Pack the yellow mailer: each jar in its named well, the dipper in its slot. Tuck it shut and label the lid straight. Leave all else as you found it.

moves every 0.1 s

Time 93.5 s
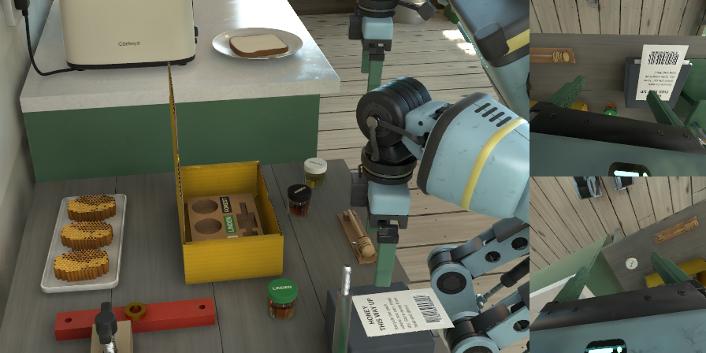C531 R548620528499600499495499400110e543578605 L540643432500600500496500400110e600600385

hold
L500493500
L500481500
L500476500
L500479500
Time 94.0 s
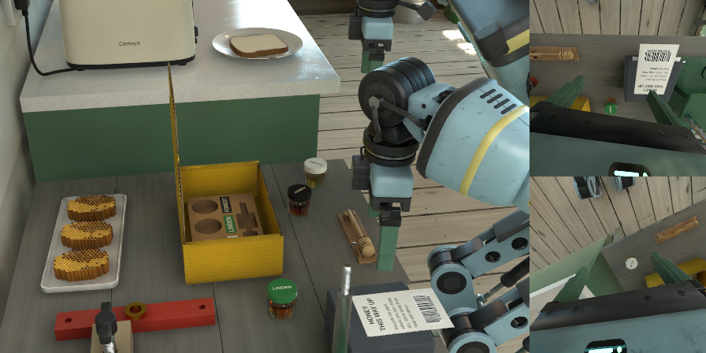C531 R548620528499600499495499400110e543578605 L540635432500600500496500400110e599599385

L500486500
hold
hold
hold
B501502503
B502508509
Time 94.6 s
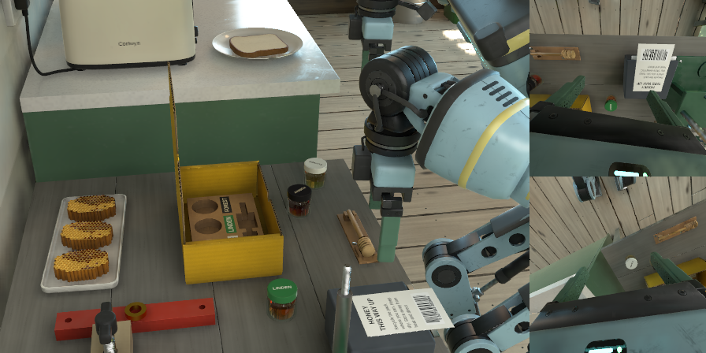C531 R548620527499600499496499400110e543578604 L540632432500600500496500400110e598599385

B504516518
B505523527
B506529533
B507532536
B507532536
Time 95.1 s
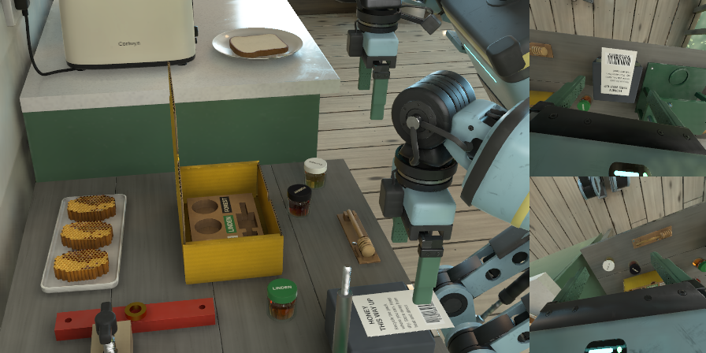C531 R545620505500600499506499400110e533578581 L547633410500600500506500400110e609599369

B507530534
B506526530
B504520524
B503513516
hold
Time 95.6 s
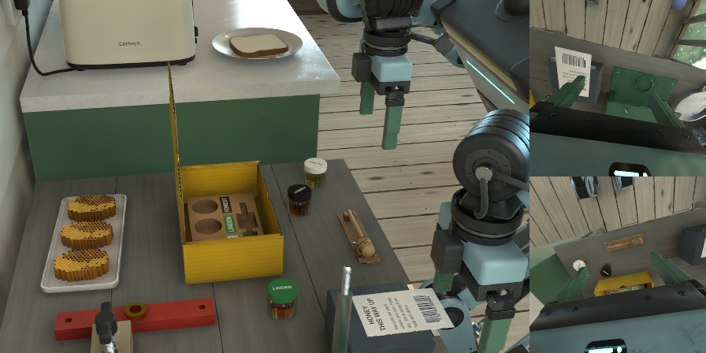C531 R545620483500600499516500401110e525578557 L557633388500600500516500401110e623599354

hold
hold
hold
hold
hold
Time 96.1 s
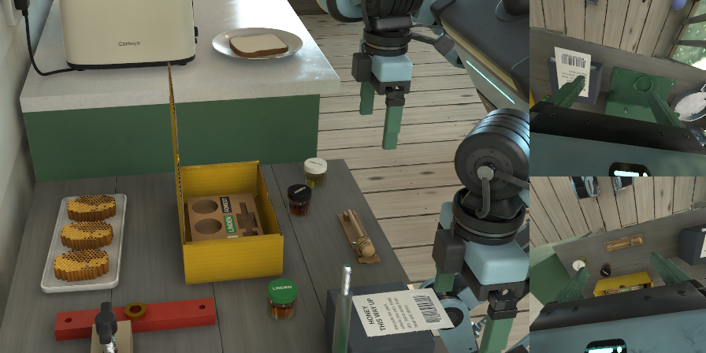C531 R545620483500600499516499401110e525578558 L557633388500600500516500401110e623599354

hold
R493509513500500502460 L494490509495501498460
R486517524499500505460 L488480518490501497460
R484518526499500505462 L486479520489501497460e454493505
R487515522499500504500 L488483516492501497500
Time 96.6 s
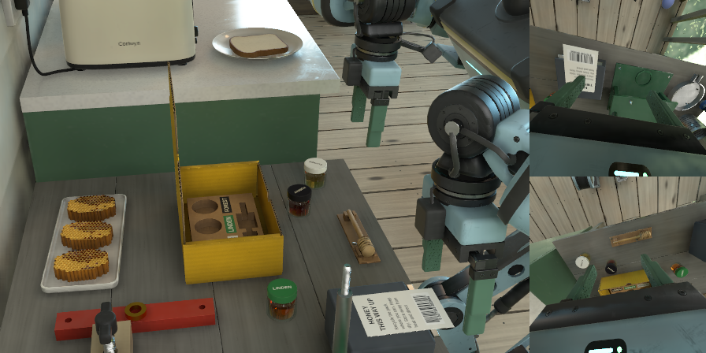C531 R540626491494600498516499401072e524581566 L553626394503599488515488402103e609598356

R490513518500500504500 L491485513493501497460
R490513517500500503500 L491486513493501497473e478467509
R487516523499500504500 L485485517492501498500e474462513
R481522533499500506500 L476484526491501499500e461466520
R477527539499500508500 L466491532493502501500e457469525
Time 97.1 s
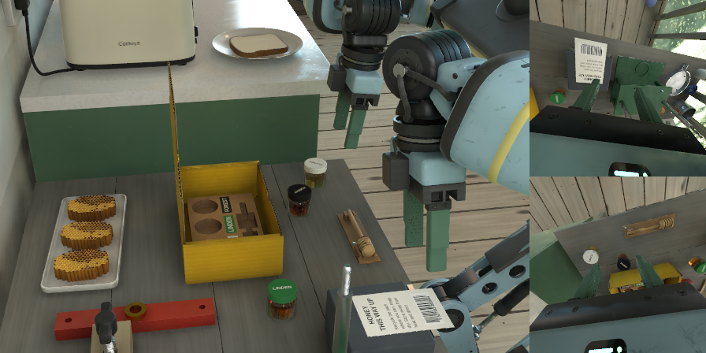C531 R533635504486599497516500401062e525586581 L545618403507596474512473404062e592582363

R476528540499500508500 L459505531499502504500e465480522
R480524535499500507500 L457519527505501507500e474496515
R485518527499500505500 L458529523510502510500e481511508
R490512517499500504500 L459534521512502511500e487517503
R495506508500500502500 L459536521512501512500
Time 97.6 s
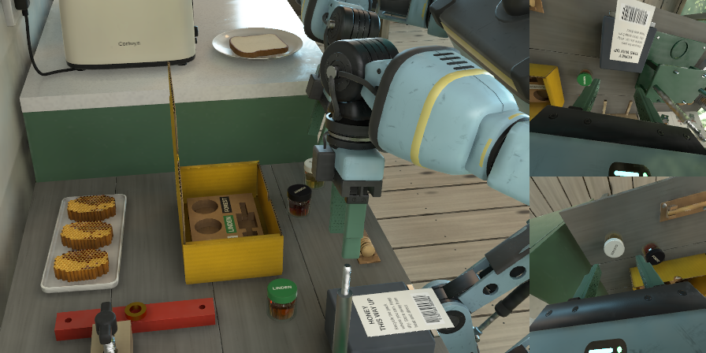C531 R524646521475597496516500401062e531594600 L523628418494598483512484402062e578581371

L462535522510500512500
L465535524508499511500
L471530522506499510500
L479523518504499508500
L487516512503499506500
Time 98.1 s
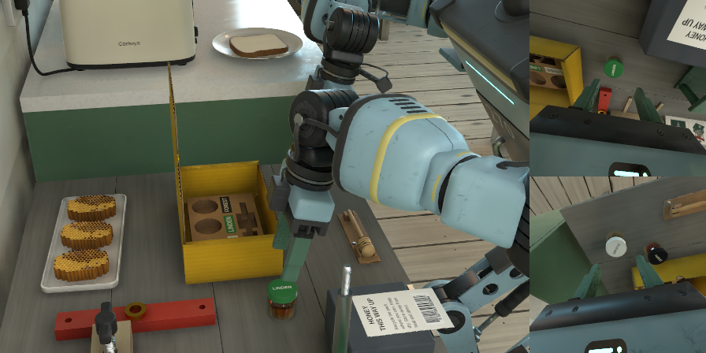C531 R524647521474597496516500401062e531594601 L507645430477597495515498401062e570590375

hold
hold
hold
R501511500 L500500500
R502521500
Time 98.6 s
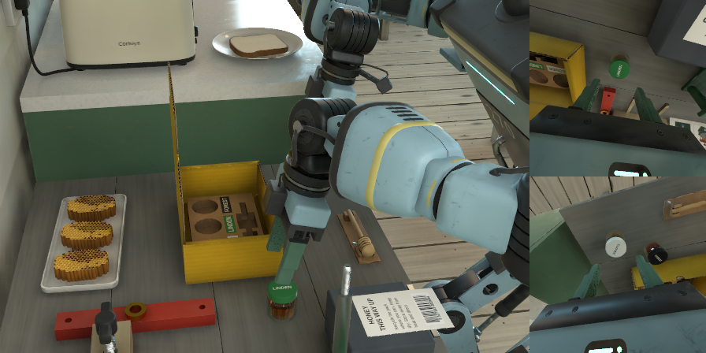C531 R524648521474597496516500401062e531595601 L506646432474597496516500401062e570591375

R502526500
R501525500e500512499
R501521500e500509499
R500515500e500506499
R500508500
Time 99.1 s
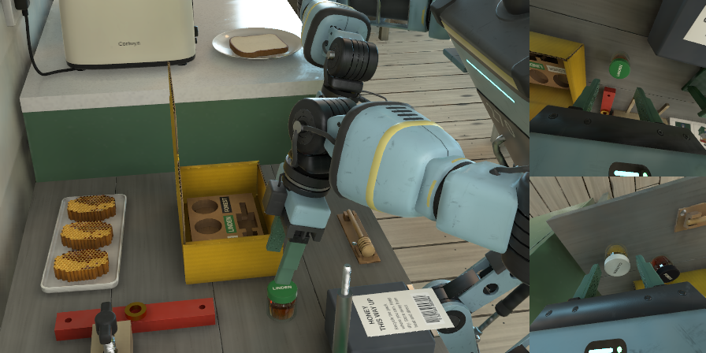C531 R524660521474597496516500401062e531601600 L506647432474597496516500401062e570591375

hold
hold
hold
R500500500500500500472
hold
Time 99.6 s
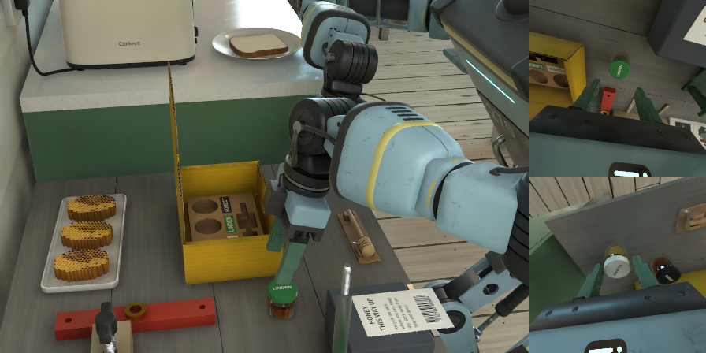C531 R524661521474597496516500401046e531601600 L506646432474597496516500401062e570591375

hold
hold
R500492500
R500476500
R498461499
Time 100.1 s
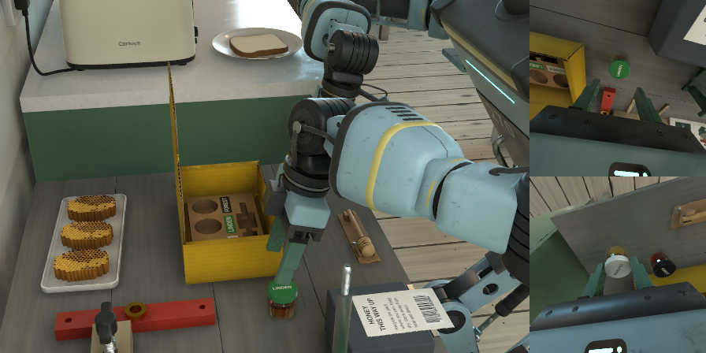C531 R524654521474597496516500401043e531599600 L505646432474597496516500401062e570591375

R497452496
R490457487e496475488
R480470473e491480474
R472485462e487490463 Le499502501
R469495457e487498460
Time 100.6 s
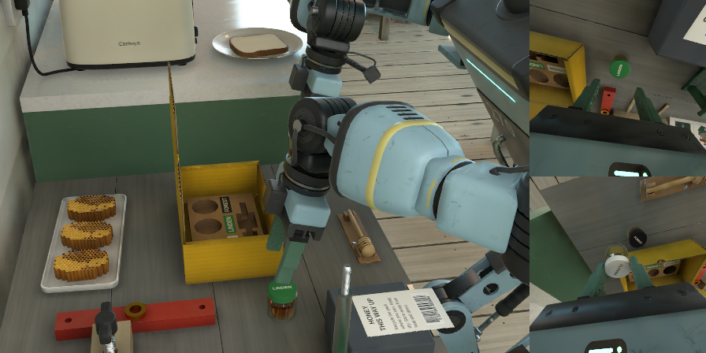C531 R515637508475597496516500401043e527589590 L506647432475597496516500401062e570591375

R468500457e489501458
R467499456e492499459
R468500457e494500457 Le499500501
R468501457e496502455
R467502456e499502454
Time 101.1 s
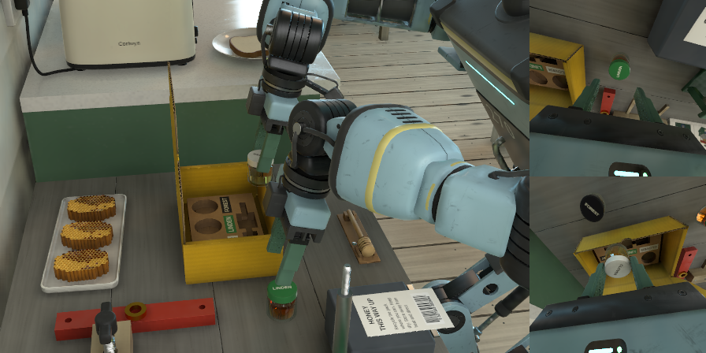C531 R497638486475597496516500401043e522589567 L506647432475597496516500401062e570592375

R466499455
R467502456
R468507457499500500500
R473515465
R482527477
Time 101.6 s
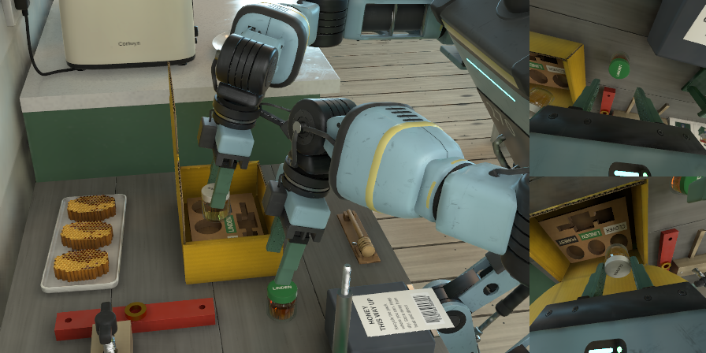C531 R481642465476597496516500401043e525592539 L506647431474597496516500401062e570591375

R491531489
R496528496
R498518500
R500508501
hold
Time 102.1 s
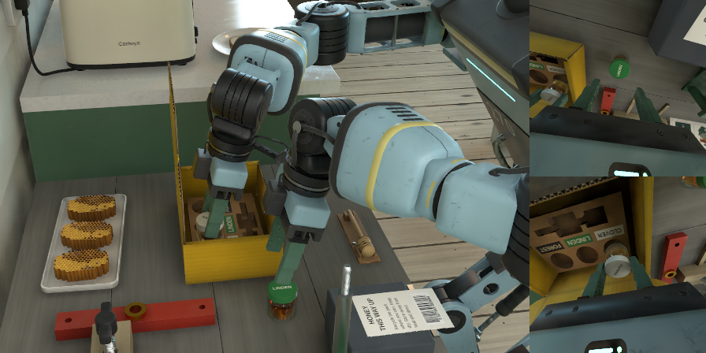C531 R479652463475597496516500401043e526599536 L506646432474597496516500401062e570591375

hold
hold
R500503502 L502511501500499500500
R500506503501499501500 L504522502500498500500
R500509502e499501503 L504527501
R500511500e500502502 L502526501
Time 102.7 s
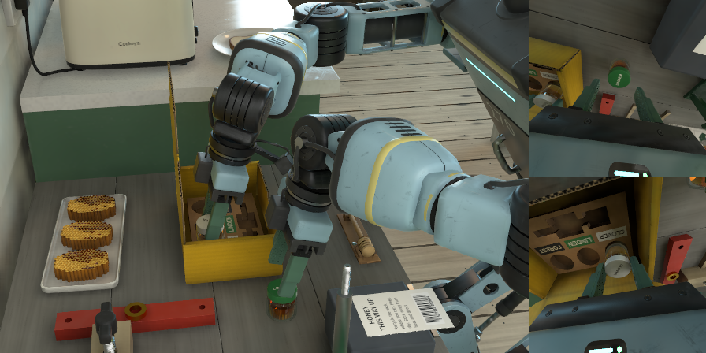C531 R479655464474596496517501401043e526599536 L507654432474597496517500402062e569595375

R500512500 L501523500
R500511500 L500516500
R501507500 L500508500
hold
hold
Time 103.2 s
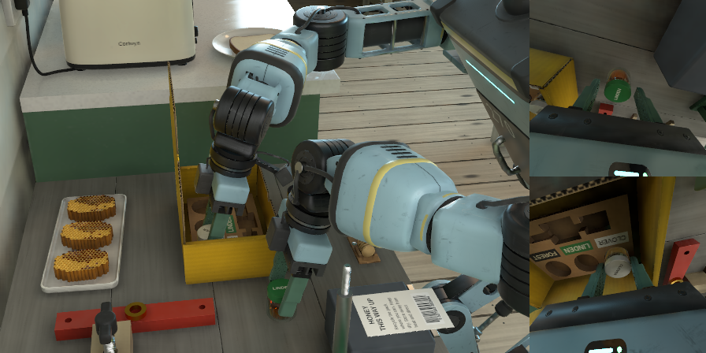C531 R479659464474596496517501401043e526601536 L507661432474597496517500402062e569598375

R500501500
R500501500500500499510 L500500500500500500472
R500501500500500500507
R500501500500500500500
hold
R500498500
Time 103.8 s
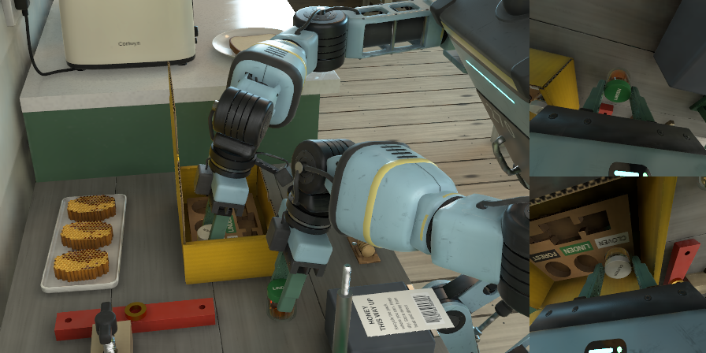C531 R479659464474597496517500401050e526602536 L507661432474597496517500402043e569598375

R500488500
R500477500
R503466503
R507461507 L500498500
R518473518e493482526 L500484500
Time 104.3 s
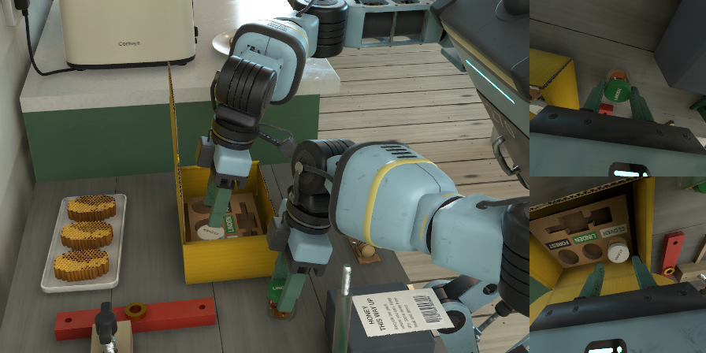C531 R481645465474597496517500401050e525595539 L507661432475597496517500402043e569598375

R528491529e491488541 L500468501
R534501535 L498455504
R536504536500500500512 L494450509
R536506536 L485463522e480481520
R535506536501501499500 L475479536e470486534
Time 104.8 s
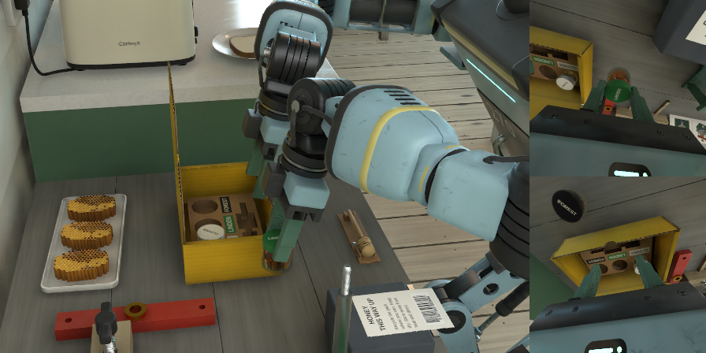C531 R499644482473596495517500401062e522592562 L504640437474597496517501402043e566589379

R534506535 L469492544499500500500e465492541
R532505532 L468498546e466498544
R526503525 L468500546e470500545
R519504518 L469502546e474501547
R510502510 L468504545e476503551
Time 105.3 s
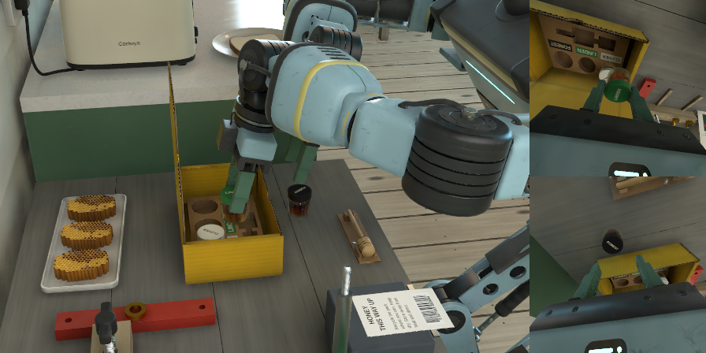C531 R514646496474596496516500401062e523593576 L488638462475597495518500402043e549587404

L468507544e480504552
L476518535
L485530522500501501500
L493532509
L498525502
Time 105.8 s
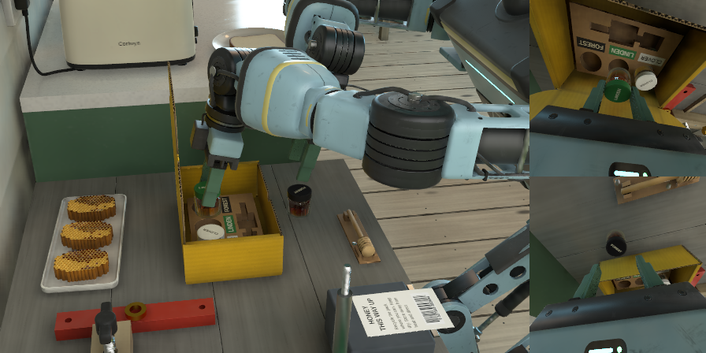C531 R515646497475597496516501401062e523593577 L477649478475597495517499401043e543593423

L499514499
L500505499
hold
hold
R502512500 L500503501
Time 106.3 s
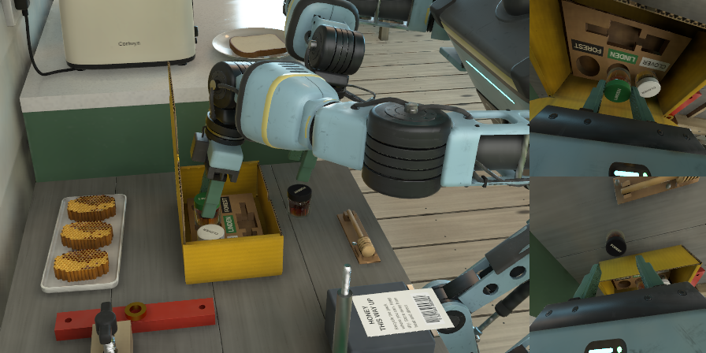C531 R515647497474597496516500401062e523593577 L477653478474597495517500401043e543595423

R503523500499500500500 L500506502501500500500
R502528500e499514502 L500509502
R500525500e500511500 L500510501
R501521500e500510499 L500511500
R500515500 L500509500
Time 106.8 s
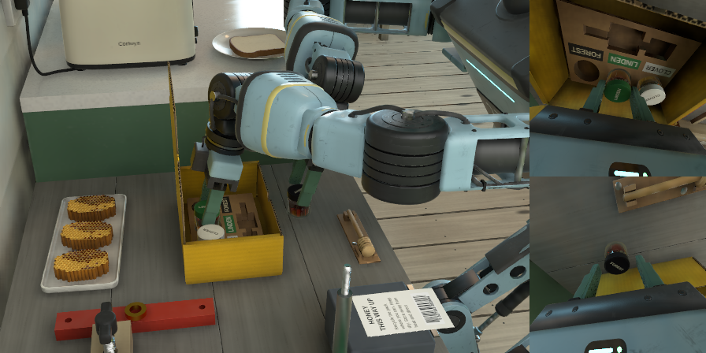C531 R516660497474597496516500401062e523599577 L477658478475597496517500401043e542598423

R500509500 L501508500
R500502500
hold
hold
R500500500500500500472 L500500500500500500510
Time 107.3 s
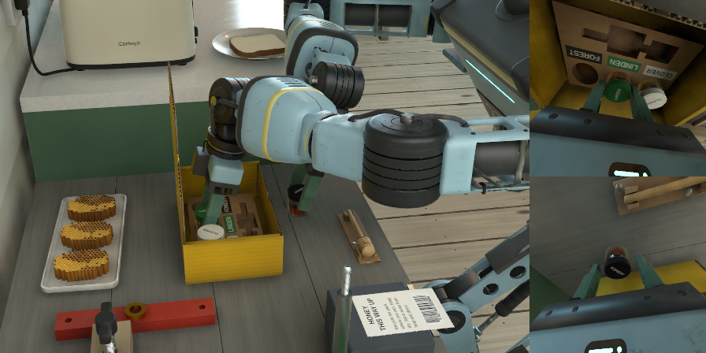C531 R516661497474597495516500401062e523601577 L477659478474597496517500401044e542599423

L500500500500500500507
hold
hold
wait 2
L500498500
L500488500
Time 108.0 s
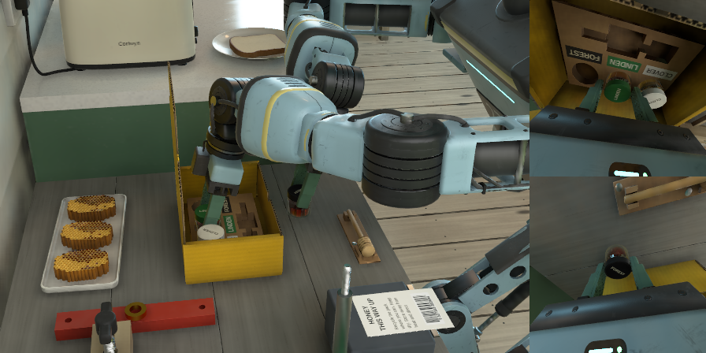C531 R516661497474597495516500401043e523601577 L477659478474597496517500401050e542599423

L500476499
L503464496500502499500e502478495
L507460492499506499500
L513470485498511499500
L520485479498515497476
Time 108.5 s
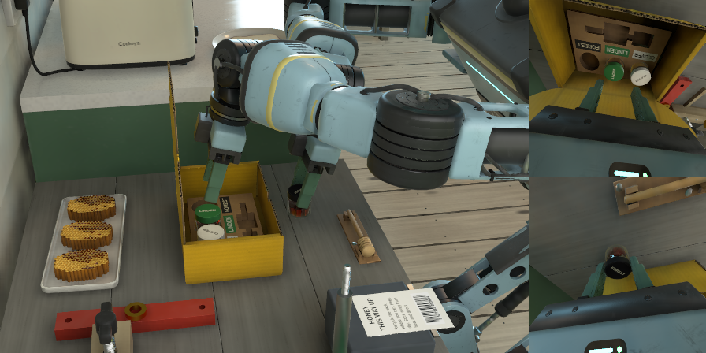C531 R516661497474597495516500401043e523601577 L480643475475597497508499400050e544590418

L522493476498517497500
R499497500 L523496475499518497500
R499483500 L523498477499518497500
R499467500e500492502 L523498479498518497500e514497473
R497454499e501475501 L524499483498518497500
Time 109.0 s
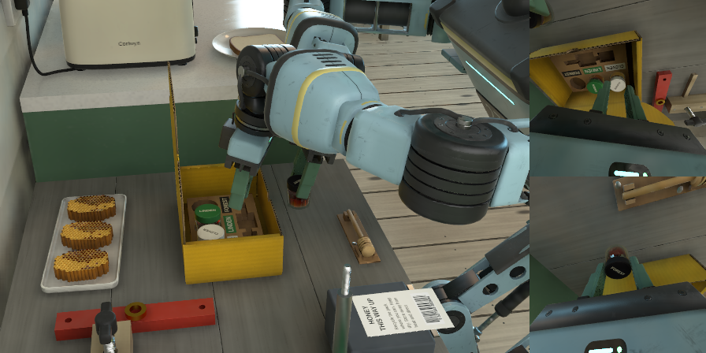C531 R515654497474597495516500401043e523599577 L492640462479598502475496403026e551589400

R490452499e502467500 L524500487498518497500
R473461496e502476496 L524501491498518497500
R458478494e500491494 L524503495498517497500
R449490493e500497491 L523505501498517497500
R447497493e498502487 L525507505498517496500
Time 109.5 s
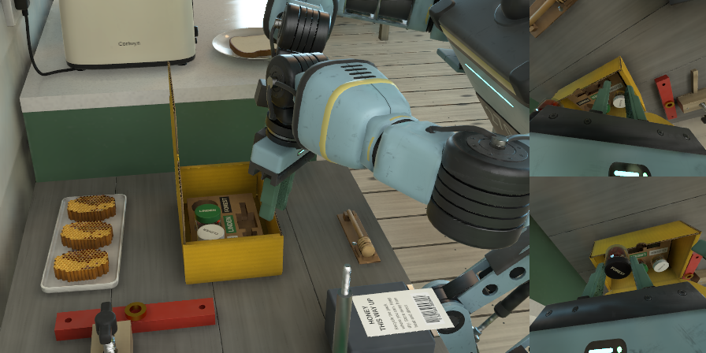C531 R499638496475597496516500401043e523589575 L505642458486599504444495417026e556589392

R445498492e499501485 L525506510498517497500
R449507494e498507482 L526511513498518497500
R460515494e499509486 L525508517498518498500
R477532497e498517490 L527513518498517496500
R489529498 L526509519498518497500
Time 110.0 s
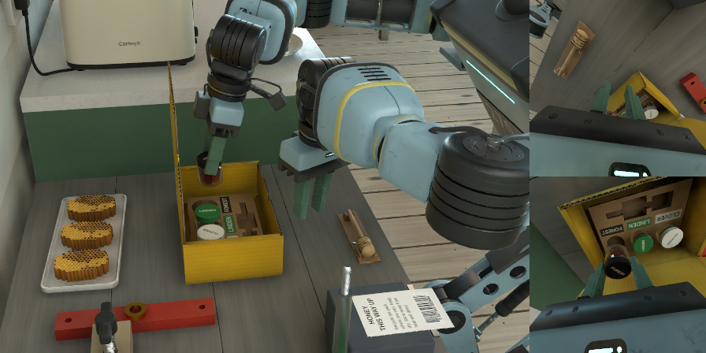C531 R476644493475597496516500401043e522593566 L519646465492600503420495440026e555590393

R497524500 L526511519498518497500
R500513500 L526510519498518497500
L526510519499517497500
L525510518499516497500
L523510516498516498500
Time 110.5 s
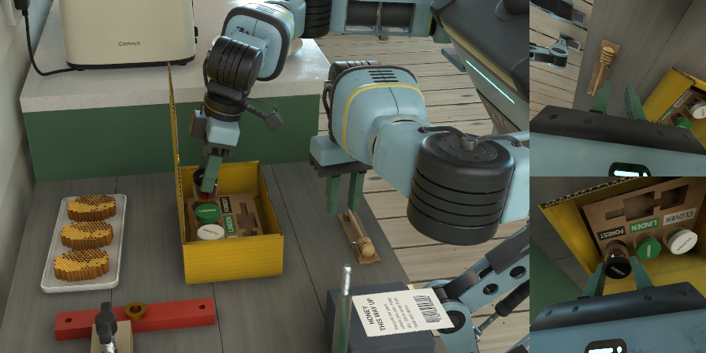C531 R475651493474597496516500401043e522597566 L534652475498600502405499470026e551593399

L518508513498513498500
L513505509499509498500
L507503505500504499500
hold
L500500500
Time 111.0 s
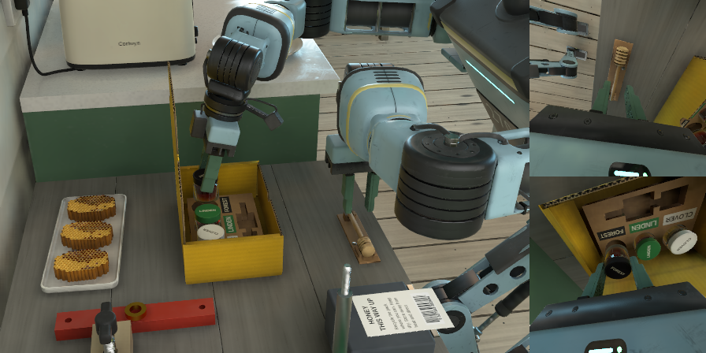C531 R475651493474597496516500401043e522597566 L540655479500600500401500484026e549595403

hold
R500500500 L500501500
R499503500499499500500 L501509501e499502502
R498508500 L503518501500499500500e499506501
R498512501 L502522501
R499514500 L501521500
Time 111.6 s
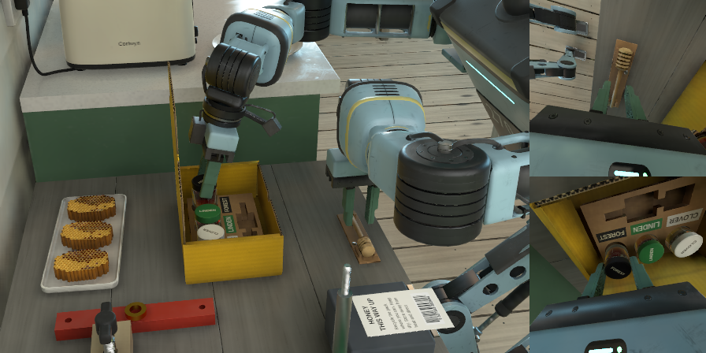C531 R474655493474597495517499402043e522599566 L540662479500600500401500483026e549598403

R500515500 L500518500
R500514500 L500514500
R500508500
L500502500
hold
hold
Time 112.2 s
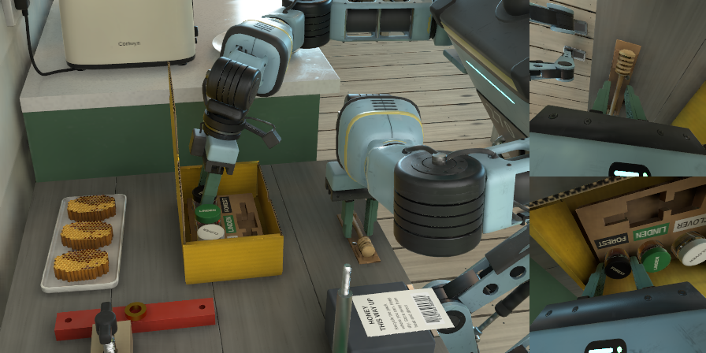C531 R474659493474597495517499401043e522602566 L540667479500600500401500483026e549601403

R500500500500500500510 L500500500500500500474
R500500500500500500507
hold
hold
hold
hold
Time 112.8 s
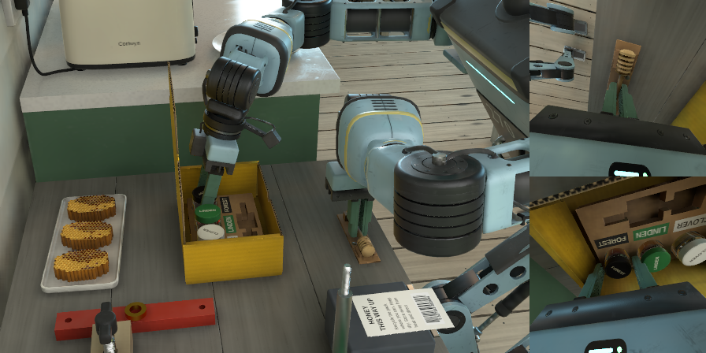C531 R474659493474596495517499401050e522602566 L540667479500600500401500483007e549601403

R500493500 L500492500
R500481500 L500479500
R500467502500498500500e500481502 L498466500
R500456506500495500500e501475507 L495457500
R499458511499490500500 L484460501
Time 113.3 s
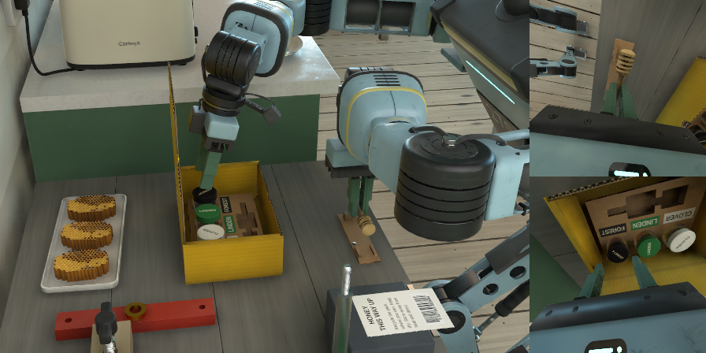C531 R474646494474596494520499402050e522595568 L539654479500600500401500483007e549594403

R499470515499485500500 L469473501
R498481518499482500480 L457486501e496491511
R498484519499481501500 L452495502
R499485519499481501500 L451500502
R499485519499481501500 L451502501
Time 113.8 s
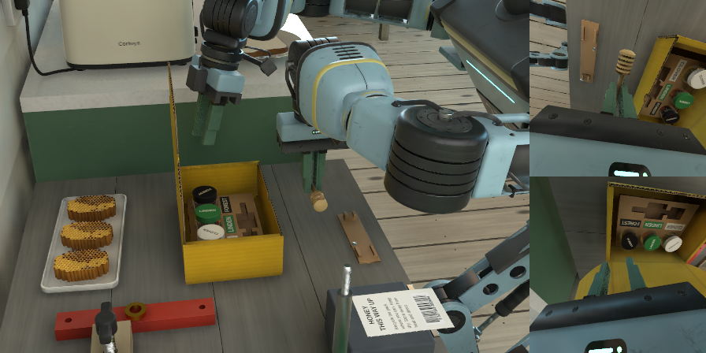C531 R474634504477596484551498414030e524591580 L518646480501600500401501483007e547591409

R499485519499481501500 L450503501
R499486519499481500500 L450505501
R499486519499480500500 L458513501e493507523
R498486518499481501500e505495515 L473523501e494510518
R498485516499481501500 L486527501
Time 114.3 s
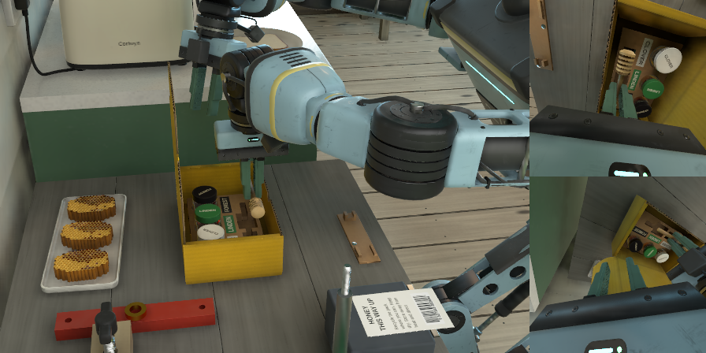C531 R473626514483595475578498438030e527590590 L495651481501600500401501483007e543595421

R497485515499481501500 L495524500500501501500
R495487513499481501500 L499517500
R493489510499481500500
R491489508499481500500 L500502500
R490490506499481501500
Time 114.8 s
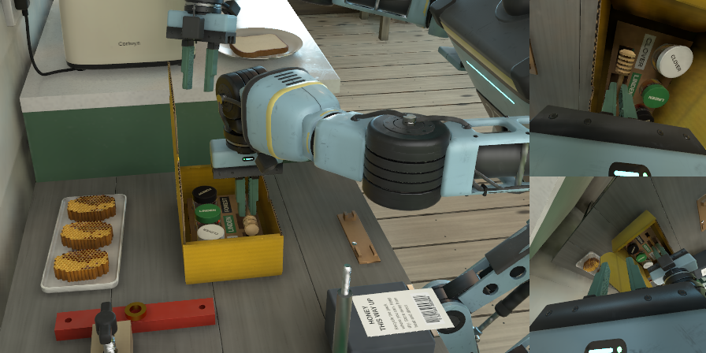C531 R471619521492595469595498469030e527589591 L494658481500600500401500484007e543599422

R488490503499481501500
R486491501499481501500
R484491498499481501500
R483493496499482501500
R484495495499485501500
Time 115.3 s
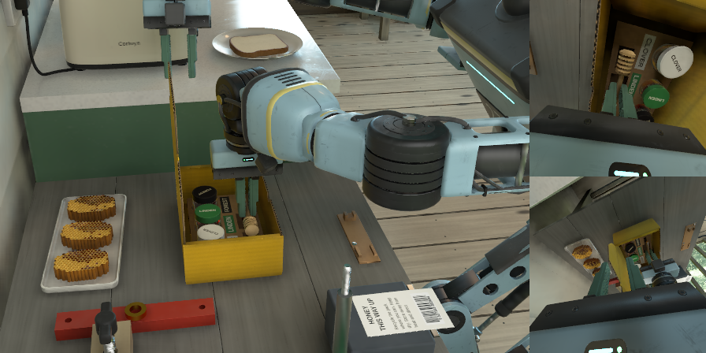C531 R463615521503594466600499504030e524587579 L494659481500600500401500484007e543599422

R487496495499488502500
R492497496500493501500
R496499498500497501500
hold
hold
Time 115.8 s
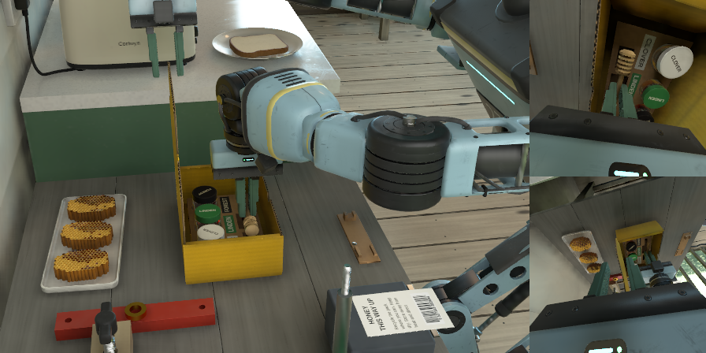C531 R459613520506594466599500517030e523585570 L494659481500600500401500484007e543599422

hold
hold
L500503500
L500507500500499500500
L500511500
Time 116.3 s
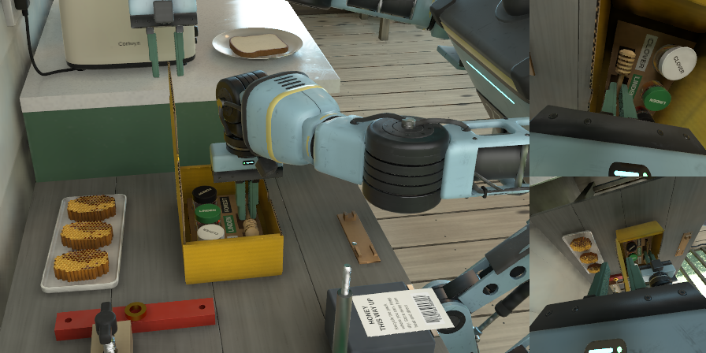C531 R459614520505594466599500516030e523585570 L494661481500600500401500483007e543600422

L500512500
L500512500
L500511500
L500507500
hold
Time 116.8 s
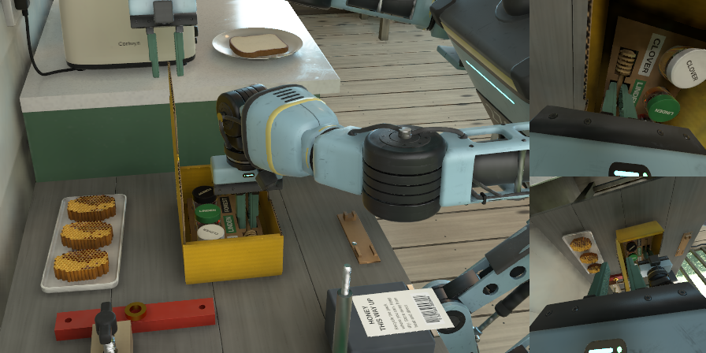C531 R459614520505594466599500516030e523585570 L494666481500600500401500483007e543603422

L500500500
hold
L500500500500500500510
L500500500500500500503
L500499500
L500492500
L500484500
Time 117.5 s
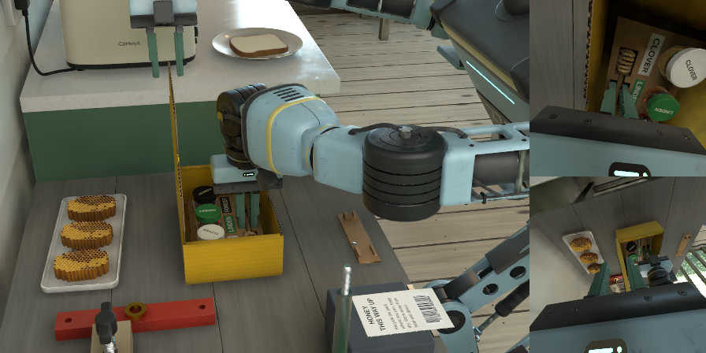C531 R459614520505594466599500516030e523585570 L494665481500600500401500483009e543602422

L500475500e500483499
L500467499
L502457495
L504452489502500500500
L509458475504500501500
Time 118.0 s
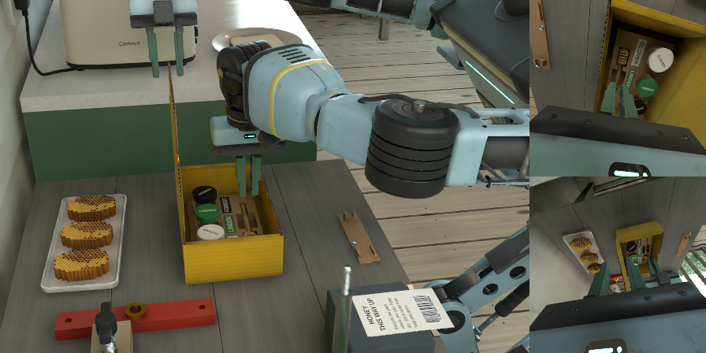C531 R459614520505594466599500516030e523585570 L495645479500600501401500483009e544592419

L513468462506500501521e518486453
Re502497501 L511474455508500501500e522490452
L505474454509500501500
L494474455509500501500
L482476458508500501500
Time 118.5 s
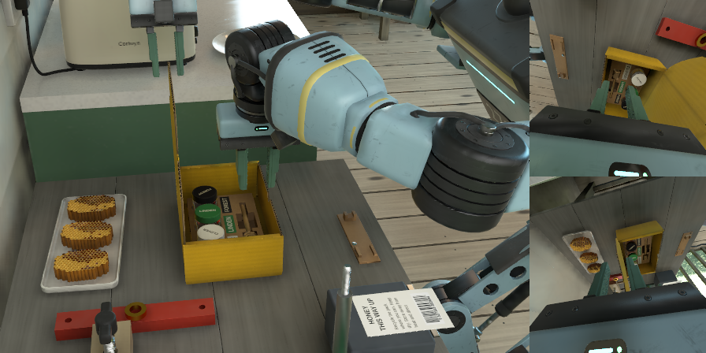C531 R459613520505594466599500516030e523584570 L497629456497599516401500483030e554588396

L471476460508500502500
L466478463508500502500
L465480467507500501500
L465482470507500501500e491490519
L471485476505500502500e489491520
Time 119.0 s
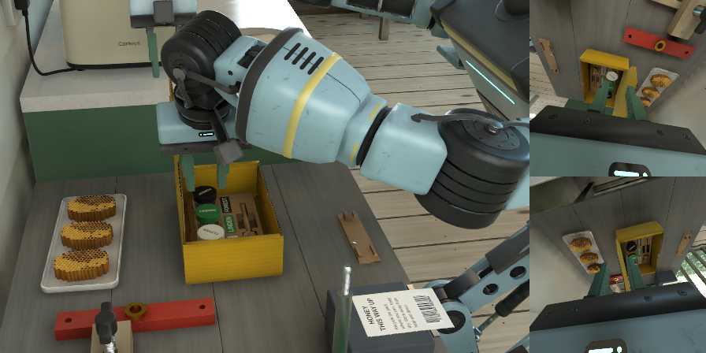C531 R459614520505594466599500516030e523584570 L480617437496595531401501483030e553586398

L479489483503499502500e491494518
L490495492e494497511
L496499497e499497504
Le501498500
L500500500500500500500
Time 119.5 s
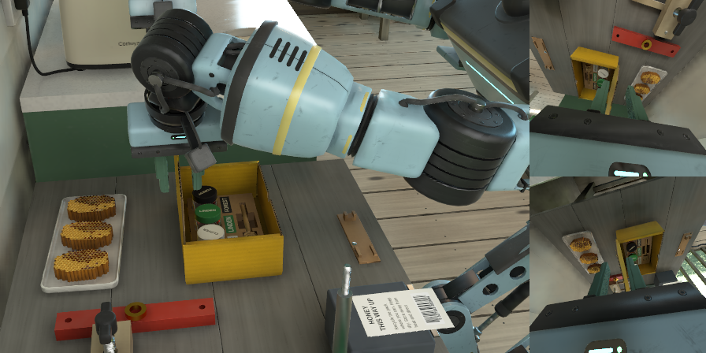C531 R459614520505594466599500516030e523584570 L474615433494594533402500483030e550584403

hold
R500503500 L500503501
R501513499501500500500 L500512504
R502524497 L500521508
R502527494 L500524509
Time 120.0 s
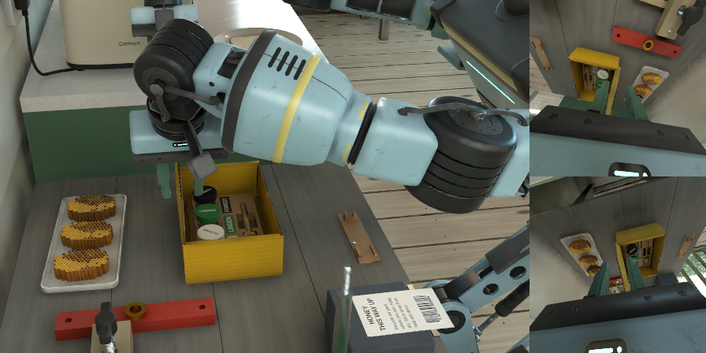C531 R460619519505594467599500516030e523587572 L474619434494594533401500483030e551586402

R501522493 L499520508
R501512496 L500511504
hold
L500500500
R500499499500500499470 L500500500501500500470
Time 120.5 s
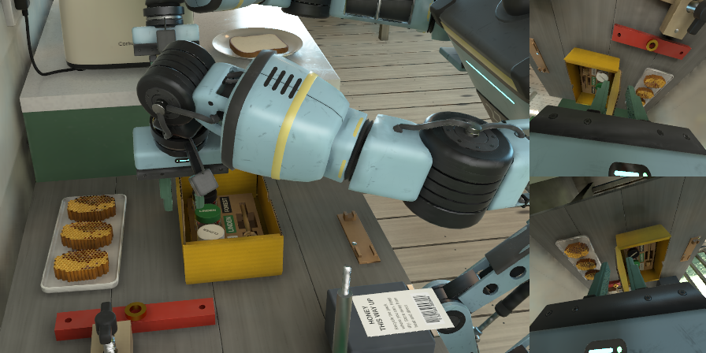C531 R460625517505594466599500516030e523591573 L474624436494594534401500483030e550589401

hold
hold
R500500501
hold
R500500501500500500500
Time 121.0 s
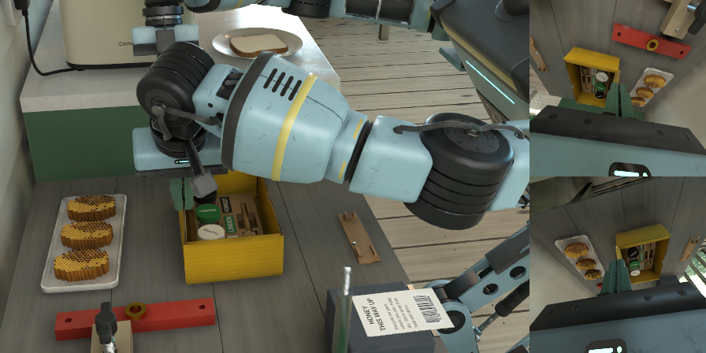C531 R460625517506594466599500516002e523591572 L474624436494594534402500483002e550590401

hold
hold
R503500501500505500500 L503500501500495500500
R506500501500511500500 L505500502500489500500
R508500501500515500500 L507500503500485500500
R509501501500518499500 L508500503500483500500
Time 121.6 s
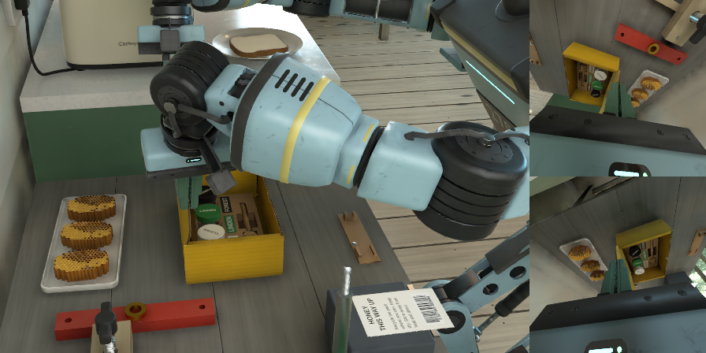C531 R462625517500594466600501502002e524592579 L476624437489594533405500469002e553590396

R510501500501519499500e504499519 L509500504500482499500
R510501500501519499500e505497518 L509500504500482499500
R510501499501518499500 L508500505500482499500
R509501498501518499500 L507500505500481499500e508495491
R509501498501519499500 L507500506500481499500e507493493
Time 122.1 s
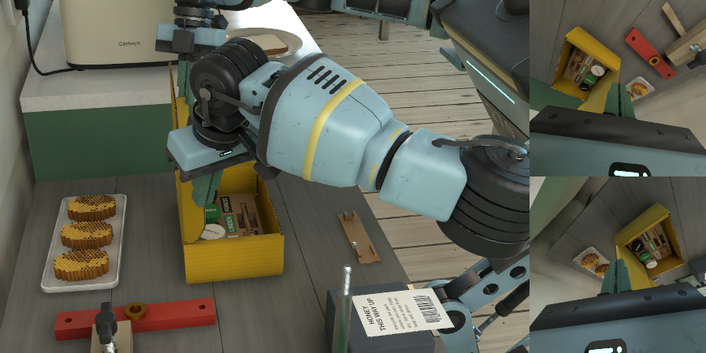C531 R467625517488594467595501468002e526592588 L480625439478594527421500439002e558589388

R509501497501519499500 L507500506500481499500
R508501497501519499500 L506500507500481499500
R508501496501518498500 L505500507500481499500
R508501496501519499500 L505500507500481499500
R508501495501519499500 L504500508500481499500
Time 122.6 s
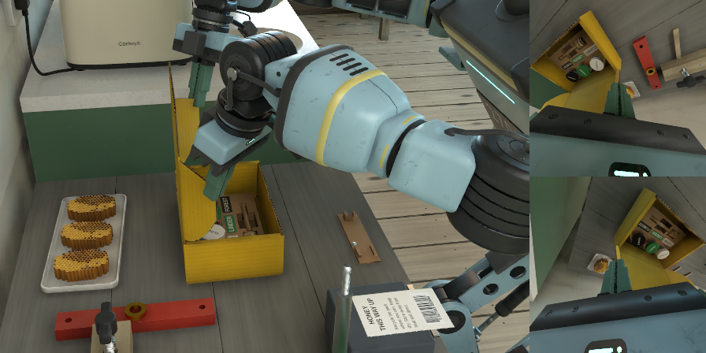C531 R471625514478594473578501437002e527590590 L483624443470594518447500415002e560587387

R507501495501519499500 L504500508500481499500
R506502494500519499500e499492494 L504500508500481499500e497492506
R506502494500519499500 L503500508500481499500e497490507
R505502493501519499500 L502500508500481499500
R505502493501519499500 L502501508500481500500
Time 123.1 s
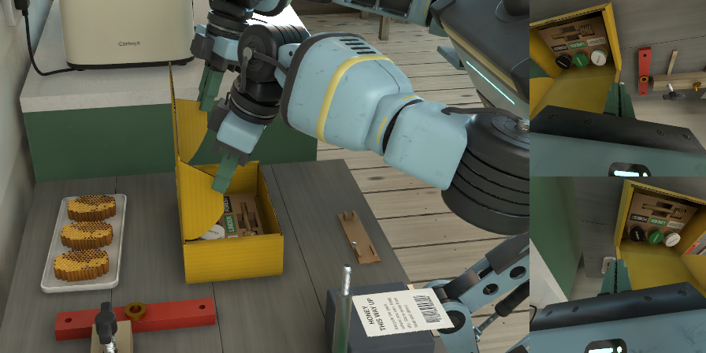C531 R474624511470594482551501414002e527587588 L485624448466594507480500402002e558583390

R506503493500519500500 L503501509500481501500
R507504494499518503500 L504502509500482503500
R507505494499518505500 L504504509500482505500
R509507495498516507500 L506506508500484508500
R510509497497514510500 L509508507499486511500
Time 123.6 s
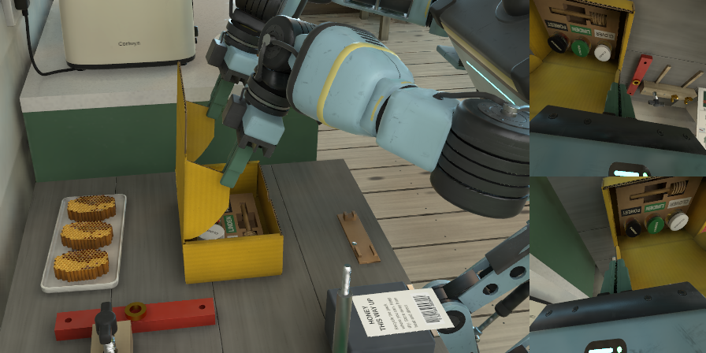C531 R478626507457590491521501402002e526586584 L488626453456590494512500401002e556582393

R512512499496510513500 L511510506499490514500
R512514501496507515500e502504509 L512512505499493515500e502501497
R512515502496505516500 L512513503498495516500
R511516503496503516500 L512514502498498517500
R510517504496501517500 L511516501497499517500
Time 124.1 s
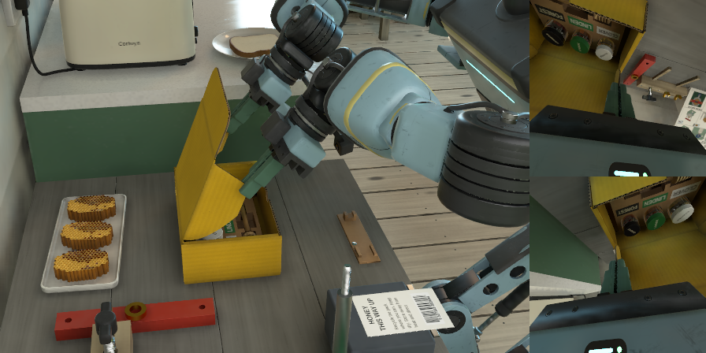C531 R485632506431572491511498401002e526589588 L494632455432572486522503403002e557584391

R509518504496501517500 L510516501497499516500
R508518504497501516500e499512500 L509516501497499516500e495514503
R507517504497501514500e498515499 L508516501498499515500e496514505
R505514503497501511500 L506513500498499512500
R504511502498501508500 L504509500499499508500
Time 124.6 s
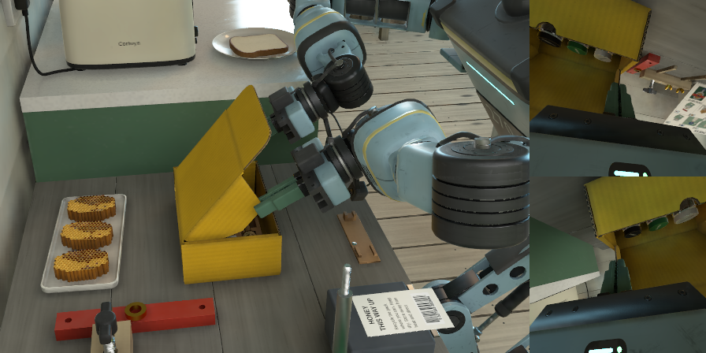C531 R489640507413547487513496401002e526598589 L498640456413547483521504402002e555592392

R502506502 L502504500500499504500
hold
hold
hold
L500500499500499500514
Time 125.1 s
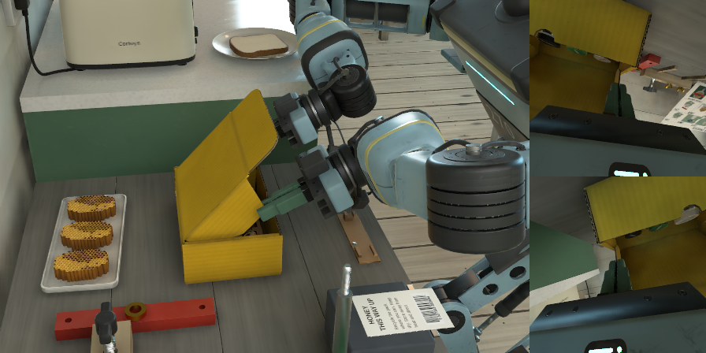C531 R490641507411543487513496401002e526599589 L499641456412543483521505402003e554593393

hold
hold
hold
L501499501
L512493502499502499500
L523485503497504498500
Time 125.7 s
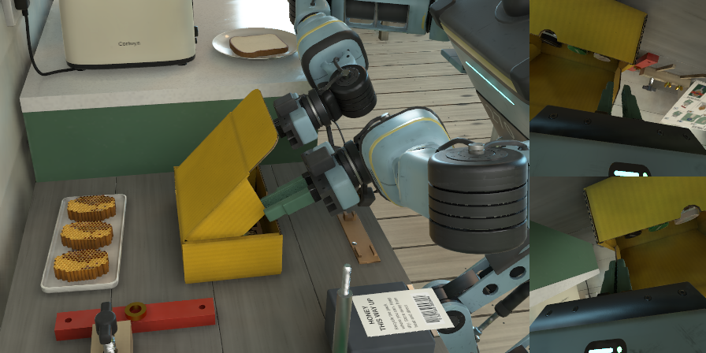C531 R490641507411543487513496401002e526600589 L502639456412544484520504402016e555593392

L521482500494507495500e508479492
L512484496490510493500
L505484493488512492500
R499502501500501499500 L504486493488513492500
L503486493489513492500
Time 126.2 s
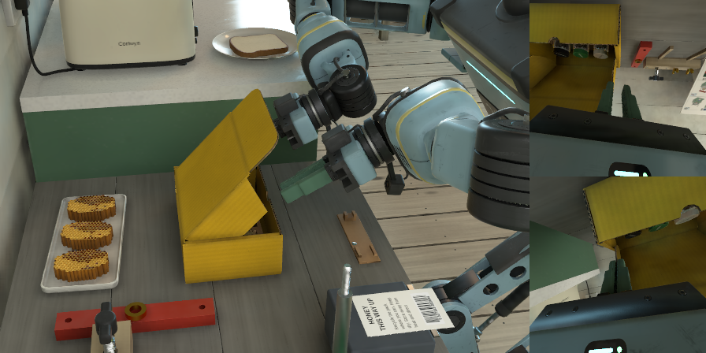C531 R490641507411543487513496401002e526599589 L508630454415552492499483401016e562581386

L502486492489513492540
L502486492488513492540
L501487492488513492536e520479490
L499486492488513492500e518485491
L498485492488513492500e515494490
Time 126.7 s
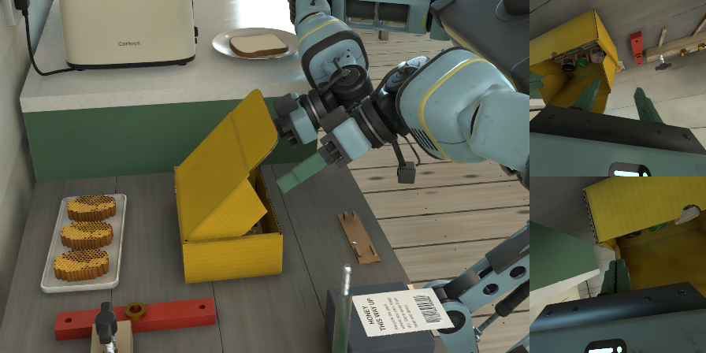C531 R490641507411543487513496401002e526599589 L508623449423563499472464411062e573572379

L496485494489513492500e510500492
L493484495488513492500e505502495
L490484496488513492500e502497500
L488483496488513492500e500492504
L487482497488513493500e495496506
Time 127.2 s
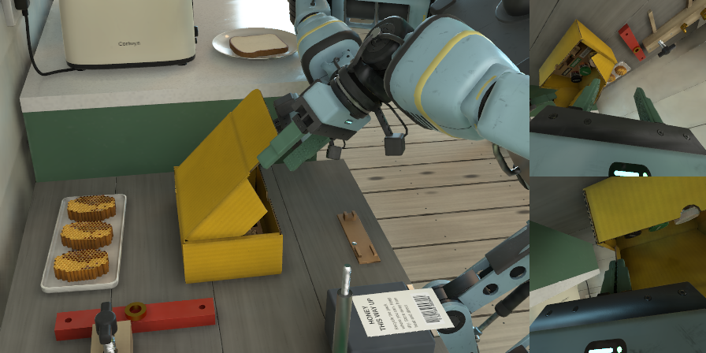C531 R490641507411543487512496401002e526600589 L504614447433574501446452431062e575571377

L486483498488513493500e492498507
L486484503488513492500e489492513
L486485509488513492500
L485488520488513493500
L484491529488513493500
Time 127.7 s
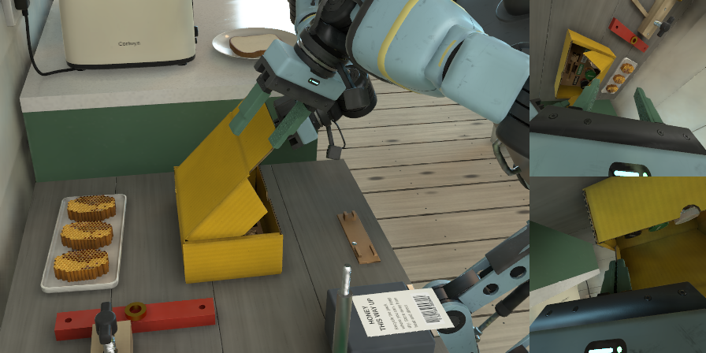C531 R490641507411543487512496401002e526599589 L496606452444583499425449458062e569566386

L484494535488512492500
L485496540488512492500
L490501542490511494500e478491545
L495506540492509495500e483494540
L503509527495505497500
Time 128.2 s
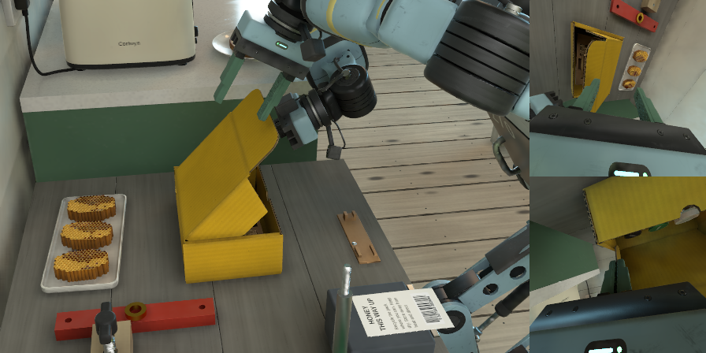C531 R490641507411543487513496401002e526600588 L492606473454588492413453483062e556562409

L509512515498502499500
L512514507
L513515504
L511518503
L509520502
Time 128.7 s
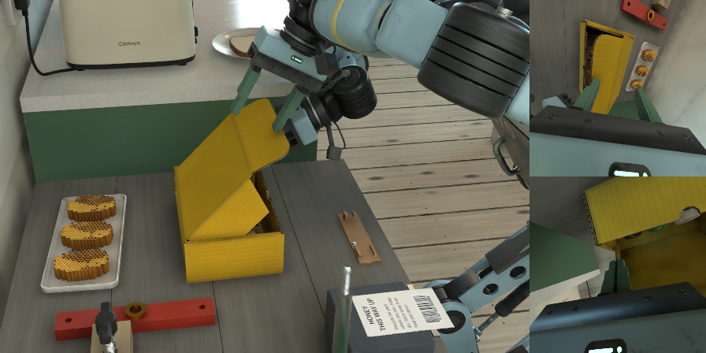C531 R490642507411543487512496401002e526600589 L498614476453588492413452484061e555563411

L506521501
R499500500500501499500 L504521500
L501522500e497506500
L498520499
L498512499
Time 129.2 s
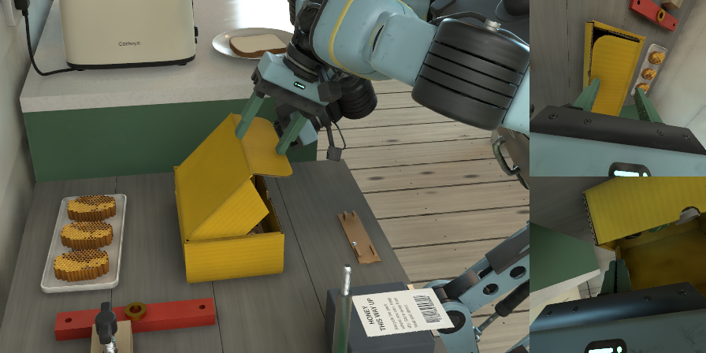C531 R490642507411543487512495401002e526600588 L498623476453588492413453484061e553566410

hold
hold
hold
R499500501500500499510
R499500501500500499508
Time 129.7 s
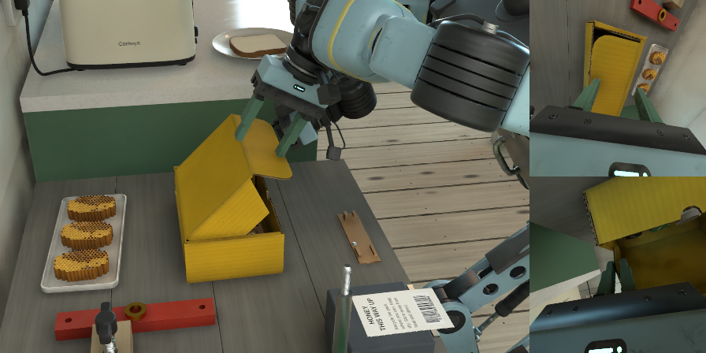C531 R490642508411544487512495401012e526600589 L499624476454588492413453484062e553567410

hold
hold
R506499500
R517498503
R518499505501496498500
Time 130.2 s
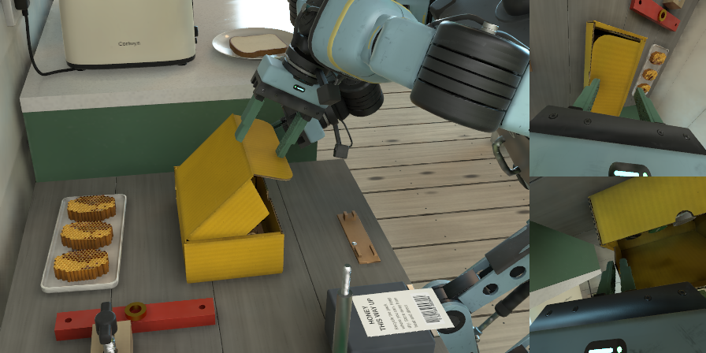C531 R494641508411544487513495401010e526600589 L499624476454588492413453484062e553567410

R508502507503490495500
R498505508505486492500e512486530
R494506507505485492500
R493505506504485492500
R493505507504485492500
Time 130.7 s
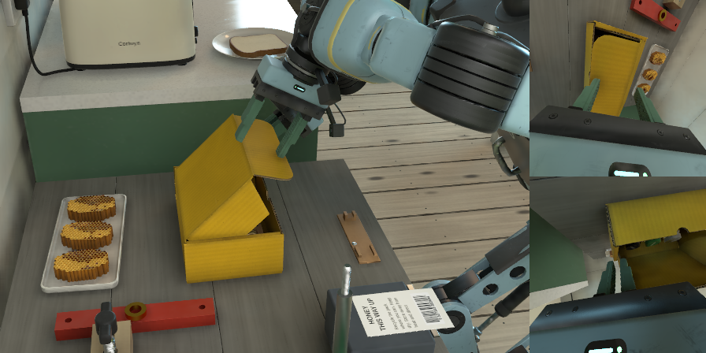C531 R493643512424557469537500407010e532595603 L499624476454588492413453484062e553567410

R494506507504486493500
R495507506503489494500
R497509503502492495500
R498513501
R499512501e500503500 L498506500
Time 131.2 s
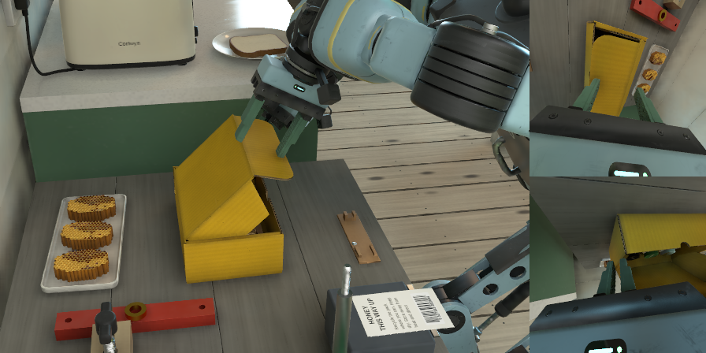C531 R491648514434564461551500414010e537594610 L499624476454588492413453484062e553567410

R500506500 L496514502
L493519502500499500500
L490521501500499499500
L488519500501500497500
L489519499502500494500
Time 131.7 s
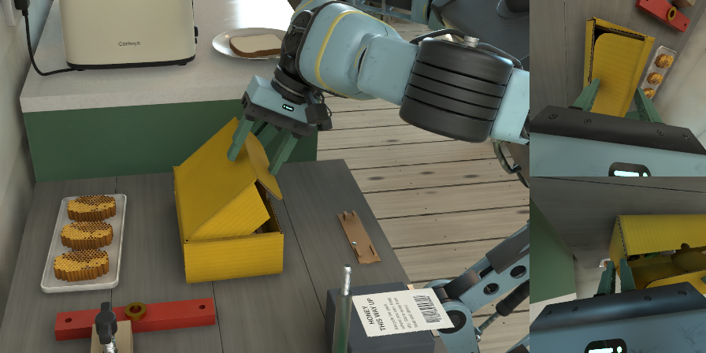C531 R491648514434564461551500414010e537594610 L495633476458590492411457484062e550572412

L491518499502500493500
L493516500502500493500
L495512500502500495500
hold
hold
hold
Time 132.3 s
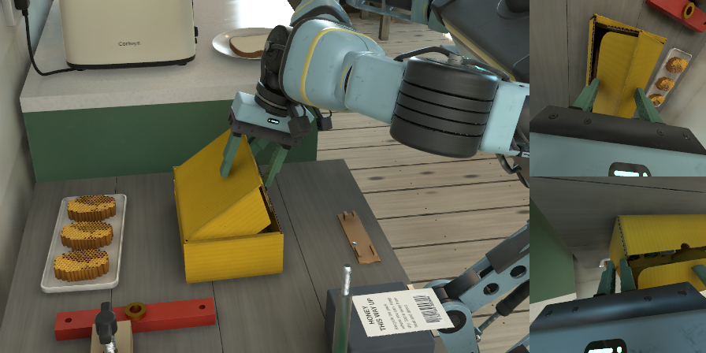C531 R491648514434564461551500414010e537594610 L493639476466594494408466483062e548577413

L499509500499500505500
L501516500498500508500
L503516500
R500502501 L503513500501500499500
R499496505 L503509500502500490500
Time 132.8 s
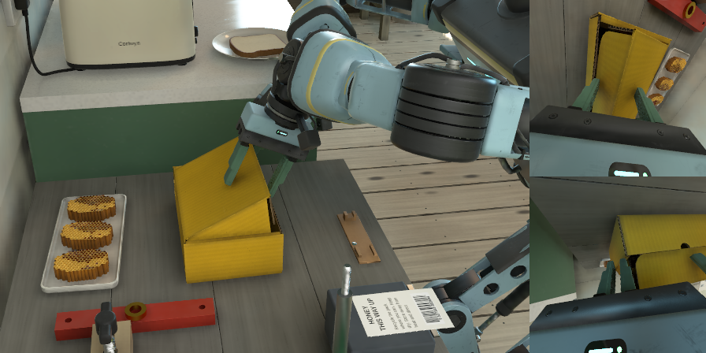C531 R491648514434564461551500414010e537594610 L495643477460591493410460483063e548578412

R498490509 L504507500503500483500
R497487511 L505507501504500481500
R498490510 L506508501504500480500
R498495507 L506510501504500480500
L505511501504500481500e494514511
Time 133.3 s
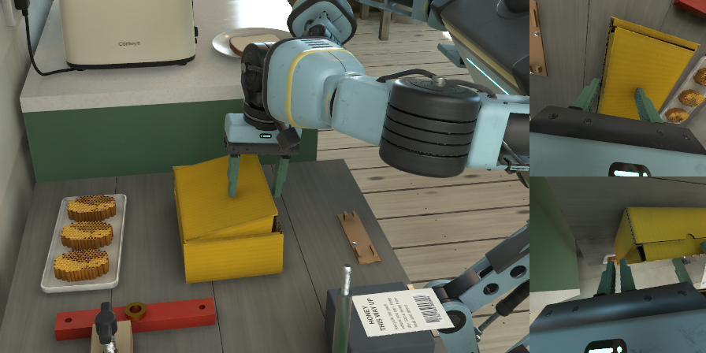C531 R490644519434564461551500414010e541592615 L497647477492600499402492482062e546585415

L504511501504500485500e495511510
L503508501503500490500
L502505501501500494500
hold
hold
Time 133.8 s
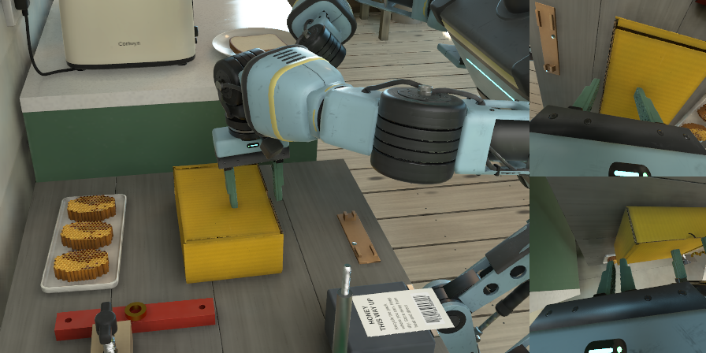C531 R490644519434564461551500414010e541592615 L498650477508600502402508481062e544588419

R498488497501498499500 L505489496501501501500
R496477493503495499500e500481497 L509479490503502503500
R493479488505490498500e497478490 L516481478506503508500
R489488483507486496490e494478486 L524491469509504511475
R487493481507484495500 L528497464510505513500
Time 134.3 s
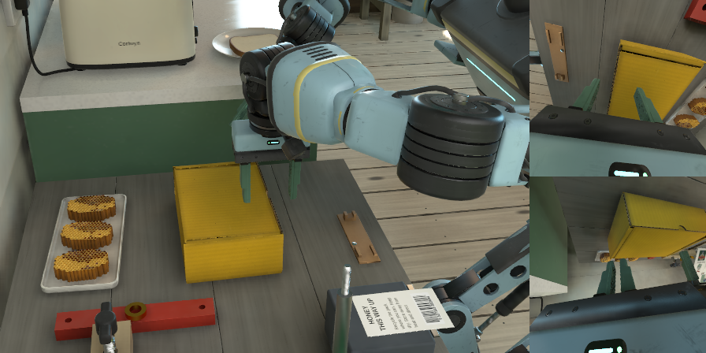C531 R487636515442570458562503421008e539584611 L505644469497599510401499486060e551585401

R487492481507484496500 L528496464510505514500
R487493482507484496500 L528497465510505514500
R487493482507484496500 L529497466510505513500e553510446
R488493482507484496500 L528496465510506513500e559510451
R488493482507484496500 L528496464510506514500e566513456
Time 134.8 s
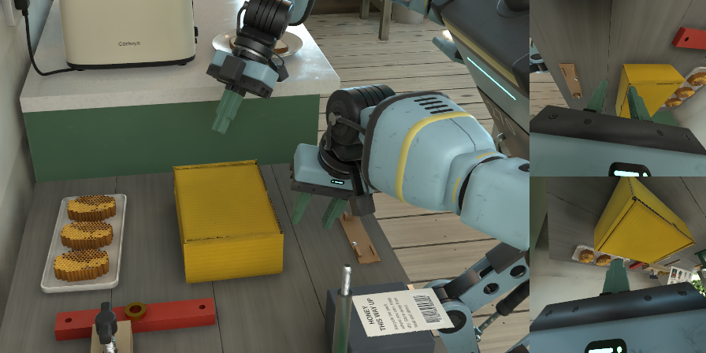C531 R479632505462579453582507444000e534577600 L519641449474592530404475493037e578589369

R488494483508484496500e488500472 L529496465510505514500
R487492483508484497500e488499469 L529495465510505514500
R487492483507484497500e489500468 L528495465510505513500
R487494483507484496500 L529496465510505513500
R487492483507484496500 L530497466510505514500
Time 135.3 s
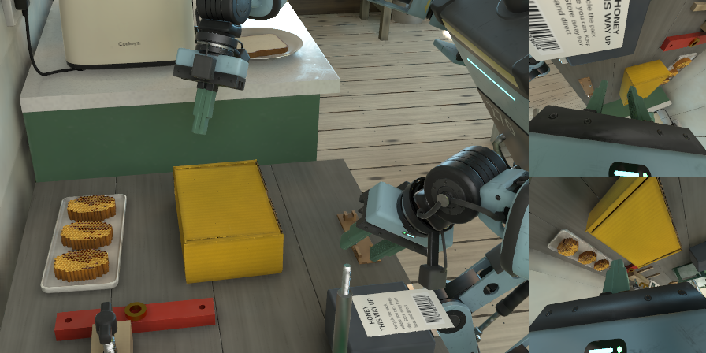C531 R472628496482588456596506471000e527578583 L535639430456575550413452495037e619598354

R488493483507484496500 L531499467510505514500
R488493485506486497500 L533500470510505513500
R489494487506488497500 L534501473510505513500
R490495490505490498500 L534503476509505513500
R492496492504492499500 L534505479508505513500
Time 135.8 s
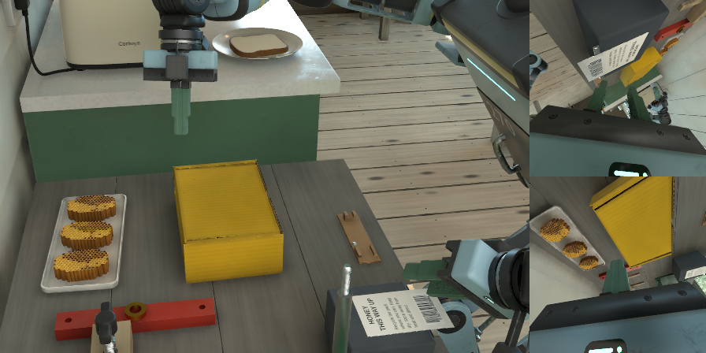C531 R466625488498593464600500496000e524580561 L552639414445552566426433491037e657601361

R495498495502495499500 L529505485507504511500
L520504491505503508500e526530519
L511502496503502504500
hold
hold
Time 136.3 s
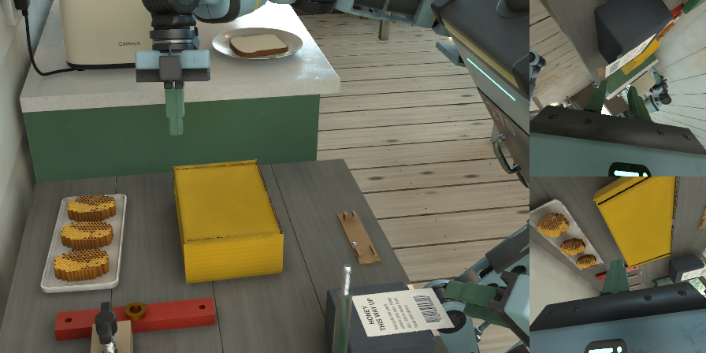C531 R465624487501594466600499501000e524581555 L562641409443539572434426488037e670611368

hold
L499515494499501500500
L497528491499502500500
L491524501
L485512513
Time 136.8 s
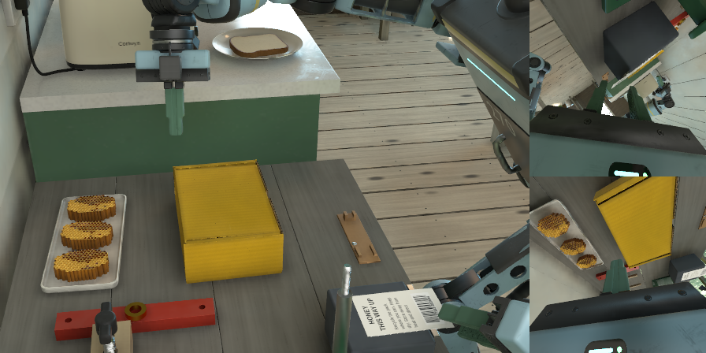C531 R465624487501594466600500501000e524581555 L560649407444539573434426489037e666612366

L485501517
L489493513
L494487506
L497484502
L498489501
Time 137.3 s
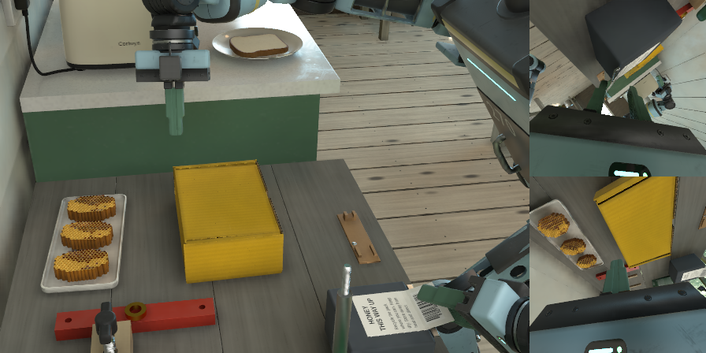C531 R465624487501594466600500501000e524581555 L555645413444539573434426490037e661610363

hold
hold
L500500500500500500463
hold
hold
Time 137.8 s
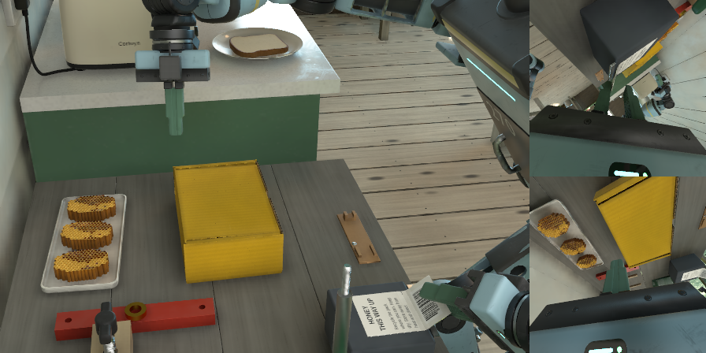C531 R465624487501594466600499501000e524581555 L555644413444540573434426490016e660609363

hold
hold
hold
hold
hold
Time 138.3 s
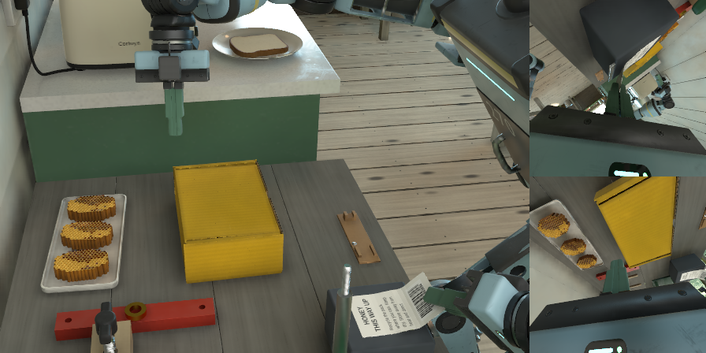C531 R465625487501594466600499501000e524581555 L554644413444540573434426490000e660609363

hold
hold
L501485500
L500469500
L493461502
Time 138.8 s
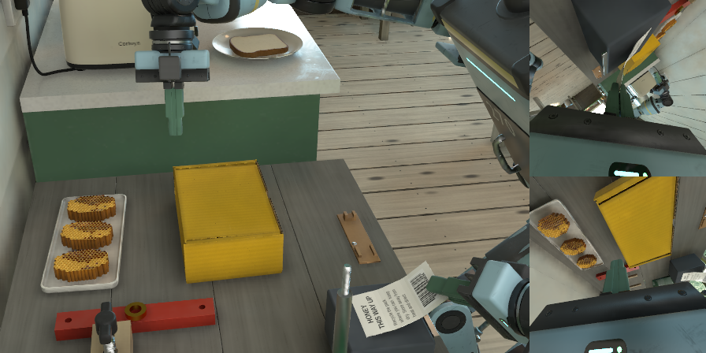C531 R465624487501594466600499501000e524581555 L555638413444540573434426490000e661609363

L482464504500500501500
L466478506500500502500
L453493508500500502500
L449500513499499503500
L450501518499499503500
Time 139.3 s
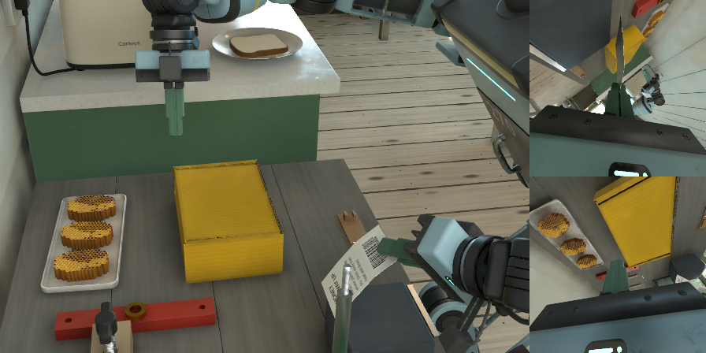C531 R465624487501594466600499501000e524581555 L536628418443539573436424490000e641602356

L455501525500499503500
L458502532500499503500
L464502537499499503500e446486500
Re500499499 L468501541499499503500e447482505
L470501544499499503500e445477510
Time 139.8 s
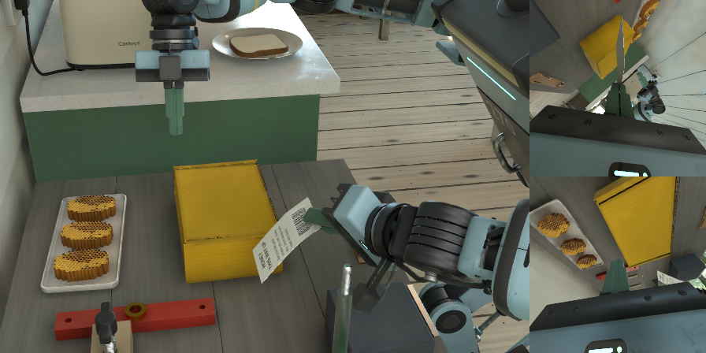C531 R465624487501594466600500501000e524581555 L515628436441536572440420491000e611594356

L471502544500499503500e443470517
L472501544500499503500
L472502543499499502500
L472502544499499502500e444463539
L472502543499499503500
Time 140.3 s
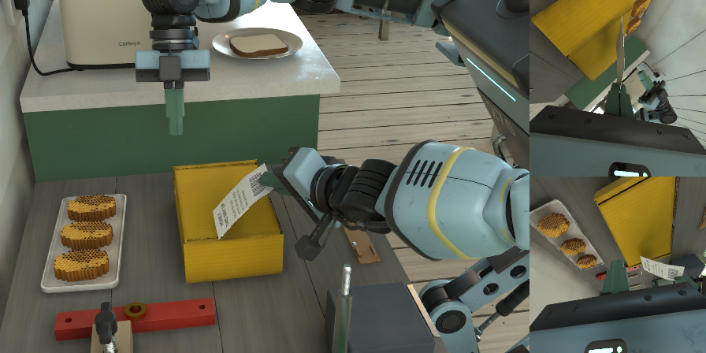C531 R465624487501594466600500501000e524581555 L500628461438534571444418491000e581577370

L473501542499499503500
L475501538499499502500
L480501531500499502500
L485501523
L493500511
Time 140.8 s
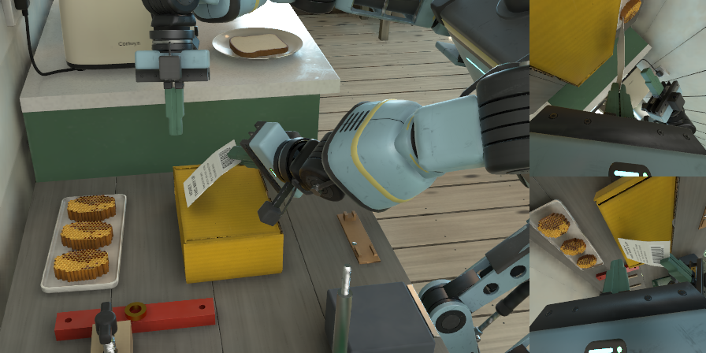C531 R465624487501594466600499501000e524581555 L488629480436532570447415490000e563569390

L498500503
hold
hold
L505509498
R501502500 L510518497499501500500
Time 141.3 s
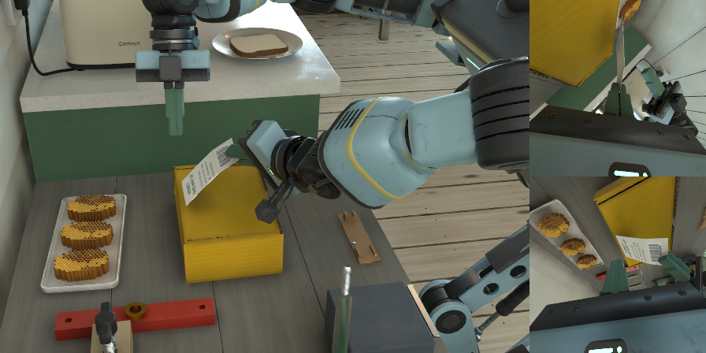C531 R465624487501594466600500501000e524581555 L488630480436532570448415490000e562570391

R508514497 L512523499
R514527494 L512523501500500500500e496514498
R518536493 L511522502e495513500
R518538490500500501500 L509520502e495511501
R515534486 L507518502e495512501
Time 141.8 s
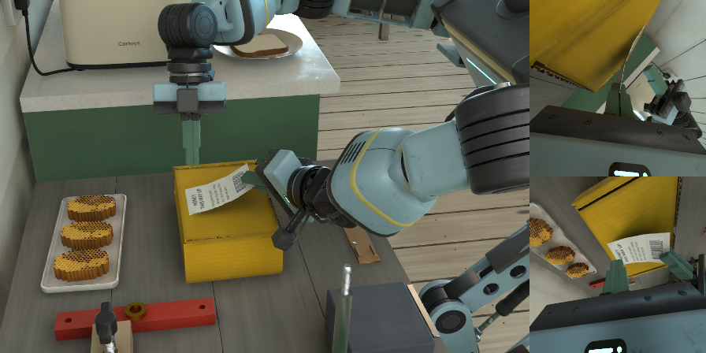C531 R472639483500594466600500501000e523586561 L494642481437532571448415491000e560576391

R509528484 L504516501e497516497
R504522486 L502509500e500511495
R502517490 Le500503499
R501514496
R500510499
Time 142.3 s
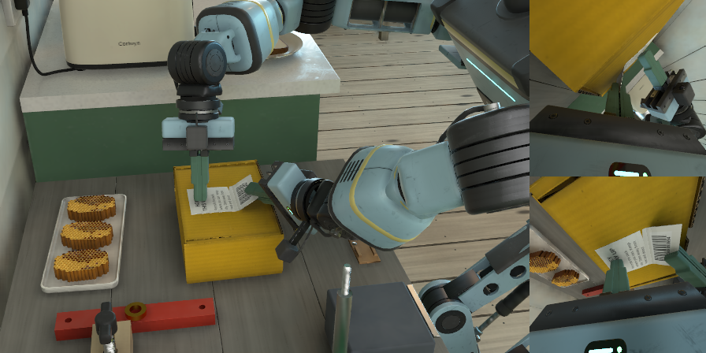C531 R475649477500594466600501501000e522591557 L495647481437532571448415491000e559580390

R500511500 L500499500
hold
hold
L500499500500500500510
L500499500500500500509
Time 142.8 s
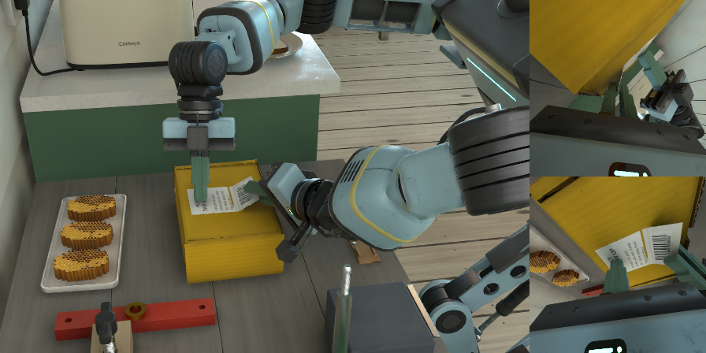C531 R475649478499594465600501501000e522591557 L495647481437532571447415491010e559581390

hold
L500499500
L502498495
L509495488
R500505499 L514489481e522499475
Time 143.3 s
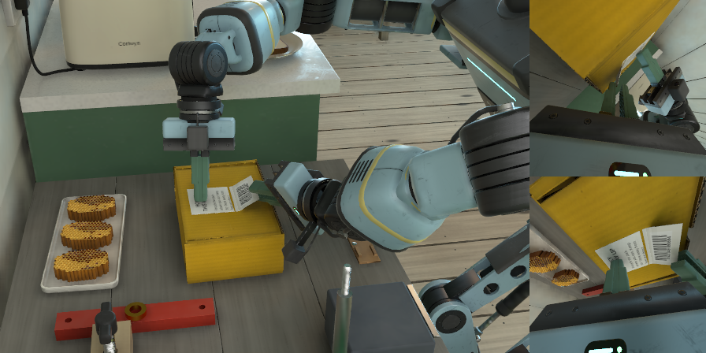C531 R475649478499594465600501501000e522591557 L499645478437532571447415491009e561579387

R501496499 L514482476e529498470
R508490501 L512475472
R519490504 L512468470
R523497506 L512468471500500500540
R518504505e500493513 L509474477500501500540
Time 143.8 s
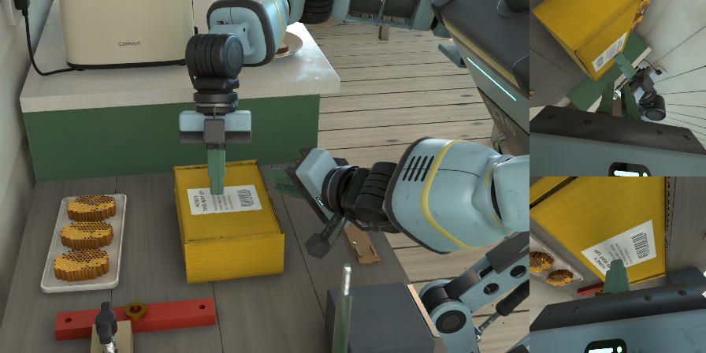C531 R482647479500594466600501501000e522588563 L505630462437532570448415491021e580575372

R510508503 L505485486500501500540
R504511501 L502494494500500500532
R501510501 L500499499
hold
R502500501
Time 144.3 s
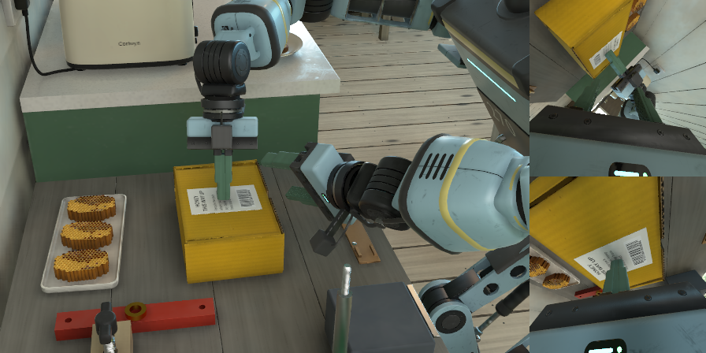C531 R484650479499594465600501501000e522588565 L506627460437532571448415491061e585575368

R506491502
R514485503
R522488505
R522498505
R512508503
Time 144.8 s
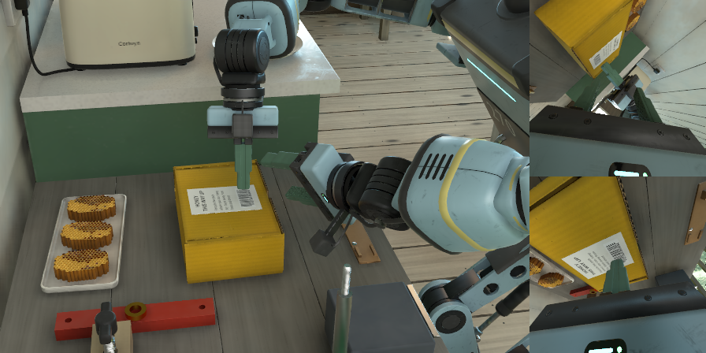C531 R493646481500594465600501501000e523584570 L506627460437532571448415491061e585575368

R504514501e499503499
R501515500
R500511500
R500506500
hold
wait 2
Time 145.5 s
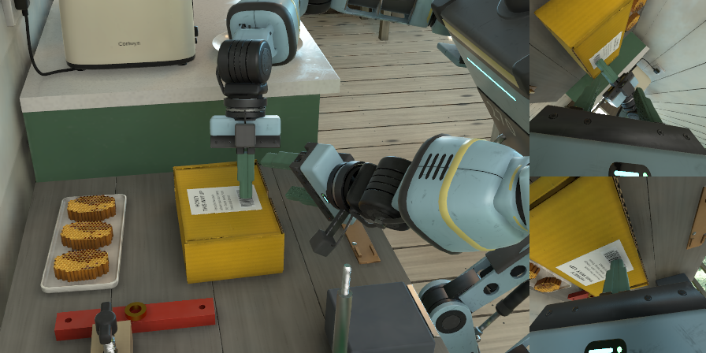C531 R493650481499594465600501501000e523585570 L506627460437532571448415491061e585575368

hold
L499500500
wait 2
R499492502
R497477505
R490465514 L499500500
R484464523e505484515
R480466527e505484514 L500500500
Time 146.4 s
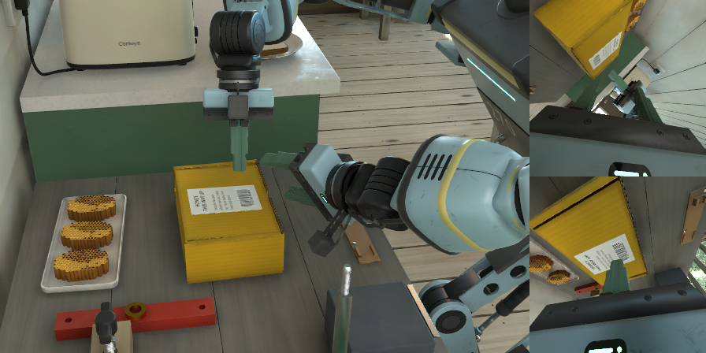C531 R489638487500594465600501501000e525580574 L505627460437532571448415491061e585575369

R481469526501499500540
R485477520501499500540
R490483514500500500540
R495492508500500500540
R498497503500500500529
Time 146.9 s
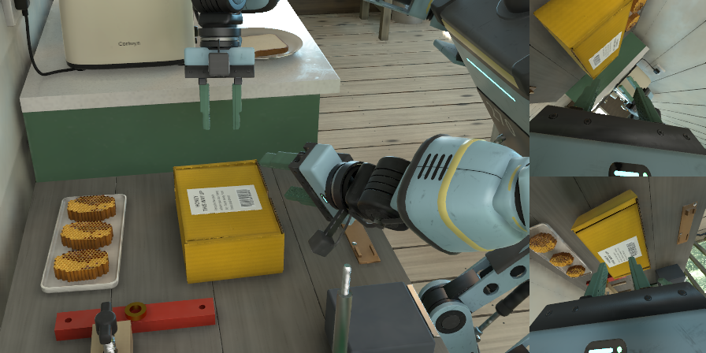C531 R482626497500594466600501502045e526577579 L506627460437532571448415491061e585575368

hold
hold
hold
hold
hold
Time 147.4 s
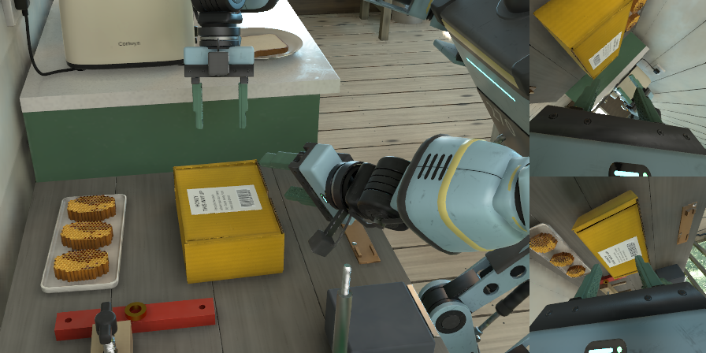C531 R482626497500594466600500502060e526577579 L505627460437532571448415491061e585575368

hold
hold
hold
hold
hold
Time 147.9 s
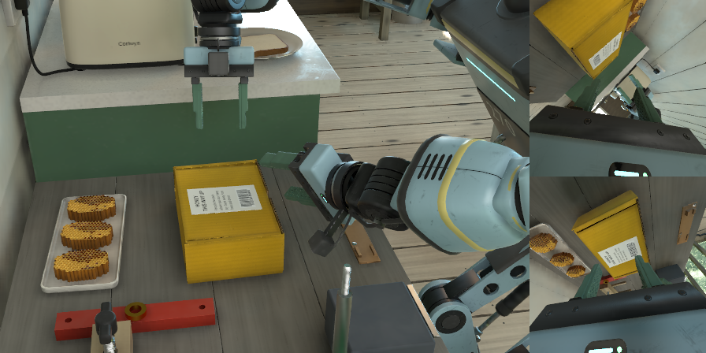C531 R482626497500594466600500502060e526577579 L505627460437532571448415491061e585575368

done
